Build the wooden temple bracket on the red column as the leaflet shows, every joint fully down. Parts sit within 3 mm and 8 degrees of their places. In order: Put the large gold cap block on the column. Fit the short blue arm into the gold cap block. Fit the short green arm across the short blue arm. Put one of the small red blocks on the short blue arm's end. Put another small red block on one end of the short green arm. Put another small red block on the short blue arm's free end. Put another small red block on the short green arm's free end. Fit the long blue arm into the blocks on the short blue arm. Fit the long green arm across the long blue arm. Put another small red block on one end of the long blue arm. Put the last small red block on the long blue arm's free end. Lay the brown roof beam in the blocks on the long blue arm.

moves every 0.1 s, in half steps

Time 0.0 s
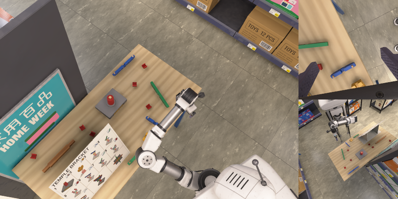C566 R573853392507599514560507420110e517829317

hold
R500496500
R500486500e500486500
R500472500e500470500
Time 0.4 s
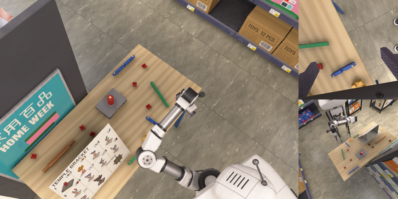C566 R573851392507599514560507420110e517828317

R500458500e500458500
R500450500e502454500
R500450500e502454500
R500456500e500458500
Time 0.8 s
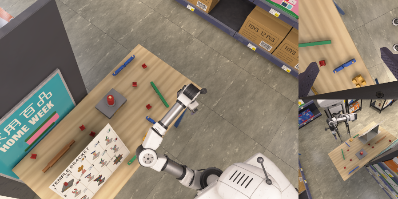C566 R573840392507599514560507420110e518818317

R500458500e500458500
R500460500e500460500
R500460500e500460500
R500460500e500460500
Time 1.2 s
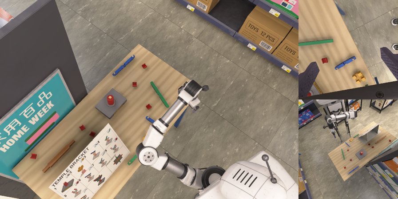C566 R573832392507599514560507420110e518809317

R500460500e500460500
R500460500e500460500
R500462500e500460500
R500462500e500460500
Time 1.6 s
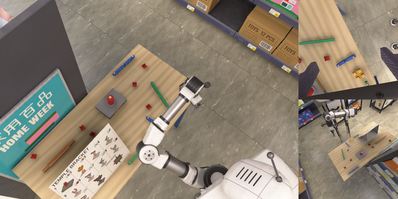C566 R573823392507599514560507420110e518801317

R500470500e498464500
R500482500e496476499
hold
hold
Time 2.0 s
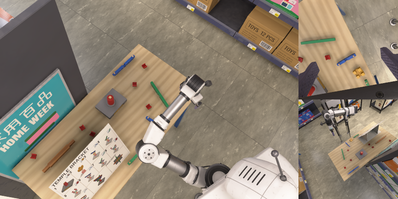C566 R573820392507599514560507420110e517795317

R500500500
hold
hold
R489498492500492498500
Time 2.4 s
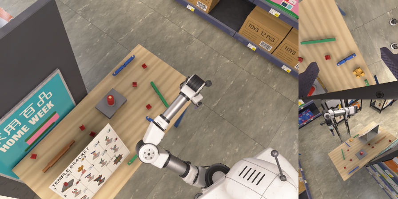C566 R573820392507599514560507421110e517796317

R479498484503484496500
R466498475504474493500
R457496469506468491500
R452496466508466491500
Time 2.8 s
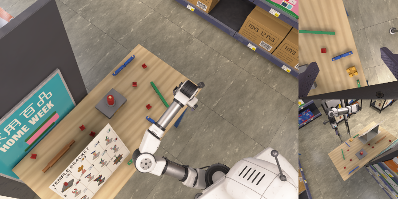C566 R567819387509598519573506432110e514797308

R450496464507464493500
R450496464507464493500
R450496464507464493500
R450496466507464493500
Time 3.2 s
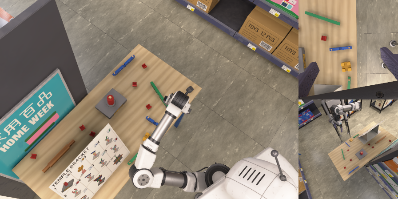C566 R554819379508596528590505457110e511800292

R450496466509464494500
R450496466509464494500
R450494464509464496500
R450496464511464498500
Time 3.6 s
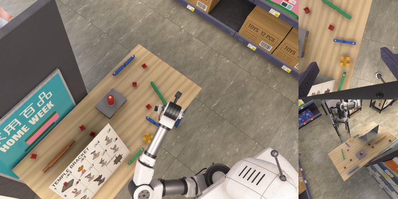C566 R544818371503593536599503483110e511803277

R448496465511464498500
R448496465511466498500
R448496465511466498500e511520445
R448496465510464500500e513518443
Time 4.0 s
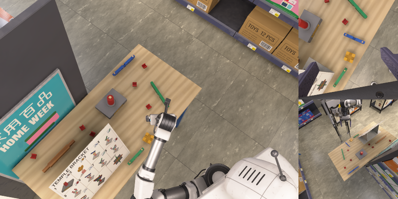C566 R533817364494590543600502509110e513806263

R446496463510464500500
R446496463510464502500
R446496463510464502500
R446496463510464502500
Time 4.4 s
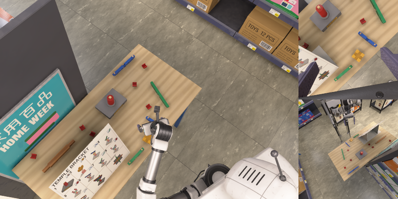C566 R521816356481586547593501536110e517808251

R446496463512464502500
R446496463511466504500
R447496461509466506500
R445496461507464505500
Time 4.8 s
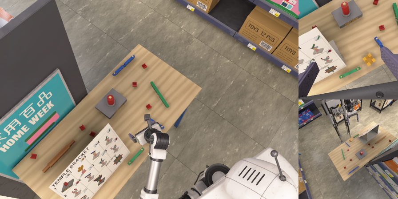C566 R511815349468582547583500556110e522810242

R445496461507464507500
R445496461509464508500
R447496459509464508500
R445494459506464509500
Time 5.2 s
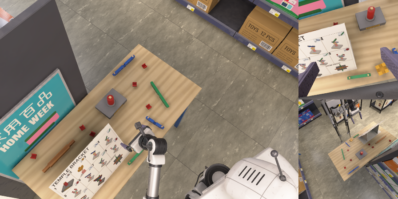C566 R498814339450577540563499578110e527809235

R445494459504464509500
R449496459504464509500
R453496460504466509500
R463496468502474509500
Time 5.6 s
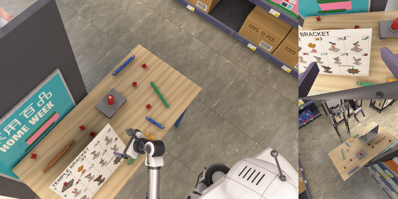C566 R487813331437572529541500591110e531806231

R474498479501482506500
R486500489
hold
hold
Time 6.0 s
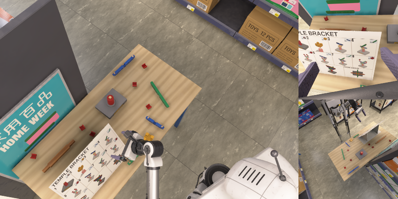C566 R484813329434571525536500593110e532806230

hold
R506514509502508500466
R513530517502518500500
R520546522500528500500
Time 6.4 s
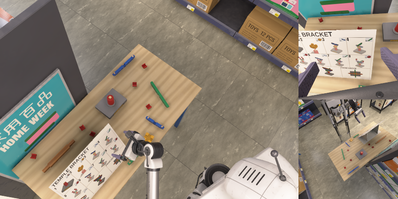C566 R486817331436570531544500590103e531809229

R527558528500534500500
R529564530502538500500
R529566530502540500500
R531566531502540500500
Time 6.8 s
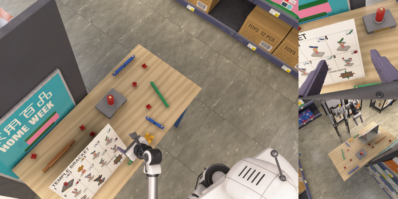C566 R492831337447570548567500574076e532823226

R533564531502540500500
R531564531502540500500
R531564531502540500500
R531566529502540500500
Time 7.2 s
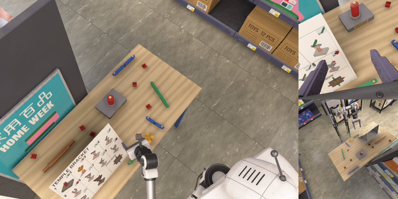C566 R499845344463569562586500551076e534838225

R531566529502538500500
R533564527502538500500
R533564527500540500500
R531564527500540500500
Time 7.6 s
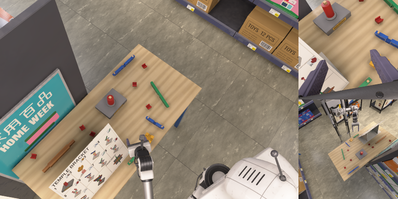C566 R506859350482568571597500524076e536851226

R531566527502540500500
R534564525502540500500
R532564525500538500500
R532564525500538500500
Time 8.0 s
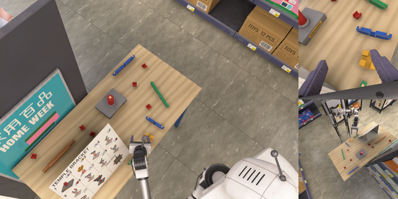C566 R512872355503568573600500496076e537860230

R532566525502540500500
R534564523502540500500
R532564523502538500500
R533564521500538500500
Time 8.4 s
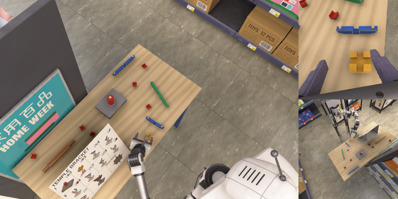C566 R518885360522567571596500471076e536868235

R529560518500536500500
R524546515500528500500
R516532511500520500500
R507516505
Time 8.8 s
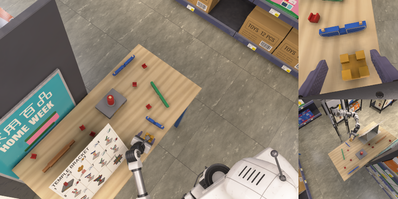C566 R524895363537567565587500451076e534871241

hold
R500500498500500500500
hold
R502502502
R507514507
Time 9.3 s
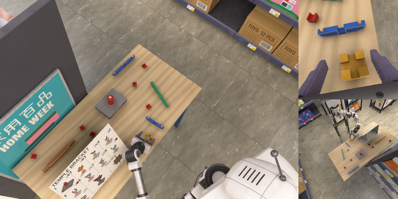C566 R524896363537567564586500450076e534872242

R512530511
R514544513e513526509
R510550510e515528509
R507542505
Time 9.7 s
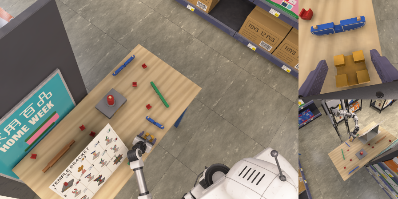C566 R526903365537567565586500450076e536876243

R504530501500498500460
R500516500500498500460
R498506500500500500460
hold
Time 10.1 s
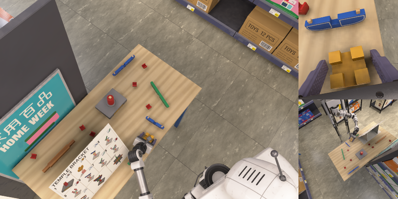C566 R527908366537566565587500450071e537878243

R500500500500500500460
R500500500500500500460
R500500500500500500490
R500500500500500500490
R500500500500500500490
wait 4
R500480502
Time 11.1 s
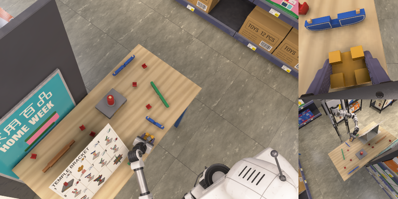C566 R527908366537566565587500450054e537878243

R497458504500498500500
R492446509500492500500
R482446517500486500500
R469458531500478500500
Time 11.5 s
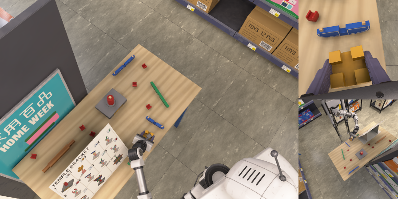C566 R526900367535567566589500454054e533874244

R460472539500468500500e484494519
R457480544500464500500
R455482544500462500500
R453480544500462502500
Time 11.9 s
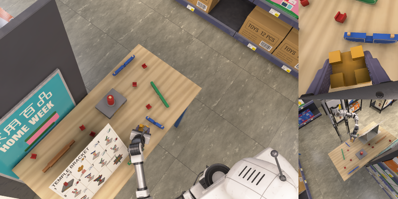C566 R516893377517567572598499478054e529872248

R453480544500462502500
R453480544500464500500
R453482544500464500500
R453482542500462500500
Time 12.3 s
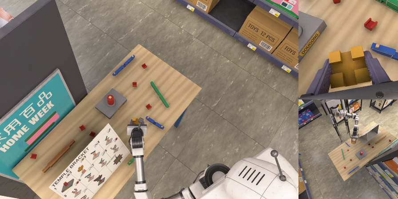C566 R506889386496567574600500505054e524870256

R453480542500462502500
R453480542500462502500
R453480542500462500500
R455482540500462500500
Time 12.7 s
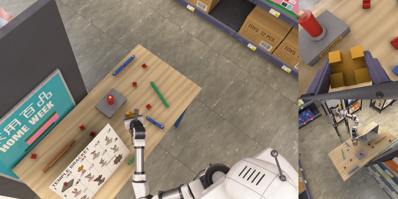C566 R496885395476567570595500533054e520869267

R453482540500462502500
R453480540500464502500
R453480540500464500500
R454480538500462500500
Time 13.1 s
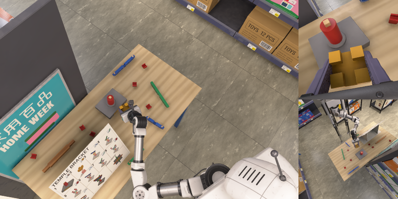C566 R486880404458567561582500557054e516867281

R458480539500464502500
R463482533500468502500
R468484526500472502500
R478490518500480500500
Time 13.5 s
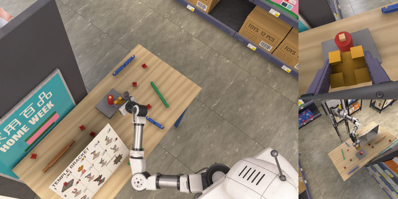C566 R478877411444567549566500575054e514863295

R486494509500490500500
R493498503500496500500
hold
hold
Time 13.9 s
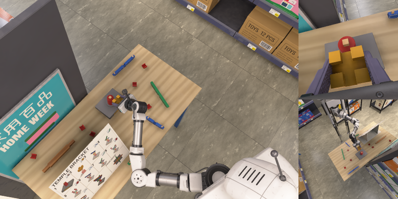C566 R476876412442567546562500578054e514862298

hold
R483500513502500500500
R462502527
R448502539
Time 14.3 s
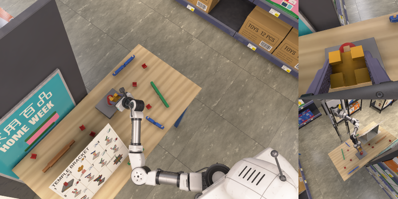C566 R472876415442567546562500578054e514861301

R445502540502498502500
R455506532
R469512520
R486512509
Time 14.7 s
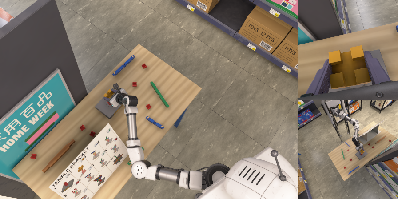C566 R462878422441566546562500579054e514858308

R495508503
R500508502
R498506502
R500506498
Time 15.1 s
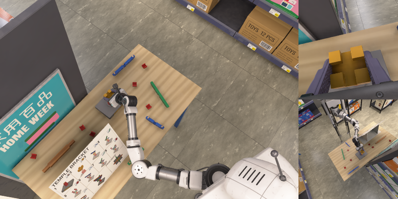C566 R462879423441566546562500579054e514858308

R501504496
R502504498
R502502500
R500504502
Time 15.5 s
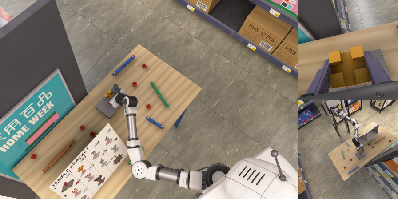C566 R462880422441566546562500579054e514859308

R500506500
R500508500
R500508500
hold
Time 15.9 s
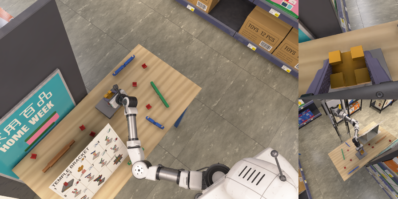C566 R462882422441566547562499579054e515860308

hold
R500502500500500500514
hold
hold
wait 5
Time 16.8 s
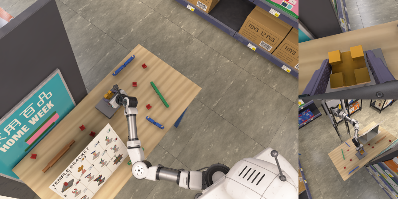C566 R462882422441566547562499579068e515860308

hold
hold
R503490496
R510476492
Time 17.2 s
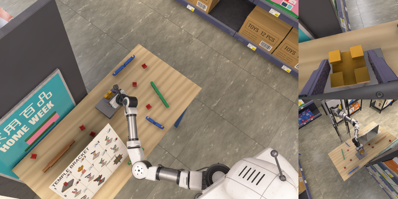C566 R463881422441566547562500579068e514860307

R525462487
R544458482
R565472482498498500470
R583498484
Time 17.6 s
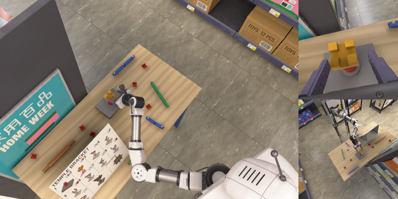C566 R474873418441566546561500579068e514859304

R597520484498496498500
R602528479e505516487
R603530473498496500500e499502484
R600530467498496500500e493492482
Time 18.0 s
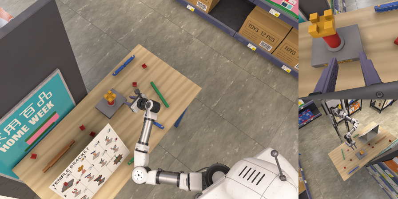C566 R495879413440566544559500581038e514862301

R599530462498496500500e487472485
R596528458498496500500e480450488
R593526451e477434491
R594528447498496498500e480432500
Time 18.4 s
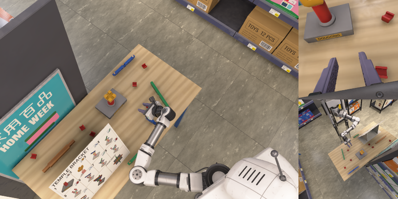C566 R515885404439566543557500582038e511853298

R592528445e484426511
R591526442498496500500e487424524
R586524437e492424531
R581524439e498420542
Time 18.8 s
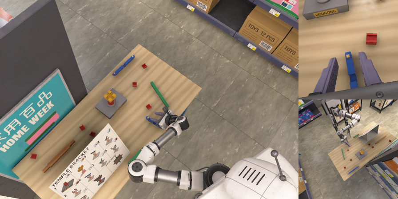C566 R534890391438566542556500583038e508838302

R570520446500498498500e503428545
R551514459e506448542
R529508475498498500500e505470527
R512504490e503488515
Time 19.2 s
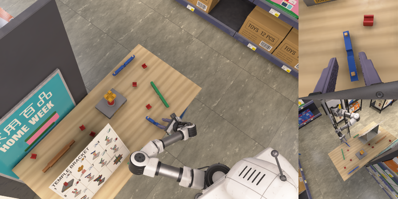C566 R544892384438567541555500583038e509827310

R502502498e503498507
Re498500500
hold
hold
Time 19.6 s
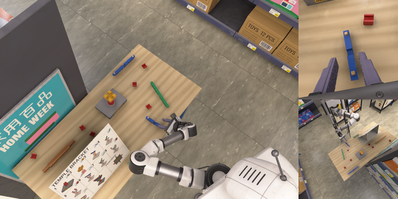C566 R544892384438567541555500584038e509826311

R500520502e504492513
R498540502e508488524
R497556504e506504524
R498562502
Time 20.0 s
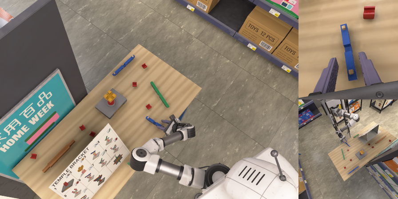C566 R543901384438567541555500584038e510826314

R500554500
R500536500500500500463
R500518500
hold
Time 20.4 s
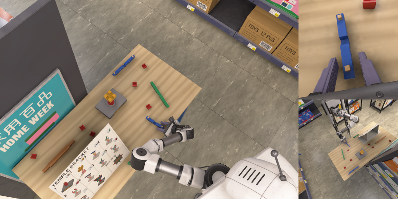C566 R543908385438567541555500584032e511831316

hold
hold
hold
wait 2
R500488500
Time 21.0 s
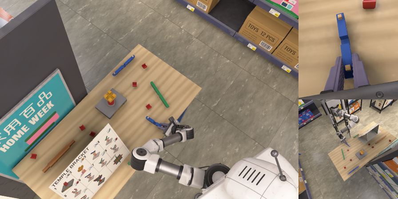C566 R543908384438567541555500584015e511831316

R500472500
R500454500e495468493
R498446500
R500452500
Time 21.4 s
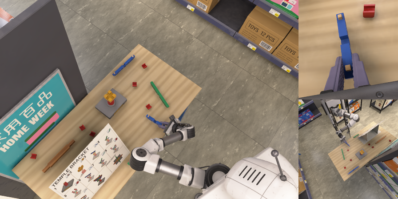C566 R543900384438567541555500584015e510826314

R500468500
R500484502
R500494502
hold
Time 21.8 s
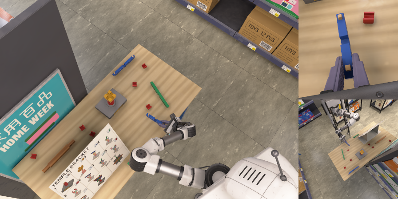C566 R543895385438567541555500584015e510823313

hold
B501499500
B503495500
B505490500
B508484500
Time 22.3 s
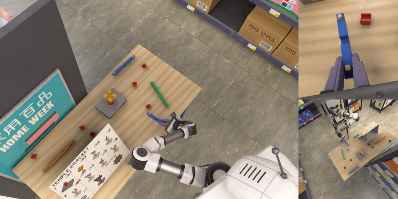C566 R545895387438567541555500584015e511823315

B512479500
R500500500 B515474500
B517470500
B518466500
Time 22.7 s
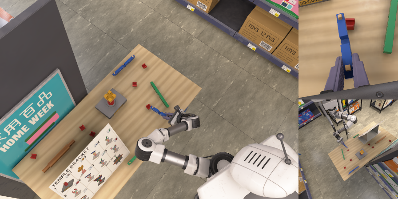C566 R550895397438567541555500584015e517823326

B520463500
B521460500
B523458500
B523457500
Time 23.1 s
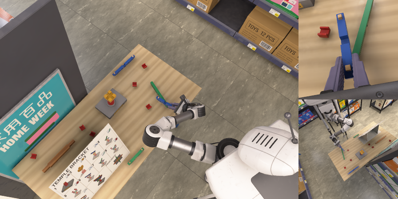C566 R560895416438567541555500584015e526823343

B524457500
B523457500
B523458500
B522460500
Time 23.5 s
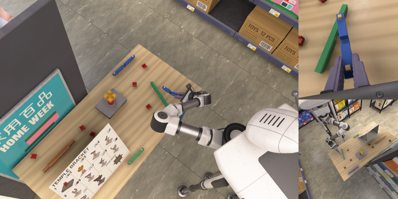C566 R569895432438567541555500584015e536823361

B521462500
B519465501
B517469501
B515473500
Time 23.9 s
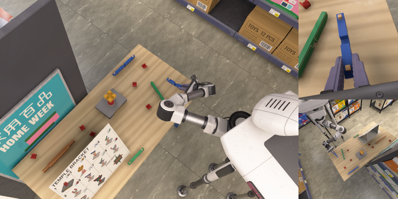C566 R577895447438567540555500584015e544823376

B512477500
B509482500
B507488500
B504494500
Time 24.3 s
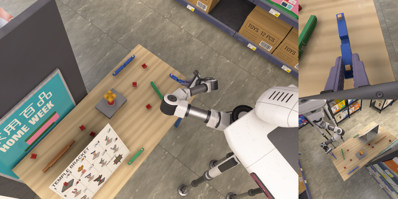C566 R581895456438567541555500584015e548823384

hold
hold
hold
hold
hold
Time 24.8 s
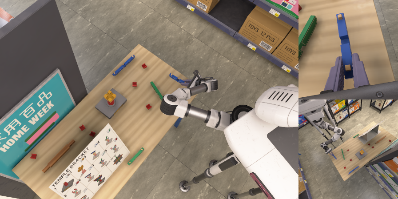C566 R581895456438567541555500584015e548823384

R478490496500492500500
R455478489500482500500
R428464484500472500500
R408456480500466500500
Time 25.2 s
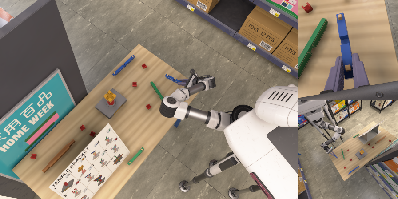C566 R575892454435567535547500588015e547821379

R399454476500462500500
R399454476500462502500
R401456476500462502500e499474465
R401458476500462500500e501476472
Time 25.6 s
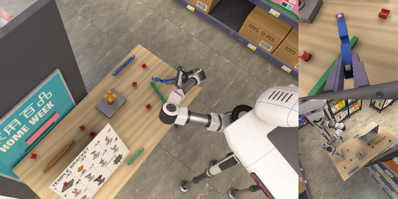C566 R551882449427567513518501598015e546816369

R401460476502462500500
R403464477502462502500
R403466477500462502500e505472497
R403468475500462502500e508456502
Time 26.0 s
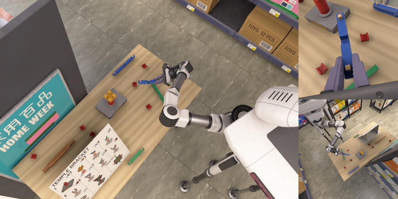C566 R530874444426567492490500599015e546811365

R403470475500462500500e507470507
R405474477500462500500
R405478477500462502500
R405482477500462502500
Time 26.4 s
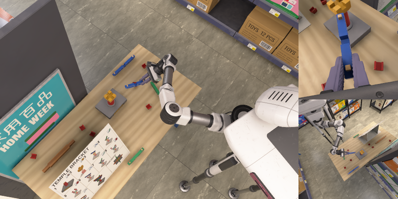C566 R509868439431567472462500593015e547808367

R405488477500462502500
R407494478502462502500
R406502479500462502500
R408506480500464502500
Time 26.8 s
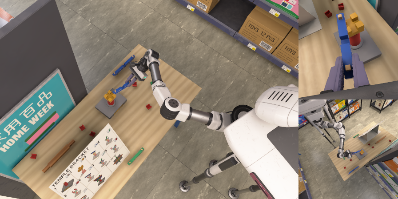C566 R489867434443567453437500578015e547812376

R418512482500468502500
R432516485500474502500
R453516491500482502500
R471512494500490502500
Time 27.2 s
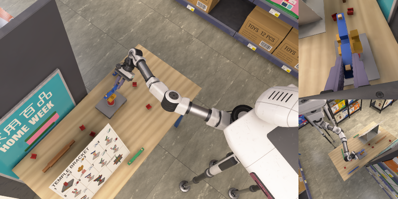C566 R474870431453567442422500563015e550819388

R486506499500496502500
hold
R500500500500500500500
hold
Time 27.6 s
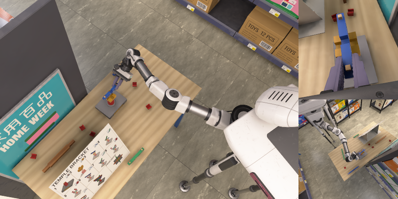C566 R473871430454567441421500561015e550820391

hold
R498504491
R493510484
R491514482500502500500
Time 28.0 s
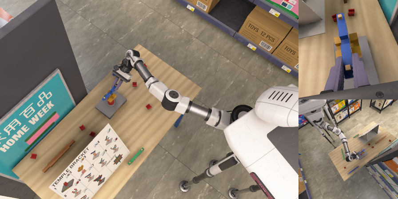C566 R472871429454567441421500561015e550821389

R494518489
R497514495
R498510498
R500508500
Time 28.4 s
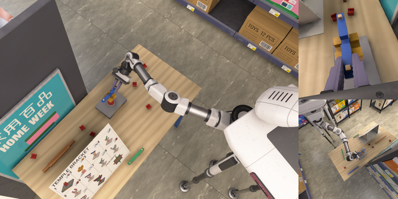C566 R471874427454567442422500562015e549822388

R500510500
R500510500
R500510500
R500510500
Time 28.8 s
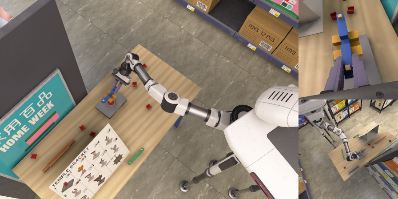C566 R471877427454567442422500562015e549823388

R500510500
R500508500
hold
hold
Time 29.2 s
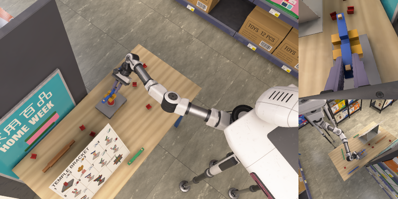C566 R471877427453566441422500562015e549823388

R500506500500500498515
hold
hold
hold
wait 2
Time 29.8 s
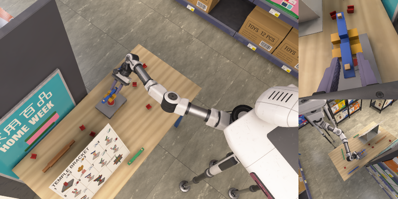C566 R471878427454567441422500562030e549824388

R504490503
R508474510
R517460509
R527458499
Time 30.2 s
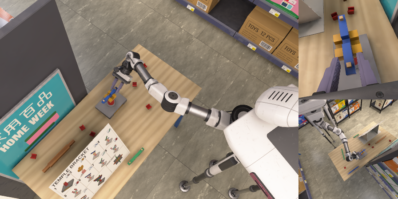C566 R473873428454567442422500562030e549821388

R534474474500500500508
R536498442
R539518418500502500500
R543526407e491472390
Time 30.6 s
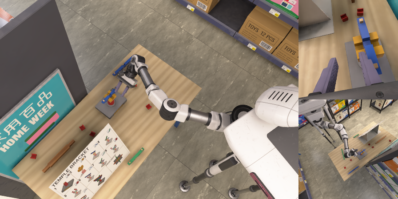C566 R480871418453566442422499563038e546816371

R546530403500502498500e500466396
R546530401
R546532399
R544530401500502498500
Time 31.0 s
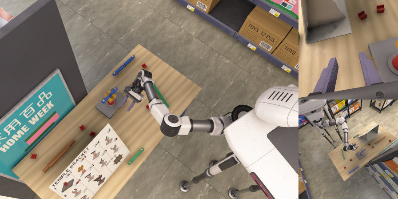C566 R490877398452567443423499564038e547810350

R544530401
R546530403
R546530403500500498500
R546528403500502498500
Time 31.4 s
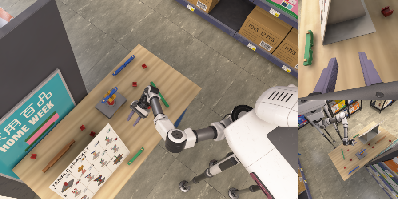C566 R499883377451567444424500565038e552808330

R546528403
R546528403498502500500
R543528407e544504421
R542528408500502500500e550508420
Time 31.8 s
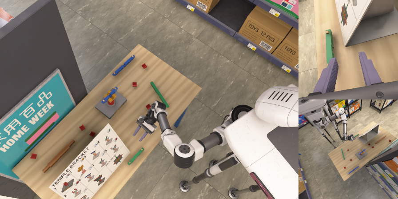C566 R508889356450566444426500567038e561807312

R536524421
R528518442
R517510467
hold
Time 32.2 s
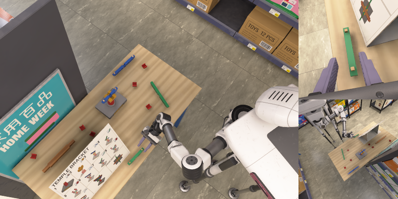C566 R514893343450567445426500567038e569807302

hold
hold
hold
R494518497
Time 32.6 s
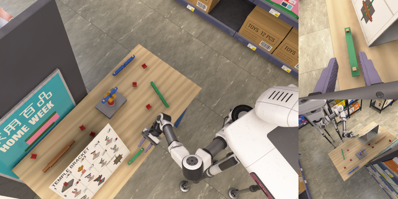C566 R515893343450567445426500567038e569807302

R491540496500502498500
R488558498
R489562496
R494550497
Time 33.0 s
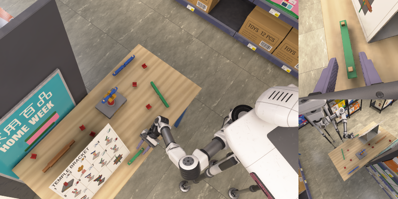C566 R512902342450567446426500568038e567815303

R498534500500500502462
R500518500
R500508500500500500500
hold
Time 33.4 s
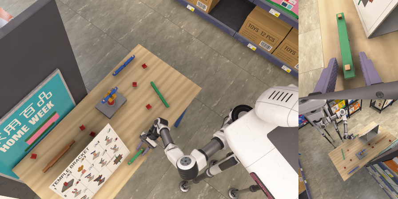C566 R512909342450567445426500568037e565818303

hold
hold
hold
hold
hold
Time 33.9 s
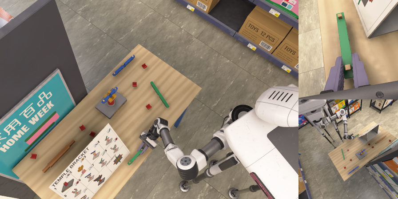C566 R512909342450567445426500568015e565818303

R500476502
R501450504500502500500
R506430520500510500500
R511422539500520500500
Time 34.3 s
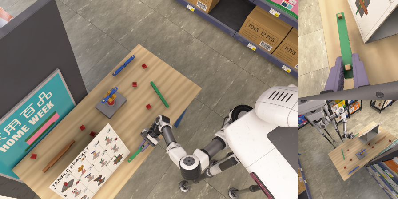C566 R513898345447567448430500572015e567812302

R513424560500528500500
R514430572500534500500
R511436578500538502500e507466505
R507440577500540502500e508486500
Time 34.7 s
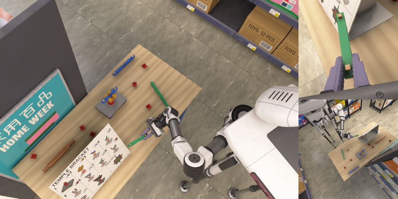C566 R516883360435566463450500587015e569802304

R501446576500538500500e506486499
R496450575500538500500e505494497
R490454573500540500500e505506493
R484458570500540500500e505502495
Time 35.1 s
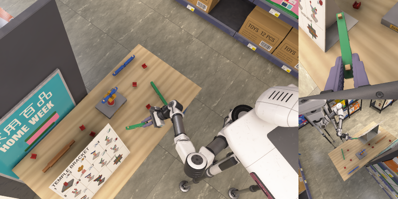C566 R515872376427567483477501597015e571801303

R477464567502538502500e504490501
R470468568502538502500
R464474566502540500500
R461478564500540500500e497512495
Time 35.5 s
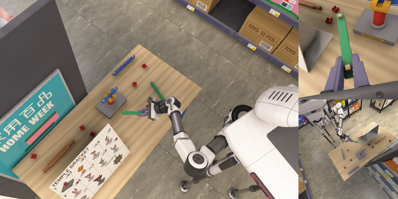C566 R508866390425566504506500600015e571799304

R453484560500538500500e489536496
R444490558502538500500
R436498557502540498500
R430502554500540500500
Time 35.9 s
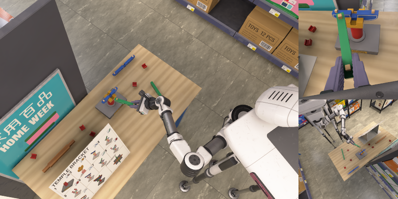C566 R496864403430567525534500594015e568804304

R424508546500538500500e479504524
R420514541502534500500
R422516536502530498500
R429520529500526498500
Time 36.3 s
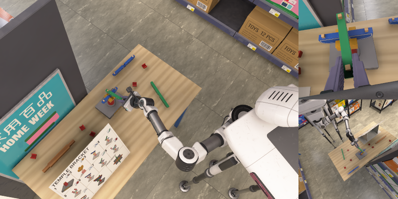C566 R482866411437567540554500584015e562806311

R447516518500520500500
R467510510500512502500
R485504503
hold
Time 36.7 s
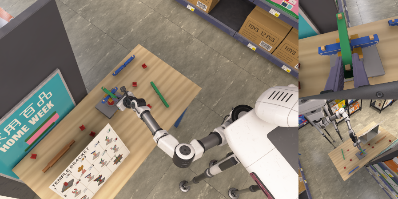C566 R474869414441567546562500579015e559807315

hold
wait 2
R495508507
R489516512502502500500
R492520511
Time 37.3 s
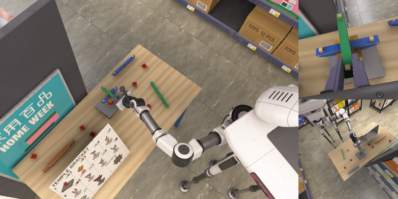C566 R473870415442567547562500578015e558809316

R496518501500500500500
R500514500e497504504
R500512500e497500506
R500512500
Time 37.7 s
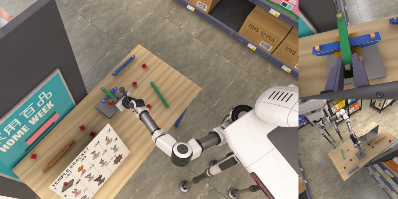C566 R472874415442567546562500578015e557810317

R500510500
R500510500
R500510500
R500512500
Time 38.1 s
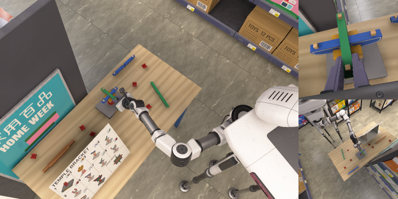C566 R472876415442567546562500578015e557812317

R500512500
hold
hold
R502504498500500500515
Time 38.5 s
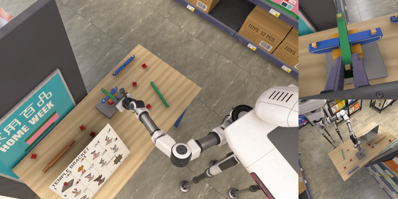C566 R472877415441566547562500578015e557813317

hold
hold
R500504500498500498500
hold
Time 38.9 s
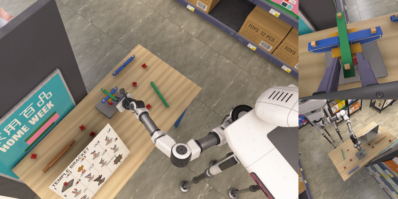C566 R472877415442566547562500578030e557813317

hold
R502498498
R507484493
R514466491
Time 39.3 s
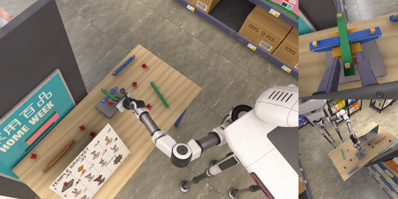C566 R473875415442567546562500578030e558812316

R525452499
R534450515500502500520
R539470540500506500500
R540490565502506502500e487496524
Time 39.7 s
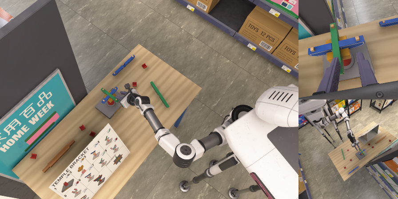C566 R481867420443566548564500577033e560807315

R545510584502508502500e476512538
R547522593502508502500e471524545
R547528593502508500500
R547532591502508500500
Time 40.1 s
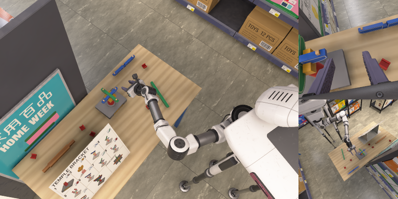C566 R491872439445565552568500573050e554811324

R548536589502508502500
R548538589502508502500e474538558
R546540589502508500500
R544540588502508500500
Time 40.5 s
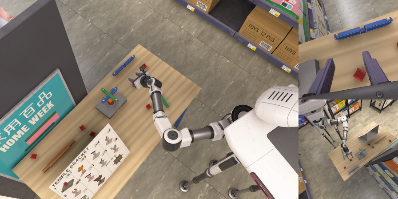C566 R501880458447564556572499569050e548820337

R544542586502508502500
R546544587502508502500
R547546585500508502500e490538571
R545544584500508502500e494534572
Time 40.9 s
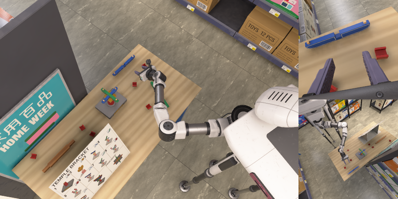C566 R510889476450563559576500564050e545830351

R541542581502506500500e499538569
R540540575502506500500e503542566
R532534557e504530550
R521524539502504500500e504518533
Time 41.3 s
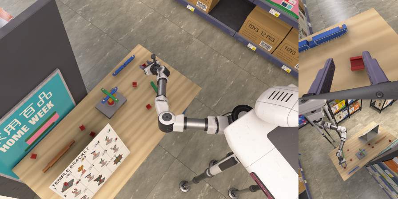C566 R518897490452562562579500562050e546837365

R510510520e502510519
R505502507
hold
hold
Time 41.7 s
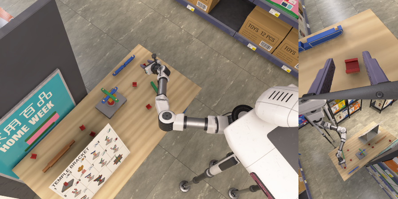C566 R519898492452562563579499561050e546839368

hold
hold
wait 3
R495512505500502500500
R491526513500504502500
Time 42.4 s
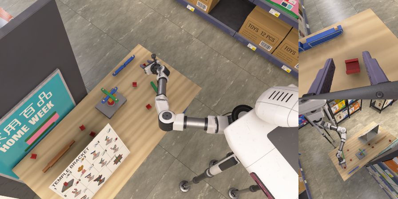C566 R518899493453562563580500560050e546839368

R493538515500504502500
R495542513500504500500
R498536508
R500524502500502500460
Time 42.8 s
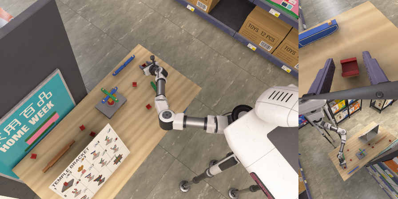C566 R517907495454562564581500559050e547844371

R500514500500500500460
R498506500500500500460
R500502500
hold
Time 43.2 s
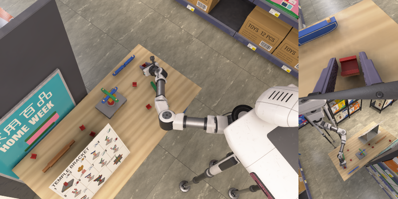C566 R517909495454562564581500558032e547846371

R500500500500500500461
R500500500
hold
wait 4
R500480500e496480499
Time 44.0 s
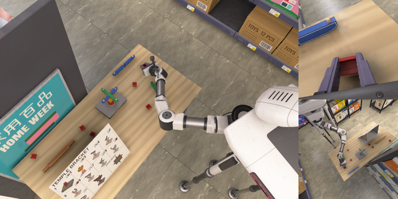C566 R517908495454562564581500558028e547846371

R499458496e493466496
R491434484500498500500e490452478
R480422468500496500500e490448467
R470424447500494500500e491446451
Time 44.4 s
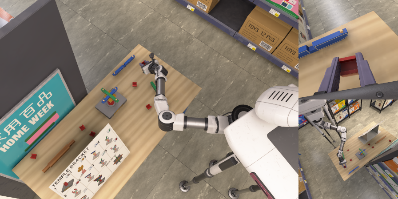C566 R514894490453561563580500560028e546837367

R461434431500492500500e494446436
R457444420500490500500
R453450417500490500500
R452454415500490500500
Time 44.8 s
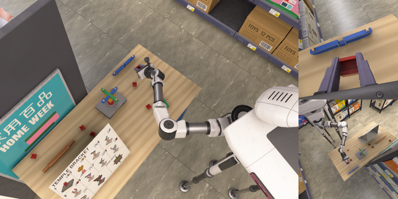C566 R505882473448561560576500565028e545827352

R452458413500490500500e511458435
R452462413500490500500
R450464411500488498500
R450466411500488498500
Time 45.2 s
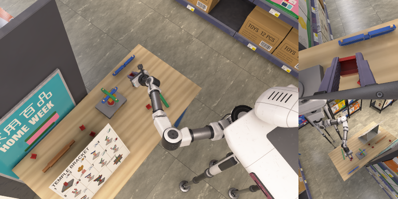C566 R496875457445561556571500570028e548819338

R451468409500490500500e522464441
R451472409500490500500
R450472411500490500500
R456478422500490500500
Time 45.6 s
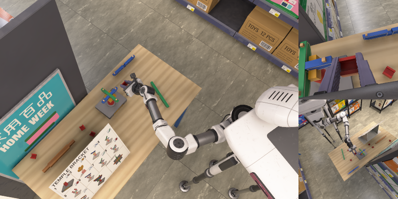C566 R484868435440562551565500576028e553813325

R464482436498492500500
R476488457500494500500e511482484
R485492473500496500500e509488487
R492496488e503498494
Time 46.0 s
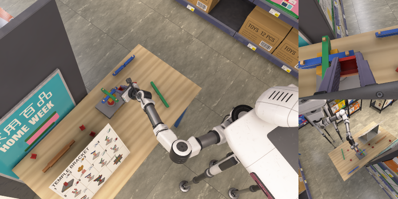C566 R479866427438562549562500579028e556809320

Re500500500
hold
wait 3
R502502500
hold
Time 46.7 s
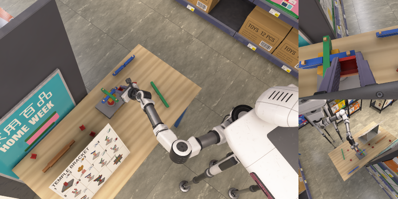C566 R479866427438562549562500579028e556809320

hold
hold
R490500508
R478502516
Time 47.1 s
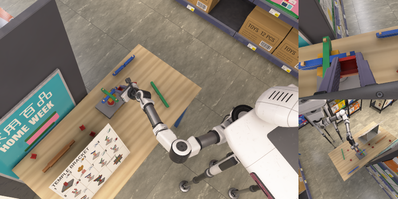C566 R478866427438562549562500579028e556810321

R469504524
R464506526500500502500
R473510521
R484514511
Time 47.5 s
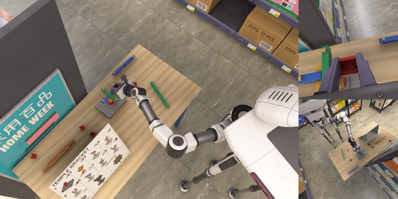C566 R472868433438562549562500578028e553812327

R493514505
R498510502e500500502
R500508500
R500506500
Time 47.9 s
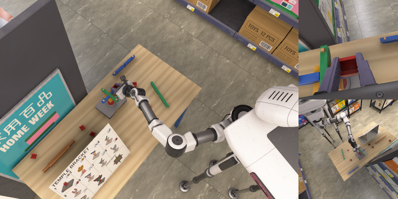C566 R471870433438562549562500579028e552813328

R502508500
R502508500
R500506500
hold
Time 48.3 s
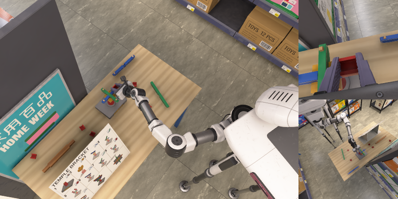C566 R471871433438561549562500579028e552814328

hold
hold
hold
R500502500500502500515
hold
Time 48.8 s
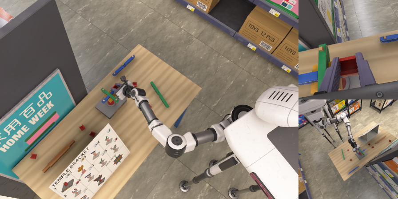C566 R471871433438561549562500578028e552814328

hold
hold
hold
hold
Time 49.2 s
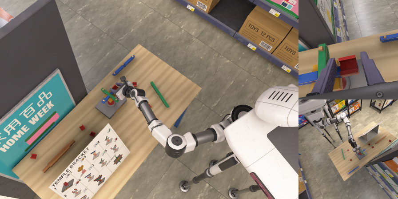C566 R471871433438562549563500578043e552814328

R505490497
R512474492
R520462490500496500500
R529460489500492500500
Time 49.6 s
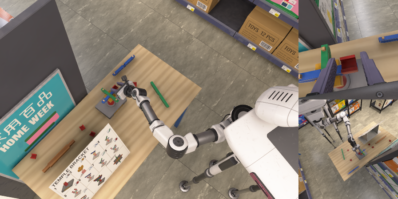C566 R474867432438561549562500579043e553811326

R539480499500486498508
R548510514498478498500
R554538527498470500500e481526535
R556550536498466500500e476530550
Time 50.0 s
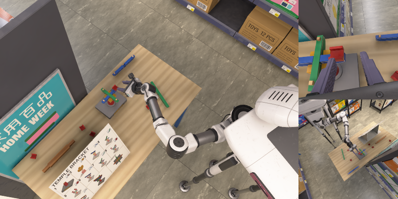C566 R483867434432562538549500587047e552812327

R557558540500464500500e472538570
R557562542500462500500
R554564547500462500500
R551568551498462500500
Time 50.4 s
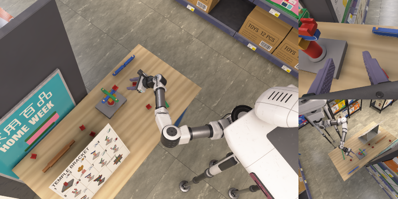C566 R495880443424562519524500597051e547822344

R543570553498466500500
R532568553500470502500
R521558547500476502500
R513544537500482502500
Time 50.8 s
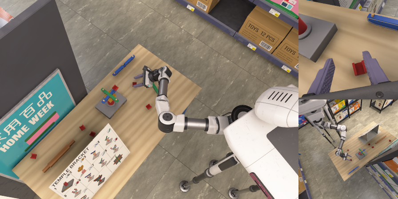C566 R502894454422562501501500600051e545833366

R504526523500490502500
R500512510
hold
hold
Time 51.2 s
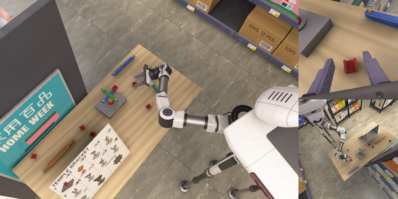C566 R503898457421561497497500600051e546836371

hold
R492512498
R484526497
R482540497
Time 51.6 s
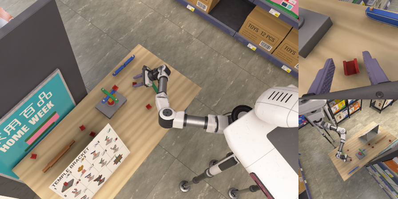C566 R501902456421561497497500600051e546838371

R484542499
R492536500
R498526500500500500460
R500514500500500500460
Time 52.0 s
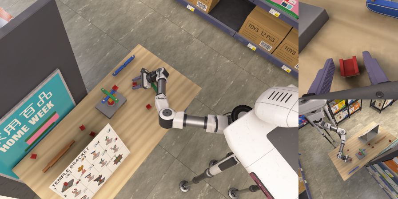C566 R499908456421561497497500600050e547842372

R500506500500500500460
R500502500500500500460
R500500500500500500471
hold
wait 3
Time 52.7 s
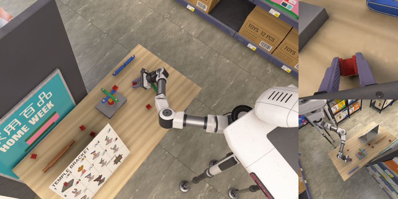C566 R499909456421561497497500600028e547842372

R500480500
R499454496e494466487
R493432482500506498500
R486422467500514498500
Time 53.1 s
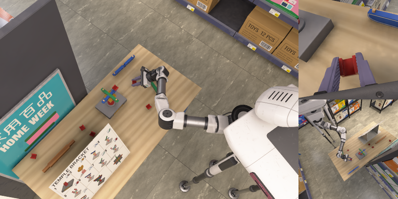C566 R499900455421562499499500600028e546836369

R476422446500522500500
R473426431502528500500
R470430425502532500500
R470434423500534500500
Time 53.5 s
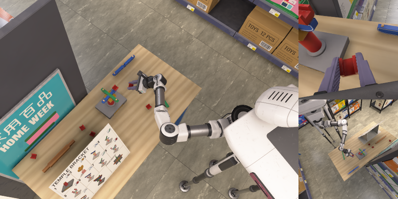C566 R493884441422561515518500598028e546824346

R469436420500534500500
R469440419500534498500e545440385
R468444416500534498500e554438392
R468452416500534500500e557442407
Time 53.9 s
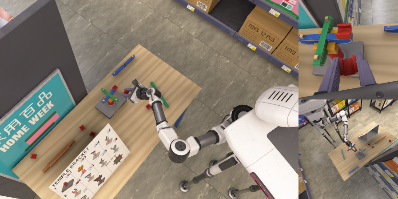C566 R486870422430562535545500589028e555812321

R472466423502532500500e553450427
R476476434502528500500
R483486454500520500500
R489494471500512500500
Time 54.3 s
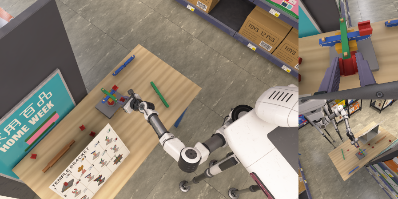C566 R482866410437562548560500580028e565802309

R494500487500506500500
hold
hold
hold
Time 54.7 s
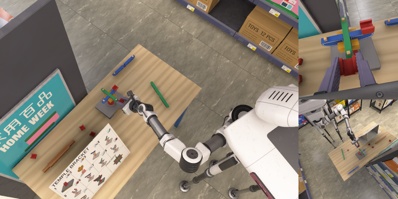C566 R481866408438561549562500579028e566801309

R490500508
R478502516
R469504524
R466506528
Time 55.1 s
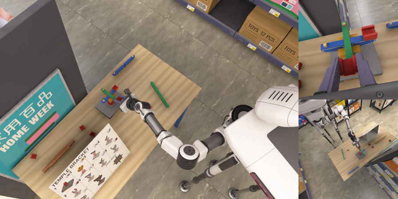C566 R476866412438562549562500579028e563801312

R473510521
R486514511500502502500
R493512503
R498510500
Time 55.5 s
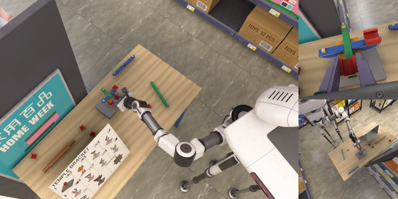C566 R473869415438561549562500578028e560804316

R500508500
R500508500
R500508500
R500508500e500502500
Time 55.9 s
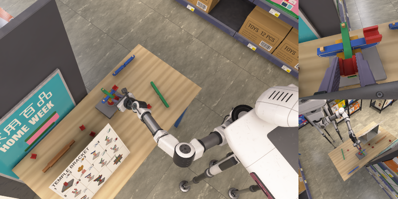C566 R473871415438561549562500578028e559806316

Re500498502
R500502500
hold
hold
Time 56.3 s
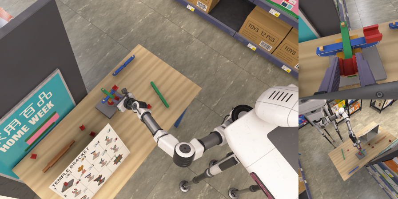C566 R473871415438561549562500578028e559806316

R500500500500500500515
hold
hold
hold
hold
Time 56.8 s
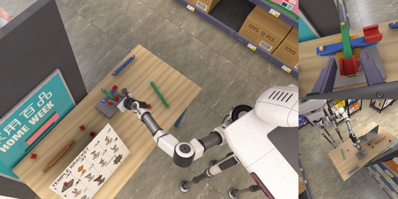C566 R473871415438561549562500578043e559806316

hold
R502498500
R507484495
R516468489
R529462485
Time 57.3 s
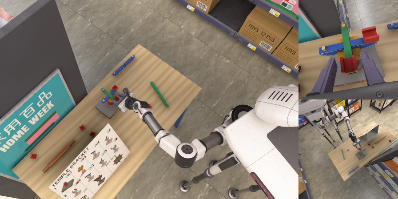C566 R476867413438561549562500578043e561803314

R541470488500502498508
R554500496498506498500
R567532503498510498500
R576554509498512498500
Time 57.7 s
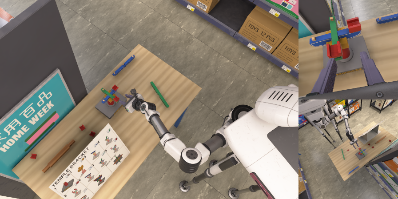C566 R488869412441562552566500575049e565802309

R582562510499512496500
R586566511497512495500
R586566511496512497500
R586566511498512498500e508554479
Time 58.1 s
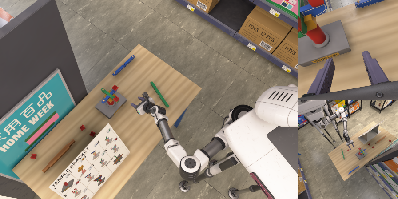C566 R506882414447564555572500569051e567814302

R584566510499512496500e507548485
R582562510497512495500
R576558509496512497500
R560546508498508498500
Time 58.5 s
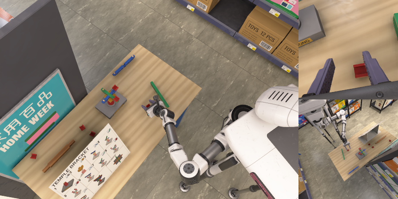C566 R523895416453566558578500563051e569825299

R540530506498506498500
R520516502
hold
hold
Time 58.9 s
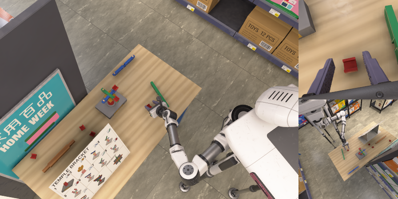C566 R526898417455567559579500561051e570829298

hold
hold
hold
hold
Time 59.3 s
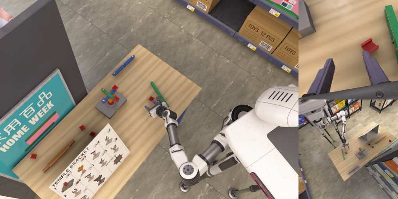C566 R526898417455567559579500561051e570829298

hold
R498500512500492500500
R497502526500482500500
R498504540498472500500e467556544
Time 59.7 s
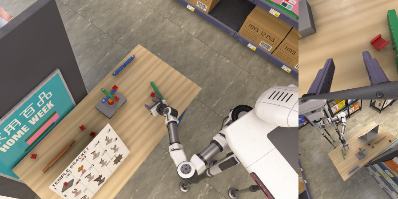C566 R526898419451567556575500566051e568834300

R501504547498466500500
R509502549498462500500
R516500542500464500500
R522498531500472502500
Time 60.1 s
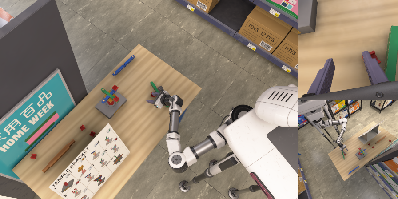C566 R528898430438568540553499585051e560847315

R523498517499480504500
R515496507
R506498503
hold
hold
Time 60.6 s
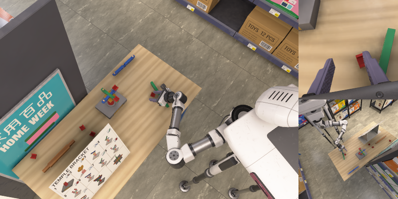C566 R531898431435567535548500588051e558851321

R505500515500492500484
R508500530500484500500
R511500535500482500500
R509500528500484500500e483514556
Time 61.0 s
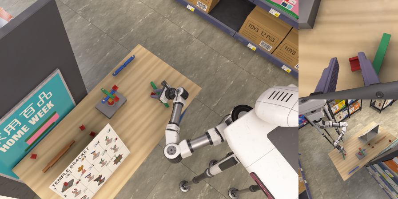C566 R532898436432567530540500592035e555854330

R507500518
R503500507
hold
hold
hold
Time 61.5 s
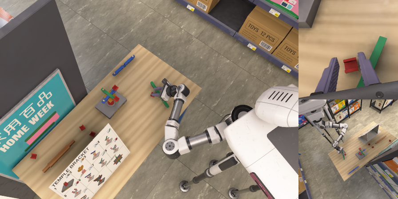C566 R533898438431567527536500593035e553855334

R493514503500498500500
R487526504
R485538505
R487542504
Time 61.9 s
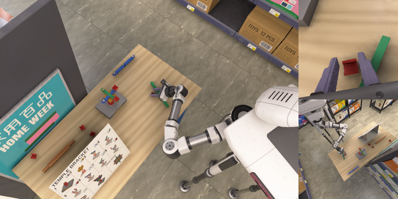C566 R531901439431567526536500593035e554857335

R493538503e501504504
R498526500500500500466e495490503
R500512500e495490503
R502508498e498496502
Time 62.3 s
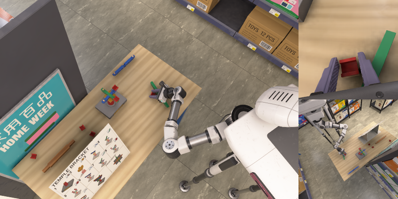C566 R530908439430567527536499593034e554857335

Re498496502
hold
hold
hold
hold
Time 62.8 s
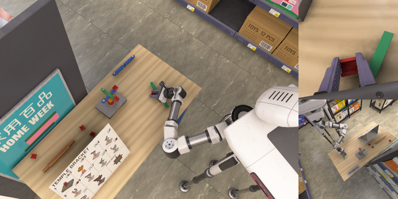C566 R530908439431567527536499593027e553856335

R498486498
R494458497
R479424492500502500500
R465408483500504500500
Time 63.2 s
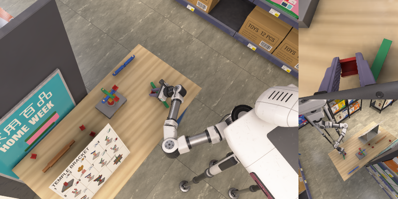C566 R528900438431567527536500593027e552852334

R448406475500508500500
R436412471500508500500
R431418468500508500500
R429420466500510500500e513442456
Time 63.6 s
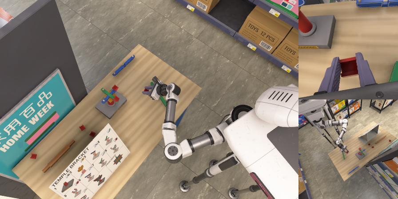C566 R516881433433567530541500591027e553840324

R425422465500510500500e515444454
R423426465502510500500e516448462
R420432462502510500500
R416438461500510500500
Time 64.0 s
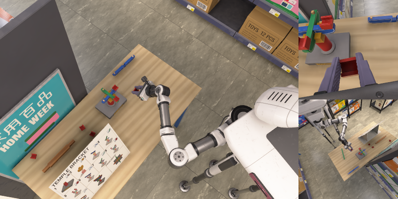C566 R500865425435567536548500588027e557829315

R414446459500510502500
R414460459502510502500
R418476461502510500500
R425492465500510500500e503496494
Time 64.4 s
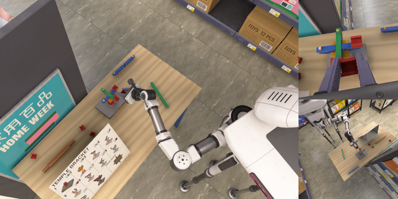C566 R484856417437567540554500584027e559825312

R433510466500510502500e500502500
R437522467500508502500e498514502
R443538470500506500500
R448542475500506500500
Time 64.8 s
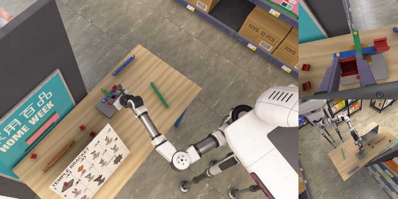C566 R468860410440567544560500580027e558828313

R463538482
R478526489500504500500
R491514494
hold
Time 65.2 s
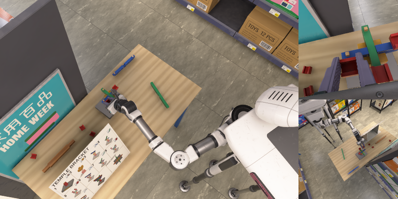C566 R462866407442567546562500578027e558832314

hold
hold
R484500511
R467502522
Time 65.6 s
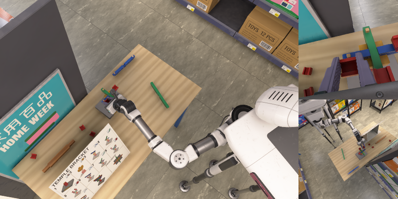C566 R460866408442567546562500578027e557832315

R464506526
R471510521500498502500
R484508511
R493508505
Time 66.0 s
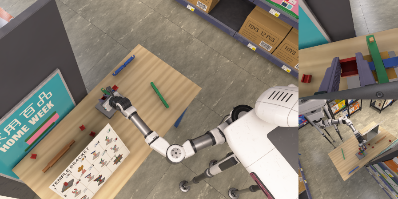C566 R455868412441567546562500579027e554832322

R498508500
R500508500
R500508500
R500508500
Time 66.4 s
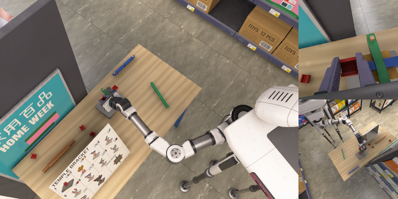C566 R455870412441567546562500579027e554833322

hold
R500502498
hold
hold
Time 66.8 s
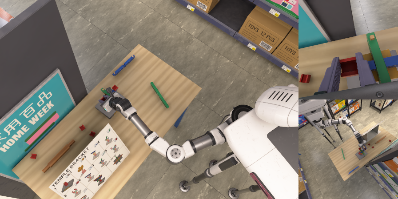C566 R455870412441567546562500579027e554834322

hold
R500500500500500500515
hold
hold
hold
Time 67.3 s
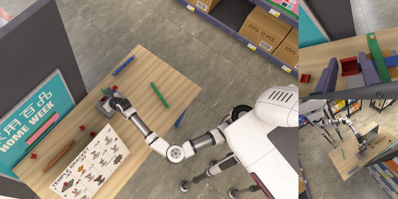C566 R455870412441567546562500579042e554834322

hold
hold
R502498500
R507484495
R514464489
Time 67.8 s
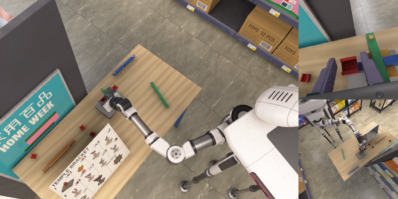C566 R455869412441567546562500579042e554833321

R517438475500494498500
R517422465499488496508
R509418453497478495500
R502422447495470495500
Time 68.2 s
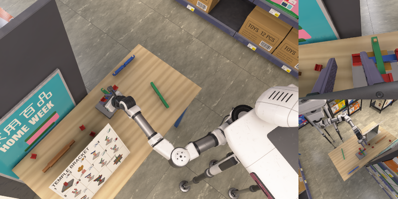C566 R458852403438569538552500586048e557824316

R495420442495464493500
R494416440496462491500
R494416438496462491500
R496416438498462491500
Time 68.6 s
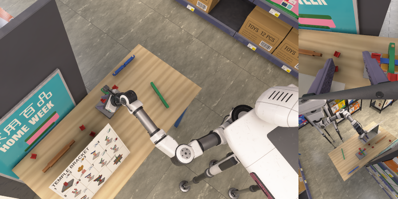C566 R457835390434573518527500596050e558810316

R497418440498464491500
R497422444498464491500
R497438455499472494500
R498456467499480496500
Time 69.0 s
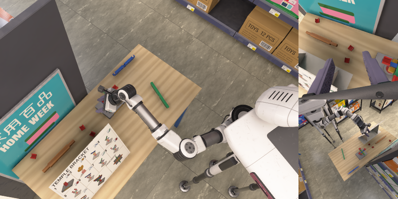C566 R457821380436577504506500600050e560799319

R500478482498490498500
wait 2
R500500502500500500500
hold
R500500500 B503500500
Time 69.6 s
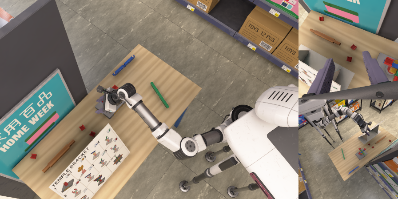C566 R457818378437578500501500600050e560797320

B512498500
B527496500
B541493500
B552492500
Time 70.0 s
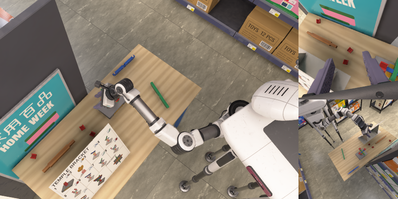C566 R453818387437577501501500600050e556797329

B558491500
B559491500
B554491500
R500500500 B546492500
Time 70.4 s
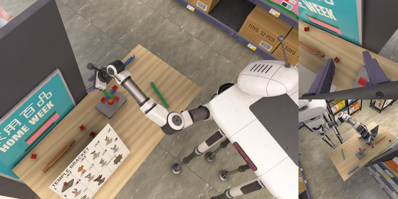C566 R442818410437578500501501600050e545797352

B535494500
B521497500
hold
hold
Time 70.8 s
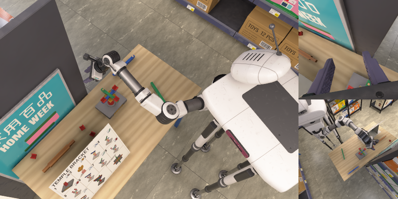C566 R438818420437578500501501600050e541797362

hold
hold
hold
hold
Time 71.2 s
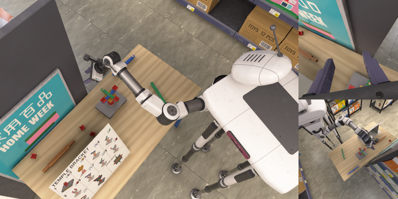C566 R438818419437578500501500600050e541797361

hold
hold
hold
R500518488500492498500
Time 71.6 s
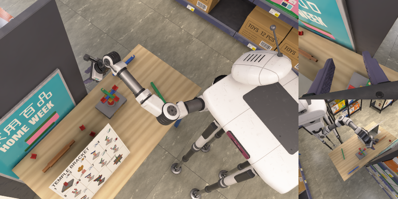C566 R438818419437578500501500600050e541797361

R499538473501484496500
R498562457501474494500
R498578447502466492500
R497586440500464490500
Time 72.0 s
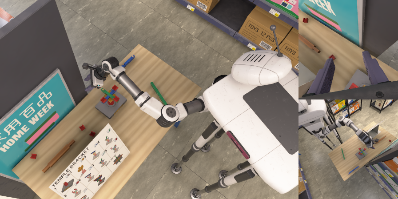C566 R438830411441580490483500599050e541801360

R497586440502464490500
R499586441502462492500
R501584441504462493500
R501584443504462491500
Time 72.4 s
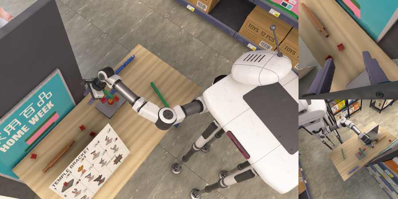C566 R438848398451584477457500590050e539807359

R499584441504462491500
R499586443505464493500
R501586445505464493500
R501584445505464493500
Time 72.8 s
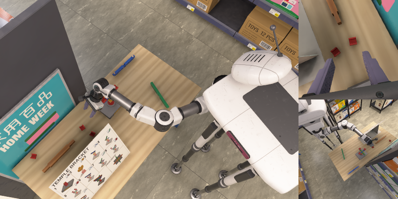C566 R437867386464588469434500575050e537816359

R500584447505464495500
R501584445507462495500
R501584445507462495500
R500582447507464495500
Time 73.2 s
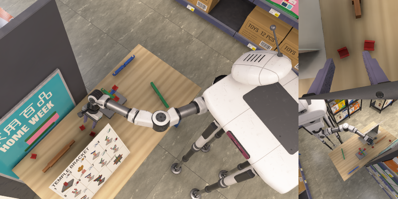C566 R437883376476591465418500557050e535825362

R499576451507468497500
R499558463504474499500
R501540474502482498500
R500520488
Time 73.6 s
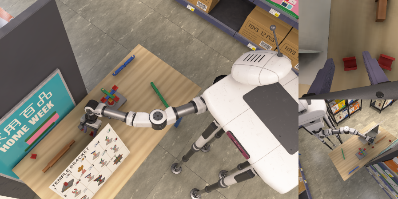C566 R437898366486593465407500537050e533833367

R499506496500498500500
hold
hold
R502508502500506500500
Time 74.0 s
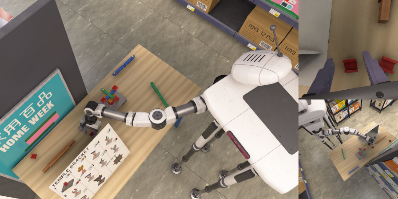C566 R437899366487593465407500536050e533833368

R504518503500512500500
R504534503500512500500
R502546502500510500500
R502544502
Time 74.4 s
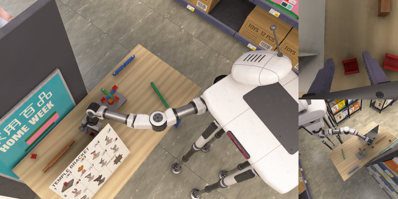C566 R438905366484593466410500543050e534836366

R502532500500502500460
R500518500500500500460
R500508500500500500460
R500502502500500500460
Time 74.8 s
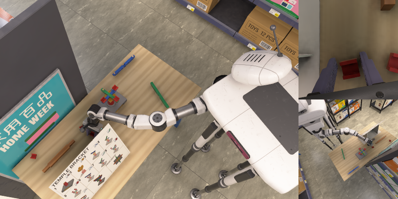C566 R438910366484593466410500544033e534839366

R500500500500500500467
hold
hold
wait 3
R500480502
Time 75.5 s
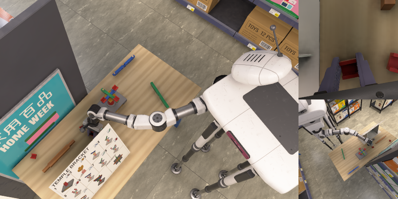C566 R438910366484593466410500544027e534839366

R497458504
R493432517500502500500
R489418535502504500500
R483416556500506500500
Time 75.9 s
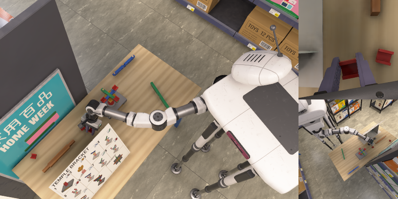C566 R437900369483593466411500545027e534832366

R481424568500506500500
R481428578500506500500
R485430578500506500500
R488432579498508500500
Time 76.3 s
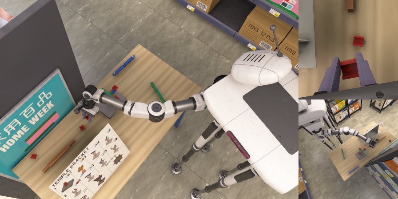C566 R433881385482593467413500549027e530825376

R494436582500508500500
R502440584500508500500
R510446584500508500500
R517456581500508500500
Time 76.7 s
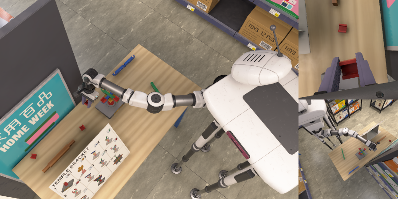C566 R433869403479593468416500555027e528818385

R526468574500508500500
R535478568500508500500
R545488562500506500500
R552498559502506500500
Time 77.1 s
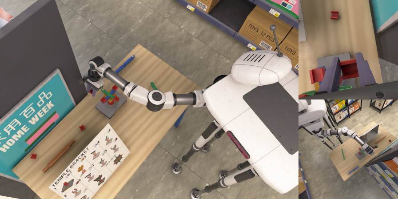C566 R441863418477592469419500559027e529814385

R558508556502506498500
R559516544500506498500e505510474
R554518535
R540516522500502498500
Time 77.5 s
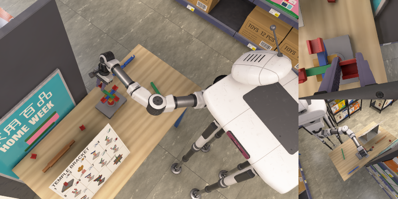C566 R453866428476592470422500562027e530815380

R526510513
R511506504
hold
R500502500
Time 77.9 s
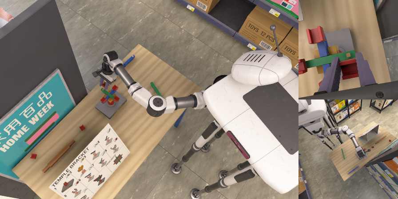C566 R456867429476593471422500563027e530816379

hold
R498500498
R492502488
R485504481500498500500
R485510481
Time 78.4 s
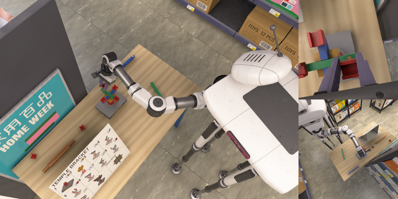C566 R455867428477593471422500563027e530816378

R488514487500498500500
R493514493
R498510498
R500508500
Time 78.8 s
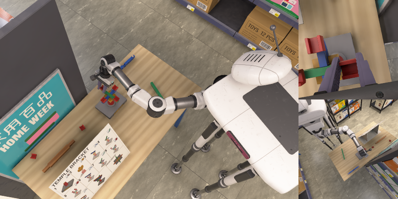C566 R453870426477593470421500562027e530818378

R500508500
R500508500
R500508500
R500506500
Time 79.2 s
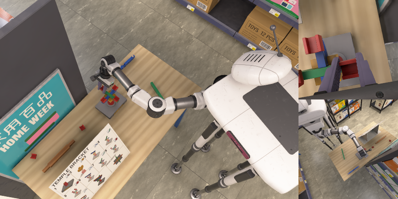C566 R453872426477593470421500562027e530818378

hold
hold
hold
R500500500500500500515
hold
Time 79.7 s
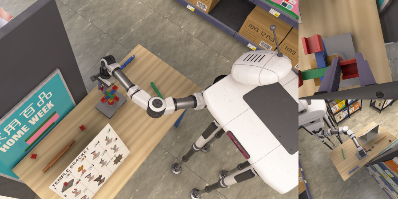C566 R453872426477593470421500562027e530819378

hold
hold
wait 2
R504490503
R510474510
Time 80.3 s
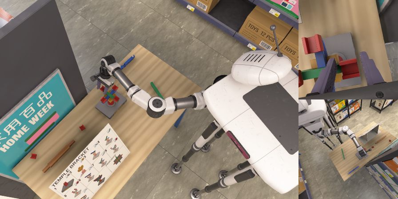C566 R453872426477593470421500562042e530818378

R518462524500500502500
R525460540497500504500
R532476555495500505496
R537506569491500506500
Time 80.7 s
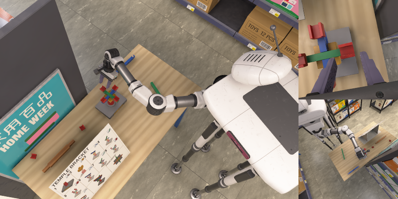C566 R457865432475592469421499562042e530814381

R540528577488502508500
R543538584486502507500
R543540584488502510500
R543540584488502510500
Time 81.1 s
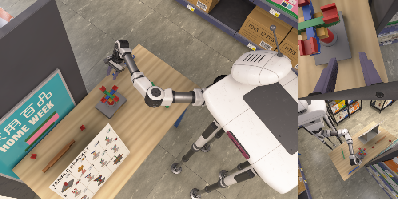C566 R466870449470587462422500562038e527816393

R545540584488502510500e497506577
R544540586488502510500e501498588
R542538586487502512500
R543538584487502512500
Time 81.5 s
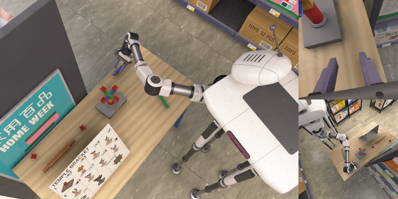C566 R477880469461580454423500564038e527818411

R545540584486502509500e519508602
R545536584486502509500e525508609
R544534586487502512500
R544538586490502510500
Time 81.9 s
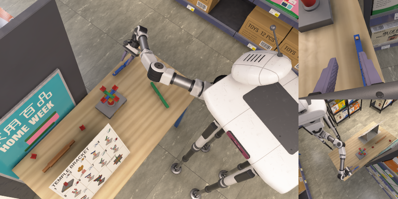C566 R486888487455571447424500565038e532821433

R543538584490502510500
R541536581488502510500
R535532570490502510500
R527522550493502507500
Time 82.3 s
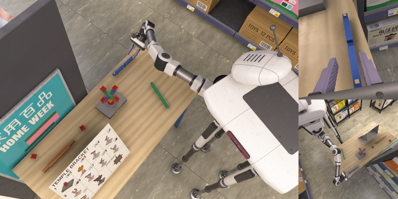C566 R495896504450564441424500565038e544831454

R515512529
R506504511500500502500
R500500502500500502500
R500500500
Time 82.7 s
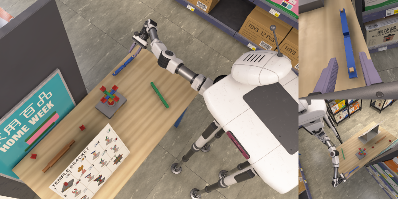C566 R497897507448561440424500565038e547833459

hold
R495504493
R483510480
R470518466
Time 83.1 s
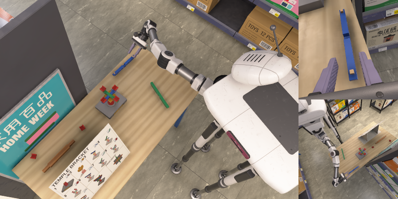C566 R496898506448561440424500565038e546833457

R459524451
R459530451
R467534461
R482534476
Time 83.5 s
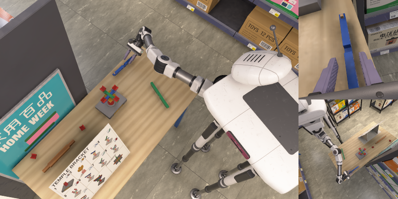C566 R488904497448561440424500565038e542835451

R492528490
R496520497500500500462
R500510500
R500504500
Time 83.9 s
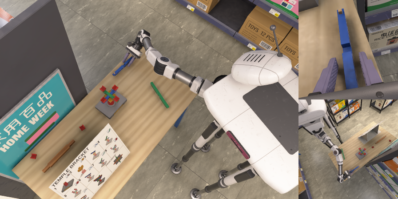C566 R487909495448561440424500565038e542838450

hold
hold
hold
hold
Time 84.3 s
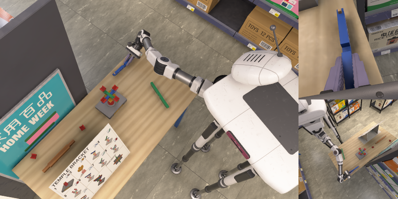C566 R487909495448561440424500565015e542838451

hold
hold
R500478500
R501454496
R497426483
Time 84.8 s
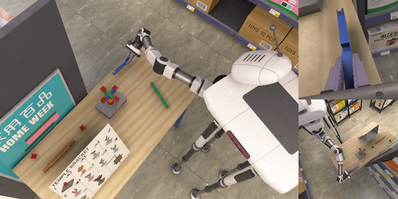C566 R487905495448561440424500566015e541835449

R494410468
R487406451
R485410440e472424433
R485414432500496498500e480416435
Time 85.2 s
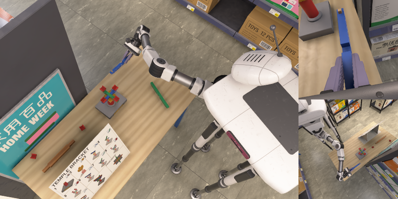C566 R484886486448562441425499566015e534820437

R485414430
R484418427
R482422425498498500500
R481426421
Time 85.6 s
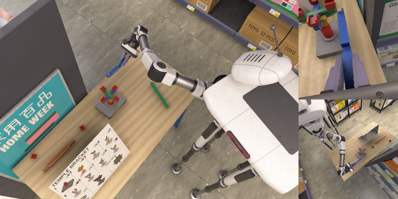C566 R480866468449562440424500565015e532804421

R481430419
R482440415500498500500
R482452415500496500500e507466424
R482470417e504482427
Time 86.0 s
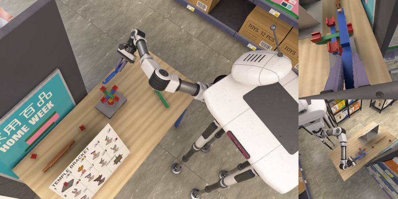C566 R477855452450562439423500564015e533794405

R483486421
R482502425
R483516429500498500500
R486532438
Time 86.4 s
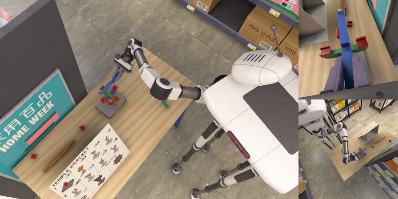C566 R473855436450562439422500563015e534792391

R490540449
R493534464498498500500
R496524479
hold
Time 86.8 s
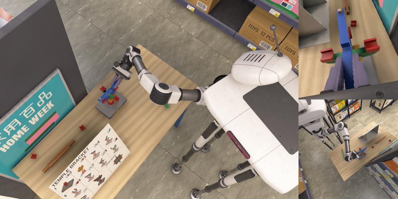C566 R471862428451561438421500562015e534794386

R500504498
R500500500
hold
R498500500
R492504490
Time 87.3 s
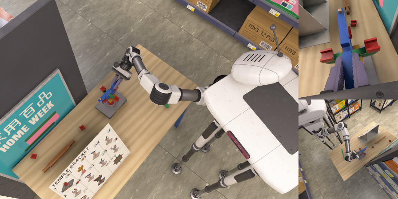C566 R471862428451561438422500562015e534795386

R485508481
R485514481
R491516486
R495514493
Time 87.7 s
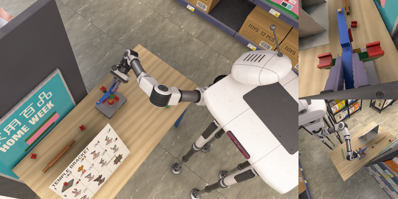C566 R468865424451561438422500562015e533796384

R498510498
R500510500
R500510500
R500510500
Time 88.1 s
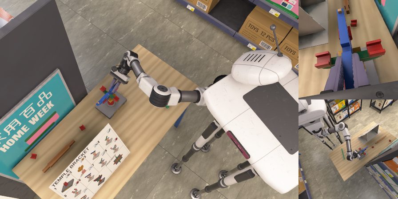C566 R468867424451561438422500562015e533797384

R500510500
R500508500
R500504500
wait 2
R500504500500500498515
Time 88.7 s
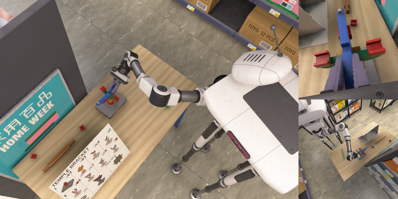C566 R468868424451561438421500562015e533798385

hold
hold
hold
R504488503
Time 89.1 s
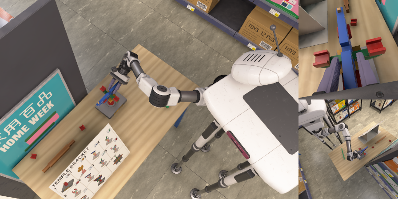C566 R468869424451561438421501562030e533798385

R510472512
R521458527500504500500
R535454541500508500500
R550464555502514500508
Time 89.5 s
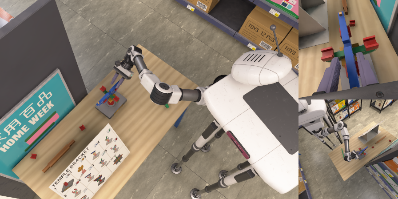C566 R474860430449561440424500565030e534794386

R562488567502522500500
R571504573500528500500
R577512574500530500500
R579514573500530498500
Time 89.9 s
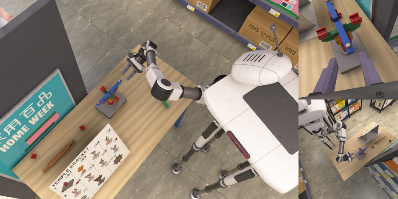C566 R487860444439561450437500578038e535790390

R582516571500530498500
R583516567500530498500
R585516566500532498500
R587518564500532498500
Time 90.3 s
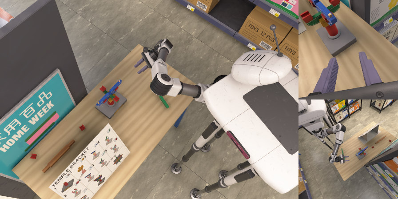C566 R508864460428562468459500591038e534790397

R588520562500532498500
R588520560500532498500
R590522559500532498500
R592522559500532498500
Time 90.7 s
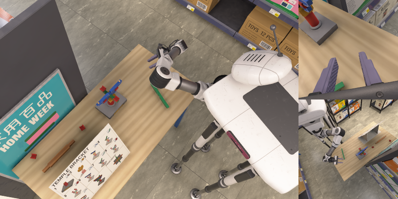C566 R524868471424563484479500598038e534792407

R593522557500534498500
R594522553500534498500
R596524552500534498500
R596524550500534498500
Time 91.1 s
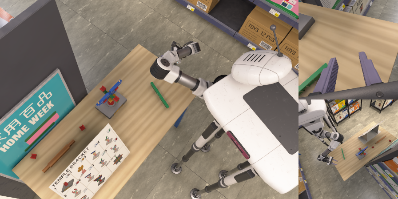C566 R547873484423564506507500600038e534795422

R597526548500534498500
R599526548500534498500
R601526546498534498500e528518583
R599526544498534498500
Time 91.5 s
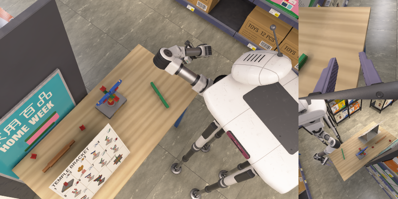C566 R569879494427564524532500595038e539800439

R600526542500534498500
R602526541500534498500
R602528539498534498500
R602528539498534498500
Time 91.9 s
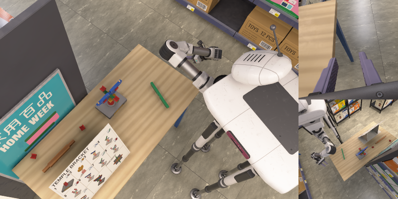C566 R588883501435565539552500586038e548806455

R604528539500534498500e556522570
R605530537500534498500e560520567
R606530533498536500500
R602528530498534500500
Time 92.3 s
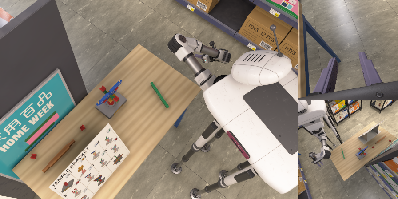C566 R613891510449566555574501567038e560811470

R600526530498532498500
R587524525498528498500
R564518519500522498500
R537510509500514498500
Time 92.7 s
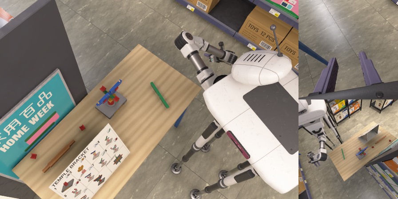C566 R629895514460567563585500553038e571815478

R516504503
hold
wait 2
B499501500
B499503500
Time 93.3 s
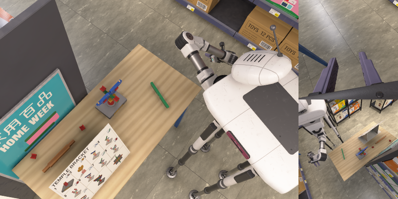C566 R630895514462567564586500552038e572816479

B498507500
B496511500
B495515500
B494519500
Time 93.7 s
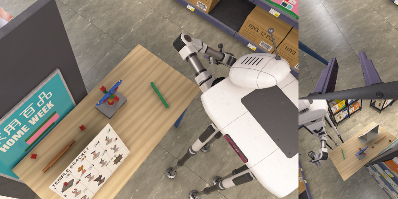C566 R627895510462567564585500552038e569816475

B493522500
B491525500
B490528500
B490532500
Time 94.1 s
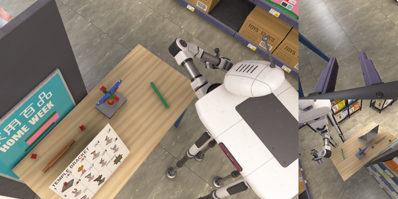C566 R620895501462567564586500552038e562816466

B489534500
B488536500
B487539500
B487541500
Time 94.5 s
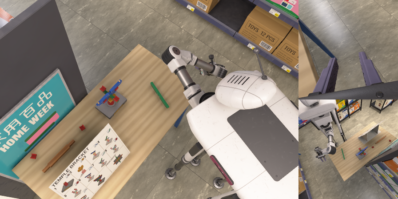C566 R609895488462567564586500552038e552816454

B486542500
B486543500
B485544500
B485545500
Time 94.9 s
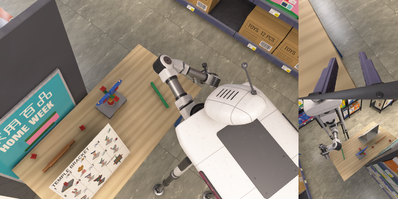C566 R599895474462567564586500552038e540816439

B485546500
B485546499
B485545499
B485544500
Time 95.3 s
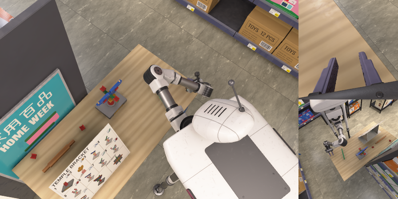C566 R584895456462567564586500552038e527816423

B486544500
B486543500
B487541500
B487538500
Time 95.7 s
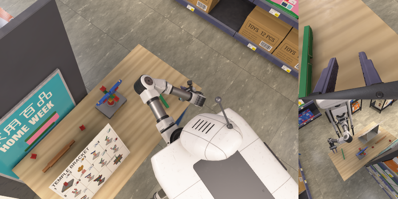C566 R572895441462567564586500552038e515816408

B488536500
B489534500
B490532500
B490529500
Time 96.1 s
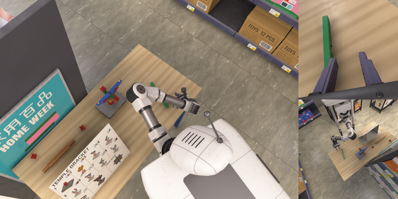C566 R563895430462567564586500552038e505816396

B491526500
B492522500
B494519500
B495515500
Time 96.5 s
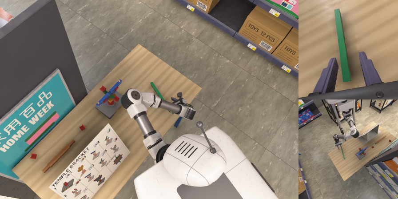C566 R557895422462567564586500552038e499816387

B496512500
B498508500
hold
hold
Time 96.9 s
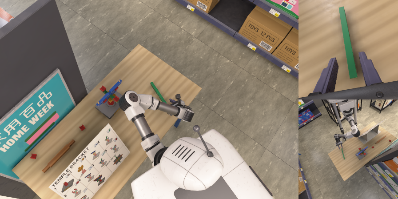C566 R555895420462567564586500552038e496816384

hold
hold
hold
hold
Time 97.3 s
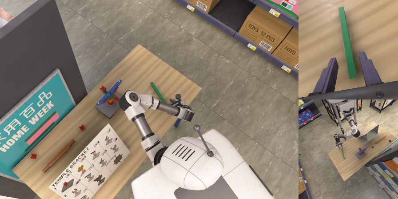C566 R555895420462567564586500552038e497816385

R500504500
R498520502
R495538505
R493554507
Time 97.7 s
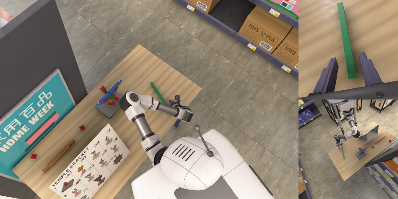C566 R555901421462567564586500552038e497819385

R493562507
R495552503
R498534500500502500462
R500516498
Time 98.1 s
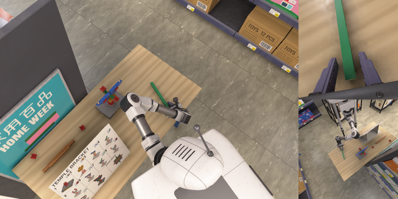C566 R554909422462566564586499551038e498825386

R500510498
hold
R498510498496500501500
hold
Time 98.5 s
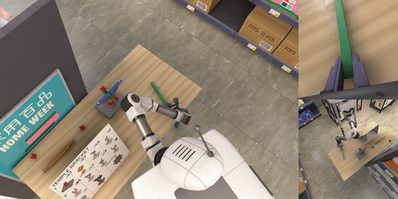C566 R554909422462566565586499551016e498826386

hold
R496510499
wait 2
R496488499e496484497
R495462503496498501500e493468495
R493424513498496500500e486448487
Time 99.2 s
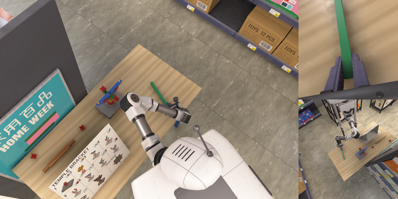C566 R554908422462567564586500551015e497823386

R489400522500494500500e481430482
R486394532500494500500
R482394539500492502500
R479396543500492502500
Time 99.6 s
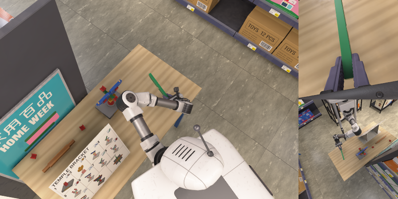C566 R551887427460568562584500555015e493808381

R479396543502492500500
R479398543502492500500
R482406539500492500500
R486426532500494500500
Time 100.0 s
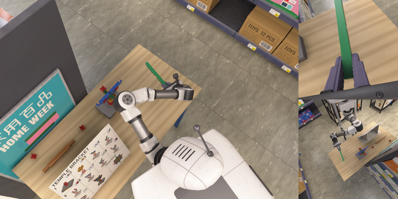C566 R547863437455568558580501560015e490798375

R490448520502496500500
R494474511
hold
R500500500
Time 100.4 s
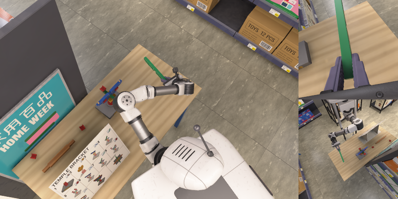C566 R545856439454567558579501562015e490795374

hold
hold
B499502500
B498507500
R500500500 B496513500
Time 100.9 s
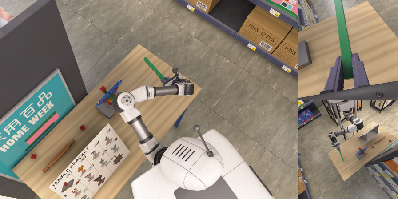C566 R545856439454567558579501562015e489795373

B494518500
B492523500
B491527500
B490531500
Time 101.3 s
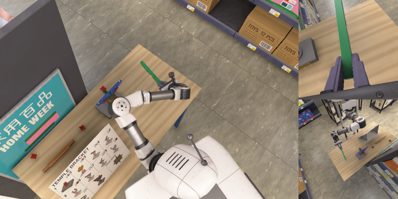C566 R540856432454567558579501562015e483795365

B489534500
B488538500
B487540500
B486542500
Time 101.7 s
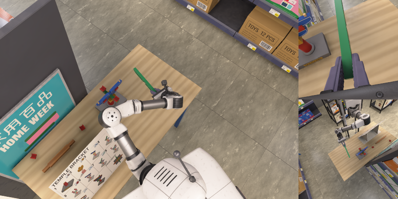C566 R528856418454567558579501562015e473795353

B486543500
B486544500
B486543500
B485543500
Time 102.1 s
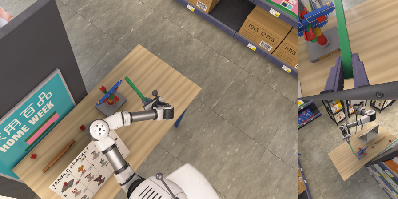C566 R516856403454567558579500562015e461795337

B486542500
B487540500
B488537500
B489533500
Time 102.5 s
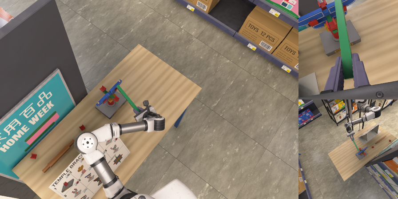C566 R505856389454567558579500562015e449795323

B490530500
B491526500
B493522500
B495517500
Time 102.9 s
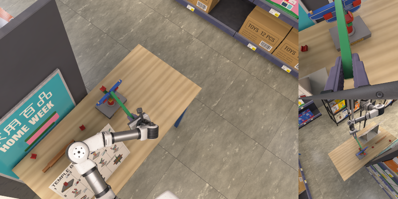C566 R497856379454567558579500562015e442795314

B496512500
B498506500
hold
hold
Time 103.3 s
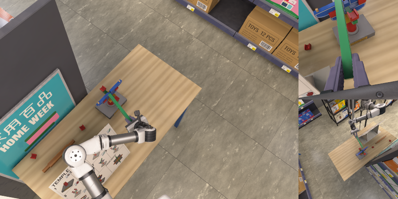C566 R495856376454567558579500561015e440795311

R492496521
R482488539500496500500
R473488564500492500500
R468492581502490500500
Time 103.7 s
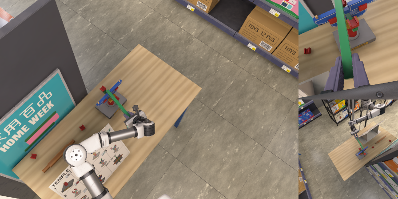C566 R492855384452568556577501564015e441795312

R464502591502486500500
R462510588502482500500
R466518577502480500500
R472520562502482500500
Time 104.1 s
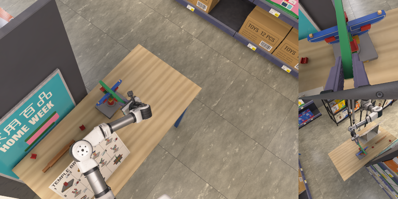C566 R484857403446567550568501573015e446800318

R481516543502486500500
R487512526502490500500
R496506511
hold
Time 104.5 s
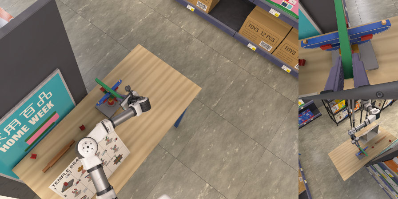C566 R481859409442567546562500578015e450804321

hold
hold
R499510496
R497520493502498502500
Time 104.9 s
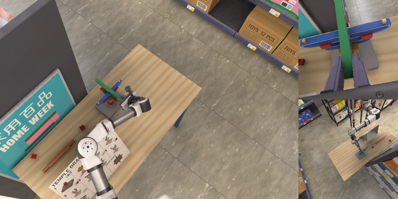C566 R481861409442567546562500578015e450804321

R497522495
R498518498
R500514500
R500514500
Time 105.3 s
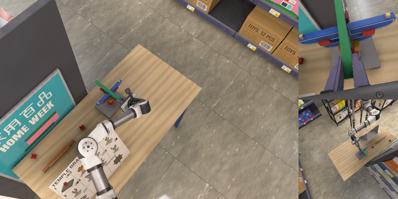C566 R481864408441566546562500579015e450806322

R500512500
R500512500
R500510500
R500510500
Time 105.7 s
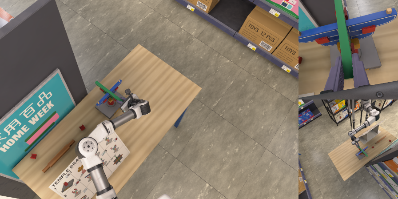C566 R481867408441566546562500579015e450807322

R500510500
R500510500
R500506500
hold
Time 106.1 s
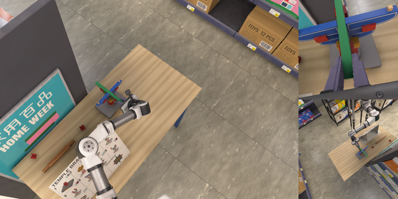C566 R481868408441566547562500579015e450808322

hold
R500502500498500500515
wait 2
R500502500500500498500
hold
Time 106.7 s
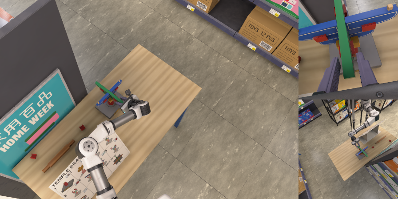C566 R481869408441566546562500579030e450809322

hold
R505490497
R512472492
R511452486498500500500
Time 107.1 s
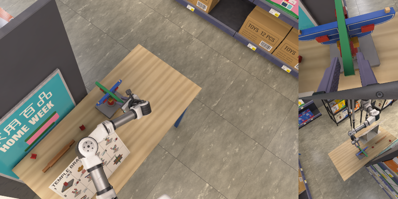C566 R482865407441566547562500579030e450807322

R502436478496502497500
R482436476493504493520
R458450475490504488500
R434468475489506486500
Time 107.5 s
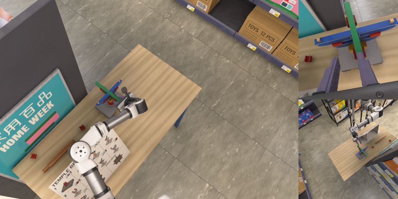C566 R477853402447572544564500577039e444800316

R416484473485508483500
R406494469482508480500
R400502468482508480500
R401510466482508480500
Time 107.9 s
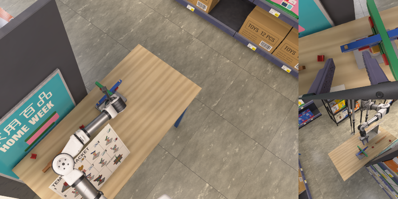C566 R456852396460584537569500572050e428800303

R403516467482508480500
R418514472485508483500
R439512480488506487500
R465508489493504495500
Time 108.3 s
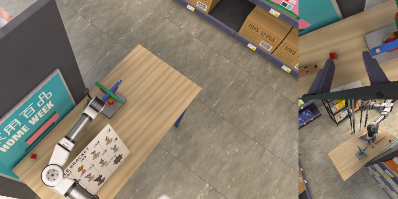C566 R441855390472591530573500569050e418804292

R487504495
R498502498498500500500
R500500500
hold
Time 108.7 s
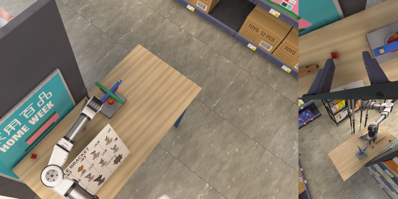C566 R440855390472592529573500568050e417804291

hold
Re505480497
Re513452494
Re518438491
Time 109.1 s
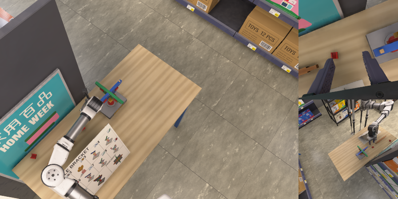C566 R440855390472592529573501568050e419800291

R498498500e522438492
Re527438495
Re531440496
R500498500e527452497
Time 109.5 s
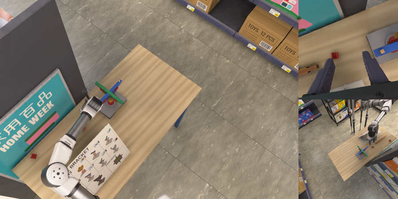C566 R440855390472592529573501568050e424786290

R500498500e515474497
hold
hold
R493518496500500498500e484522499
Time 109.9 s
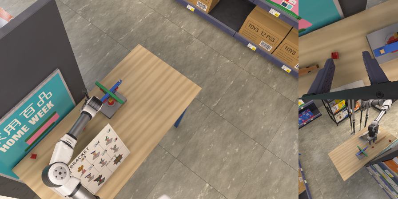C566 R440855390472592529573500568050e426783289

R485538495498500498500e468550498
R473564491495502495500e456580497
R467580490493504493500e452602497
R462588486491504492500e459592490
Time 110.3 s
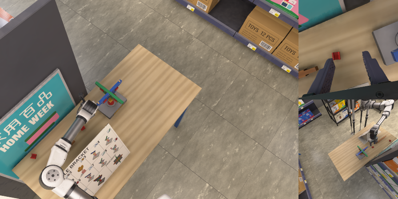C566 R434869388477594526574500567050e418798289

R460588486493504493500
R460588486493502493500
R462590484493502495500
R464586487493504495500
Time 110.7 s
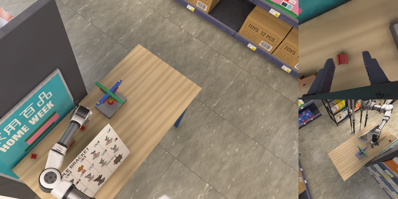C566 R426886386482596522575500566050e413812287

R466578487493504495500
R473558491495502495500
R483540493496500497500
R493518496
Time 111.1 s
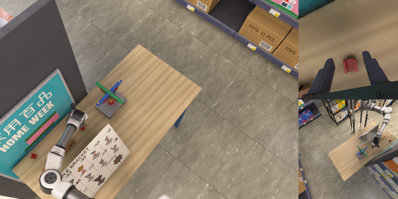C566 R421899384485597518576500564050e412819287

R496506499
hold
hold
hold
Re507468505
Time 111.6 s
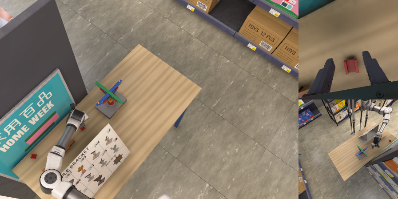C566 R420900383485597518576500565050e412820287

Re516442513
Re524430521
R500498500e526438521
Re530440522
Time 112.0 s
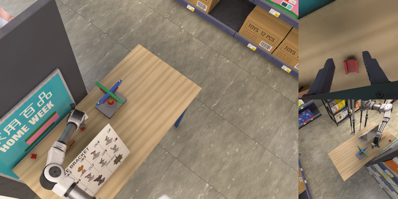C566 R420900383485597518576500565050e416807291

Re534442523
R500498502e532452523
Re520472512
R498498500
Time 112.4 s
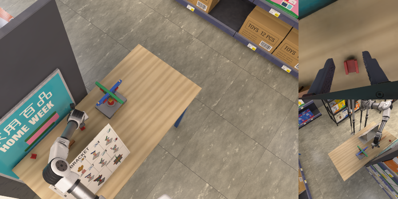C566 R420900384485597518576500564050e422798295

hold
hold
hold
R505514495500504500500e491514494
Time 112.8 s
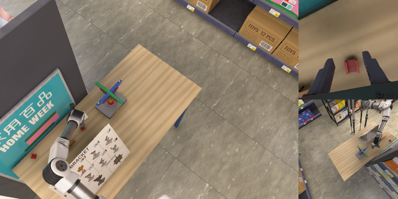C566 R420900383485597518577500564050e422797295

R510528492500508500500e482530490
R510540490e477544491
R509542494500504500500e481544494
R505536495500504500500e488534498
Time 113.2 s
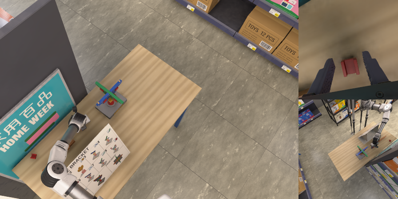C566 R422908382486597518579500561050e418805293

R502524498500502500460
R500514500500500500460
R500506500500500500460
R500502500
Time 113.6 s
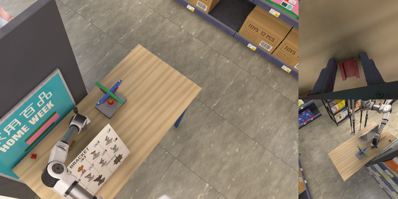C566 R422911382486597518580500560035e418808294

R500500500500500500460
R500500500500500500472
hold
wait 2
R502478500
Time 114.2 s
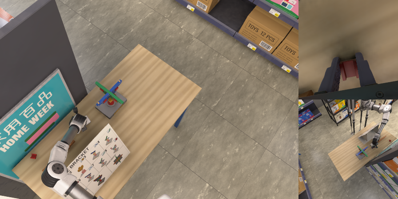C566 R422910381486597518580500560027e418808294

R502456502500502500500e494486487
R507434505500508500500e490484478
R513424509500516500500e492480478
R520420514500526500500e499474485
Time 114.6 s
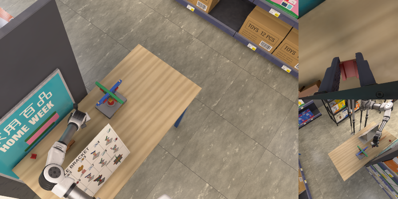C566 R424898383487597519583500555027e417804290

R525426519498534500500e504476493
R528432522498538498500e507478497
R528434522500538498500e506482499
R528436522500536500500
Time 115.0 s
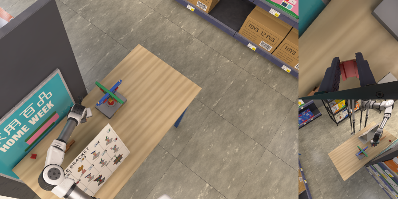C566 R430881387494597522596500529027e418799289

R529438520500536500500
R531442520500538500500
R528446522500538500500
R528450522500538500500
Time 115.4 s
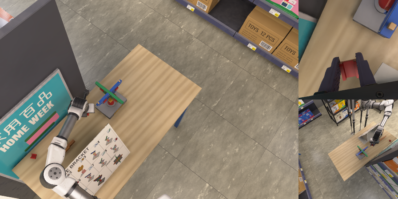C566 R436870391499597522600500505027e419797290

R529452520500538500500
R529458520500536500500
R529462520500536500500
R529468520500538500500
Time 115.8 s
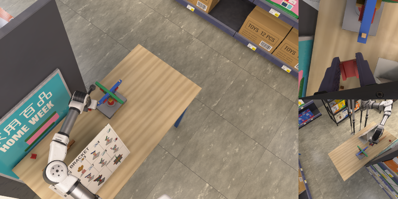C566 R442861395505597522597500477027e422797294

R529474520500538500500
R529484518500538498500
R529492518500536498500
R523500517500532500500
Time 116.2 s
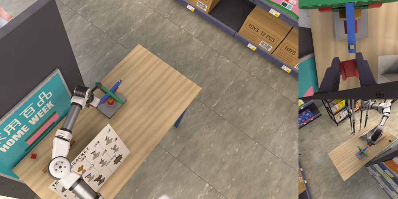C566 R448857400512597519586500448027e424800298

R520506514500526500500
R515508509500518500500
R509506506500512500500
R504504503
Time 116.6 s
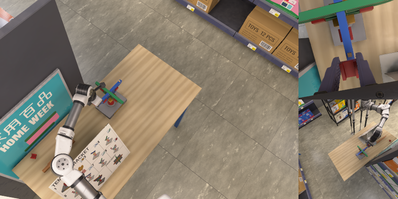C566 R451858401514597517579499438027e426802302

hold
hold
hold
R507504507502500500500
R514508513
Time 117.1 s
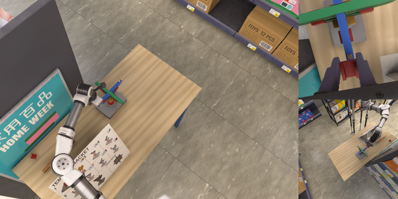C566 R452859402514597518579500438027e426802302

R516514513
R510516510
R503514505
R500510502
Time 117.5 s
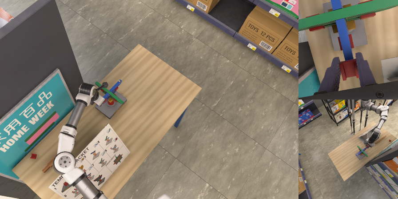C566 R454862404514597518579500438027e428804304

R500508500
R500508500
R500508500
R500508500
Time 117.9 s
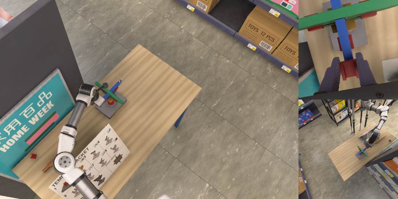C566 R454863404514597518579500438027e428805304

hold
hold
hold
R500500500500502500515
hold
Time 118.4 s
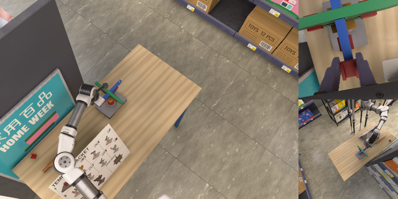C566 R454864404514597518579500438027e427805304

R500500500500500500500
hold
hold
hold
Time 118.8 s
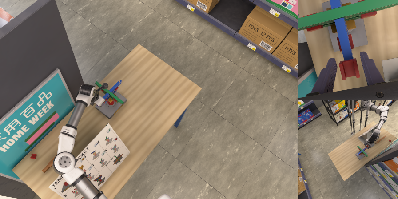C566 R454864404514597518578500438042e427805304

R497490495
R492474488
R478458475502498498500
R463452462503496496500
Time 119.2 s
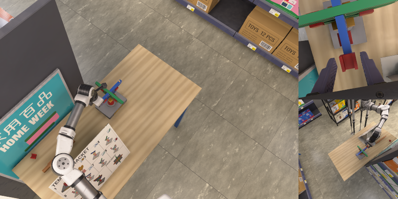C566 R452859401514597519579500438042e426803301

R444466452505494495508
R431492446510490492500
R422516442514486491500
R418528439514486489500
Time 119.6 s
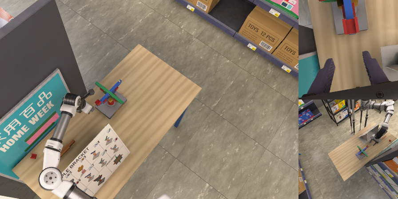C566 R438856390518595527583501444050e414802285

R418532439514486491500
R418534439514486491500
R420536439516486491500
R420540439516488491500
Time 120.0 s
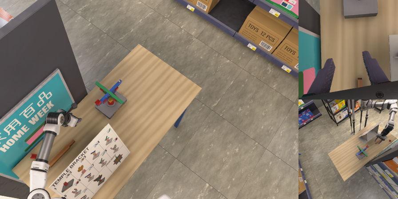C566 R420863377521590539588500453050e405809264

R420542441514488493500
R420542441514486493500e486538418
R420544441516486493500e490546415
R420544441515486495500
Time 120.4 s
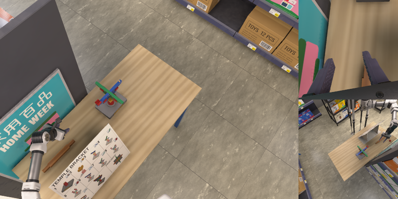C566 R403872365521583551592500462050e401818245

R422546442515486495500
R422546442515488495500
R420546441515488495500
R421546444515486495500
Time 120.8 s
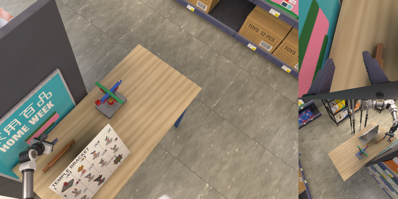C566 R386882353519576562596500470050e402831230

R421548444515486495500
R421548444515486497500
R421546444515488497500
R425544445517488497500
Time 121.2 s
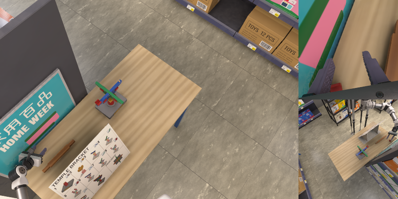C566 R369892341515568572598500480050e406845220

R436540453515490499500
R452530466508492500500
R471518480504494499500
hold
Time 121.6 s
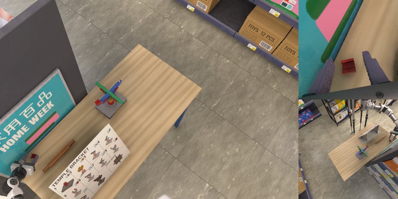C566 R358898333511562578599500486050e409853218

hold
hold
R500500500
R499506506
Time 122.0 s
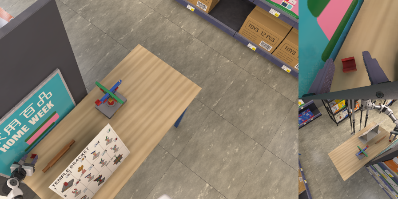C566 R358898333511562578599500486050e409854217

R497516516
R498530522
R498540522500498502500
R497540514
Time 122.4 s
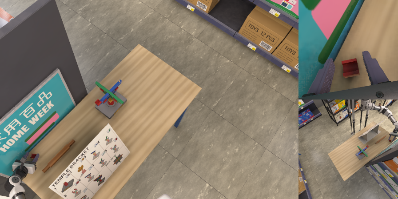C566 R357905337510562578599500487050e409856222

R499530506
R500520502500500500460
R502510500500500500460
R500502500500500500460
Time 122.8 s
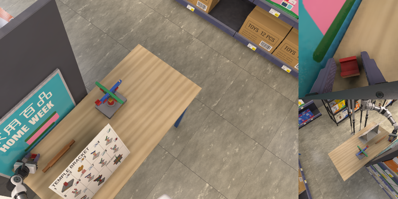C566 R357909337510562578599500487038e409859223

R500500498500500500460
R500500500500500500470
hold
hold
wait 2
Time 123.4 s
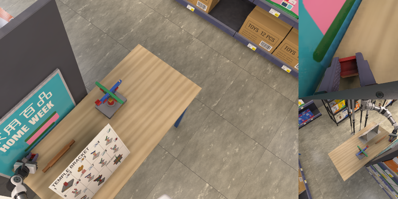C566 R357909337510562578599500487028e409859223

R500478500
R504452503
R516428513
R533416527498498500500
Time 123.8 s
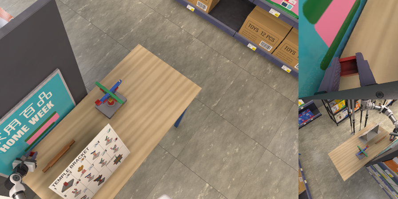C566 R360898339510562578599500488028e408854221

R549418540496498499500
R560426548496498499500
R563432553496498501500
R565432554496496501500
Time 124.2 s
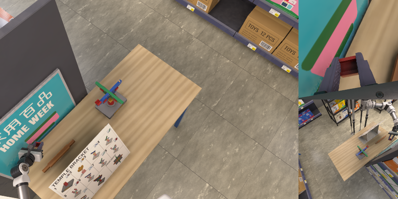C566 R372882349508565576599501490028e405840222

R567434554496496499500
R567438554496494499500
R568440556496494499500
R570442557498492500500
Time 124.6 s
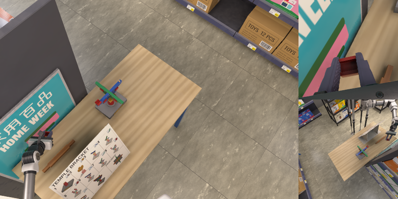C566 R387869361504567574600500494028e402824228

R570444559498492500500
R572448559498490500500e507406558
R574450559498488500500e512408562
R576454558498488500500e516422564
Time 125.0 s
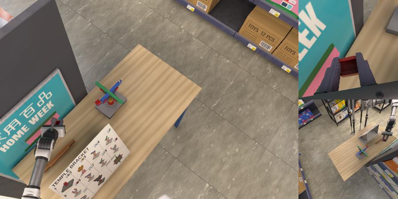C566 R401859372499568573600500501028e403805239

R578458560498486500500e512456565
R577462562498484500500e510476571
R579466563498484500500e507498577
R582470561500482500500e513494580
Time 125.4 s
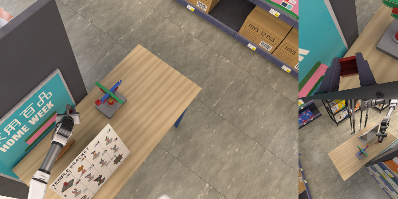C566 R420850387491569572599500513028e406799254

R581476563502480500500e515502589
R583480563502478500500e520510596
R583486563500478500500e529504600
R584492561502476500500
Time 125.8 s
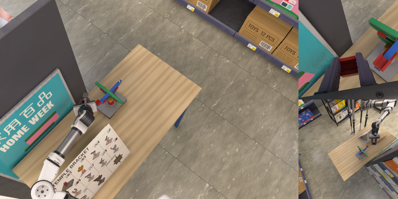C566 R438846400479569570596500528028e410799274

R584494561502474502500
R584500561502474502500
R584504561504474501500
R582510559506472501500
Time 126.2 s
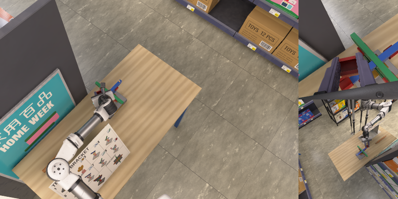C566 R456846413466567566588500547028e423799297

R583516557504470503500
R584520557503470505500
R584524557505470505500
R581528553506468503500
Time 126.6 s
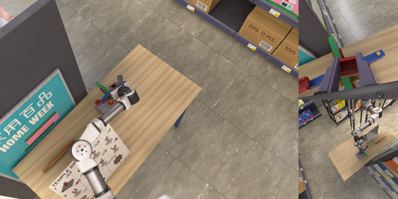C566 R473851425450564558575500566028e444803318

R574530547506470503500
R563528541503474505500
R545522529503482505500
R529514518502490502500
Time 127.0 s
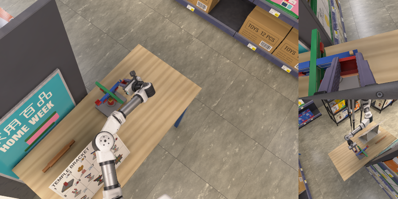C566 R485857432439561550563500578028e467811330

R511506508502496500500
hold
R500500500
hold
R500500502
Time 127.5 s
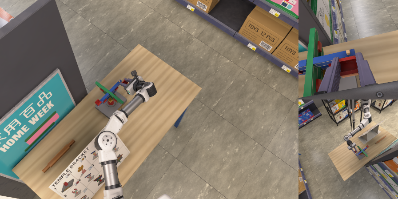C566 R486857433438561549562500578028e470812331

R488502508
R478502516
R467504524
R464506528
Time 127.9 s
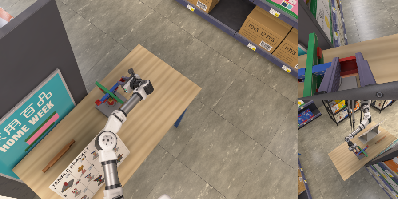C566 R481858437438561549562500578028e470813331

R471510523
R483512513
R493512505
R498510502
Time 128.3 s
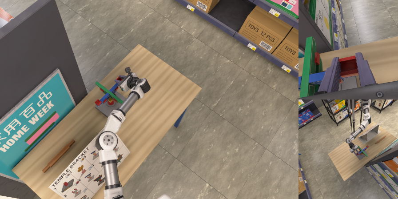C566 R478860440438561549562500578028e471815331

R500508500
R500508500
R500508500
R500508500
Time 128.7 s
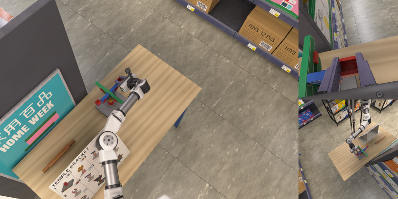C566 R478862440438561549562500578028e471816332

R500506500
hold
hold
R500500500500500498515
hold
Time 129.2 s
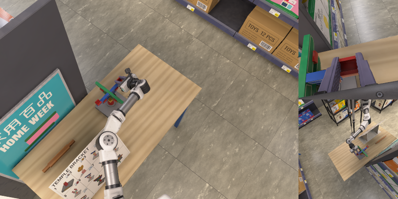C566 R478862440439562549562499578028e471816332

R500500500500500500500
hold
hold
hold
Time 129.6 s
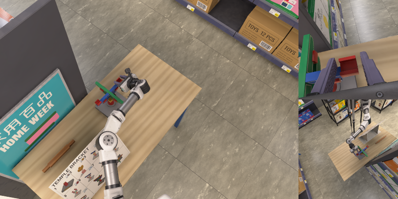C566 R478862440439562549562499578043e471816332

R500496498
R507480493
R513458484
R512436472500508500500
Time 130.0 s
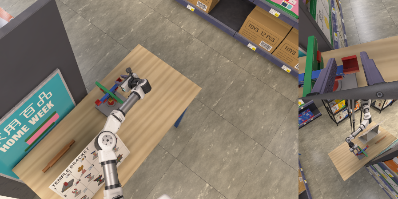C566 R480856437439561550563499578043e470814331

R500424457498516500505e437434467
R476424444498526498500
R460430435498534498500
R449442427496538499500e372458414
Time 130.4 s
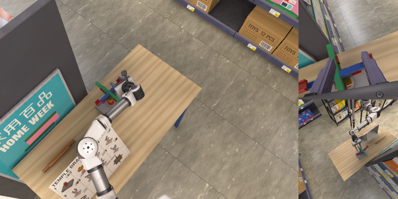C566 R474841425451562561578499563048e451800320

R448448424496538499500e374482406
R444456422496538497500e382488395
R440464421498538498500
R437474418498540498500
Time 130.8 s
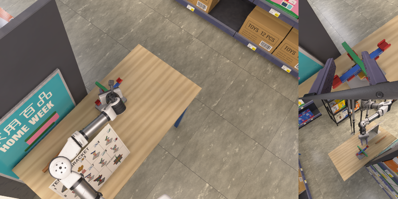C566 R463832408470563572592500539048e426796299

R435482416496540497500
R433492415496538499500
R433502415498536500500
R431512417498534498500
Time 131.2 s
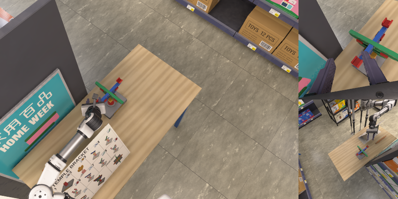C566 R448830390490564576599500513048e410799272

R431520417498534498500
R430528419498532500500
R430534421500530500500
R432540423500528500500
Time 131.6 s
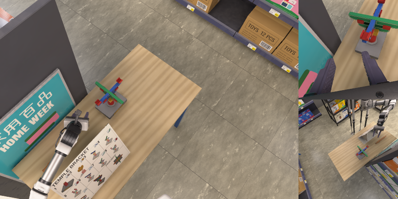C566 R433837373507565576600500490048e402811247

R433546424498528500500
R435550426498526500500
R434554430498524500500
R434560432498524500500
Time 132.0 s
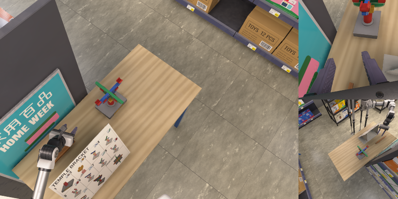C566 R419847358521566572596500472048e402827229

R436564432500524500500
R438566433500522502500
R439568435500520502500
R439570437498518502500
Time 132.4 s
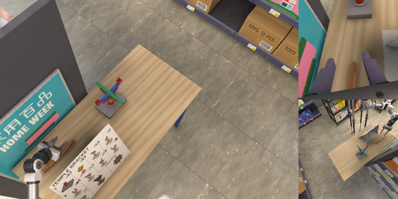C566 R406862344532566568590500457048e406842218

R439572439498518502500
R441574439498518502500
R440576441500518500500
R440578441500516500500
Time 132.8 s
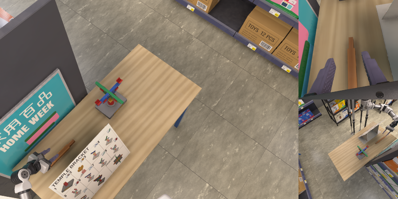C566 R393878331541566563584500446048e410852214

R442578444498514502500
R443578446498514502500
R448572451500514502500
R461558462500510500500
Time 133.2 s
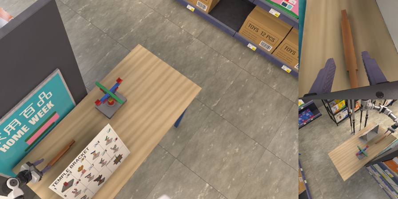C566 R381893320547566559578500438048e411858215

R473540472498506502500
R485522485
hold
R500500502500500500500
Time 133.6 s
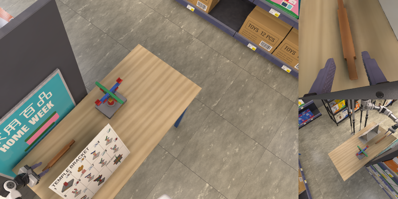C566 R378897317547567557577500436048e411859216

hold
hold
Re491472494
Re484444489
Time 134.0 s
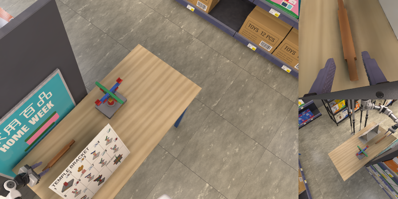C566 R379897318547567557577500436048e411857216

R498498498e482430488
R498500498e483428495
R498500498e486428497
Re487428504
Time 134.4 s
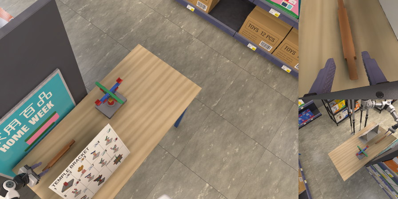C566 R379897317547567557577500436048e407842215

Re488432510
R498500500e491438513
Re496460509
hold
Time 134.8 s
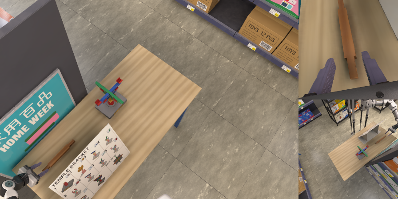C566 R379897317548567557577500436048e405830217

R500500500
hold
hold
R510506512
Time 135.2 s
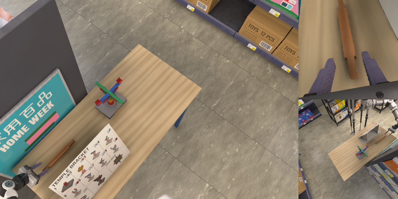C566 R379897317548567557577500436048e405830217

R520514524
R530522536
R535526541
R532532535
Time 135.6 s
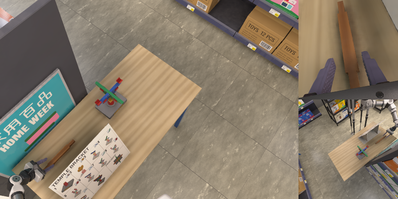C566 R385902325548567557577500436048e404832220

R522536525
R508532512
R502524502500500502460
R500514500500500502460
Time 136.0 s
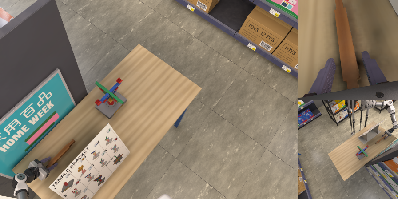C566 R387908327548567557577500436048e404836223

R500506500500500500460
hold
hold
R500500500500500500468
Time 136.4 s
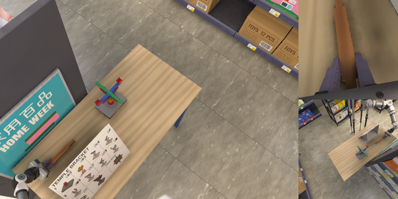C566 R387909327548567557577500436026e404836223

hold
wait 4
R500478500
R502454502
R510424512e497450495
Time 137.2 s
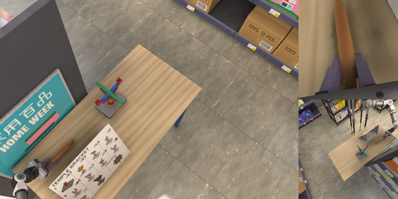C566 R387906327547567557577500436025e404833222

R520408524e499438496
R530404536e500440502
R538408546e500442508
R543412551500498498500e498446520
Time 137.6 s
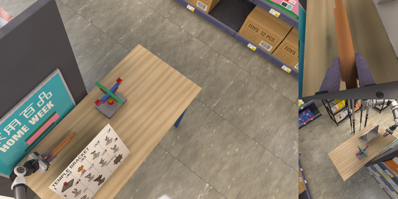C566 R393885335547567557577500436025e404821223

R544412554e500446522
R546416554e501448525
R548418558502500500500e502448531
R551422561
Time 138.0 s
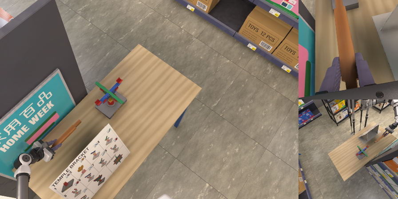C566 R403867346547567557577500437025e404809228

R553426563
R554430566
R558436568
R561442573
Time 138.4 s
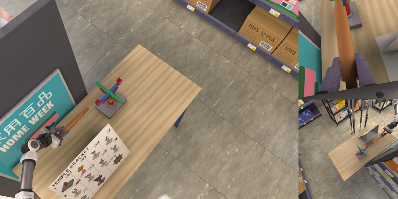C566 R415852360547567557577500437025e405799238

R563450576500498500500e512460562
R565460576e510474563
R566470578e507492567
R566482580
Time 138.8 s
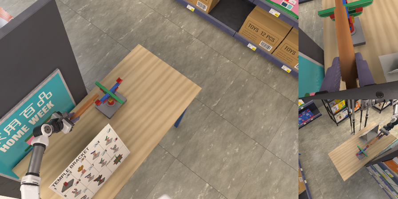C566 R429843376546568557578500437025e407794253

R566492580502498500500
R568504581
R568514581
R568526581
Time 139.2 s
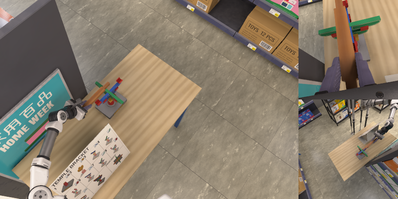C566 R444844393546567558578500438025e411793270

R565536576
R555538564
R543534551e524510556
R528524534
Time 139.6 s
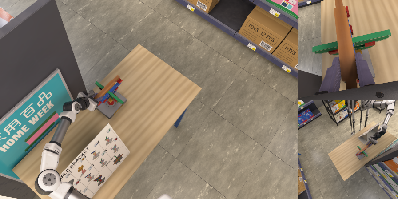C566 R456851408546567558578500438025e416796285

R517514520500498500500
R507508507
hold
hold
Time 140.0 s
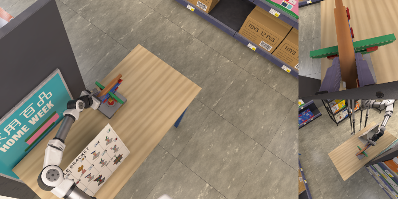C566 R458853410545567558579500439025e418797288

hold
hold
hold
R498498500
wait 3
R508504502
R513508505502502500500
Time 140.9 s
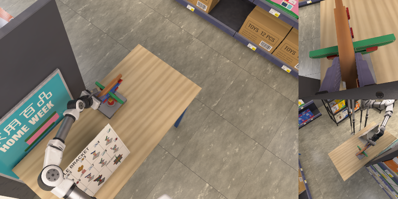C566 R459854410546567558579500438025e418797288

R511512504
R506514501
R504512501
R502510500
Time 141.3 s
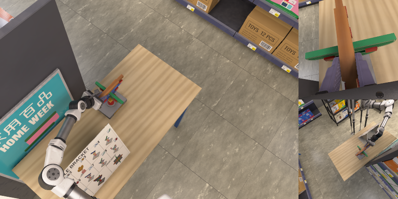C566 R460856411546567558578501438025e418798289

R500508500
R500508500
R500508500
R500510500
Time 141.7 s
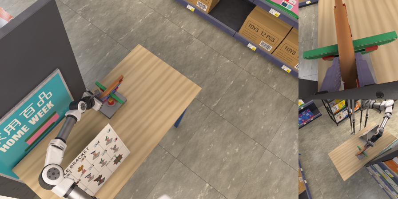C566 R460858411546567558578501438025e418799289

hold
hold
R500502500500500500515
hold
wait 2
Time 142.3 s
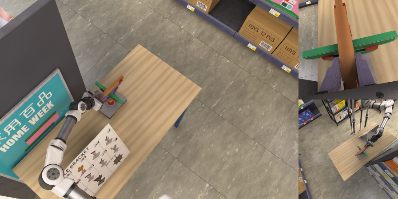C566 R460859411546567559578501438025e417800289

hold
hold
hold
R495484493
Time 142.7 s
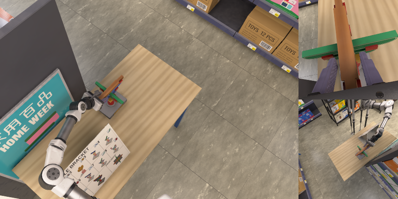C566 R460859411546567559578501438040e417800289

R489466486
R476446469500500498500
R461436450503500494540
R448440435507500493540
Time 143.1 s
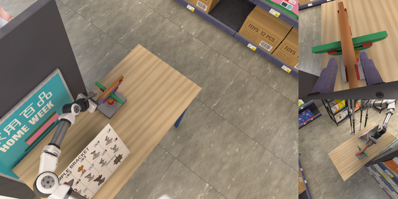C566 R454847403547565560578500438040e414796281

R439452425512502492540
R438460423513502488540
R440464423513500488540
R451472437510500492540e479520420
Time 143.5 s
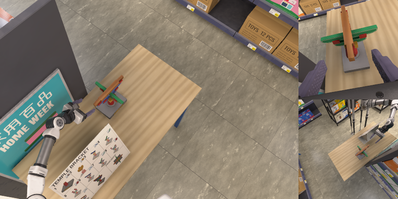C566 R440839386551556565579501438080e406800260

R466480455507500493530
R482490478
R493496493
hold
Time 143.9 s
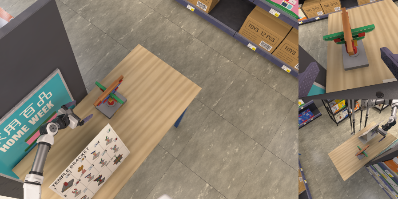C566 R437837382553553567578500438110e404802252

hold
hold
hold
hold
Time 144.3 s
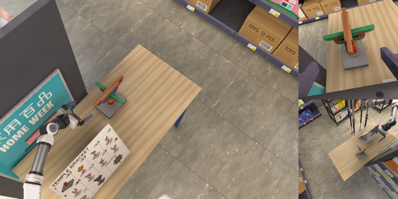C566 R437837382553553566578500438110e404801252

hold
hold
hold
hold
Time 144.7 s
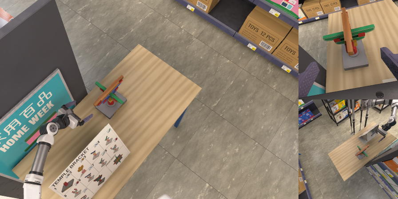C566 R437837382553553566578500438110e404801253

done
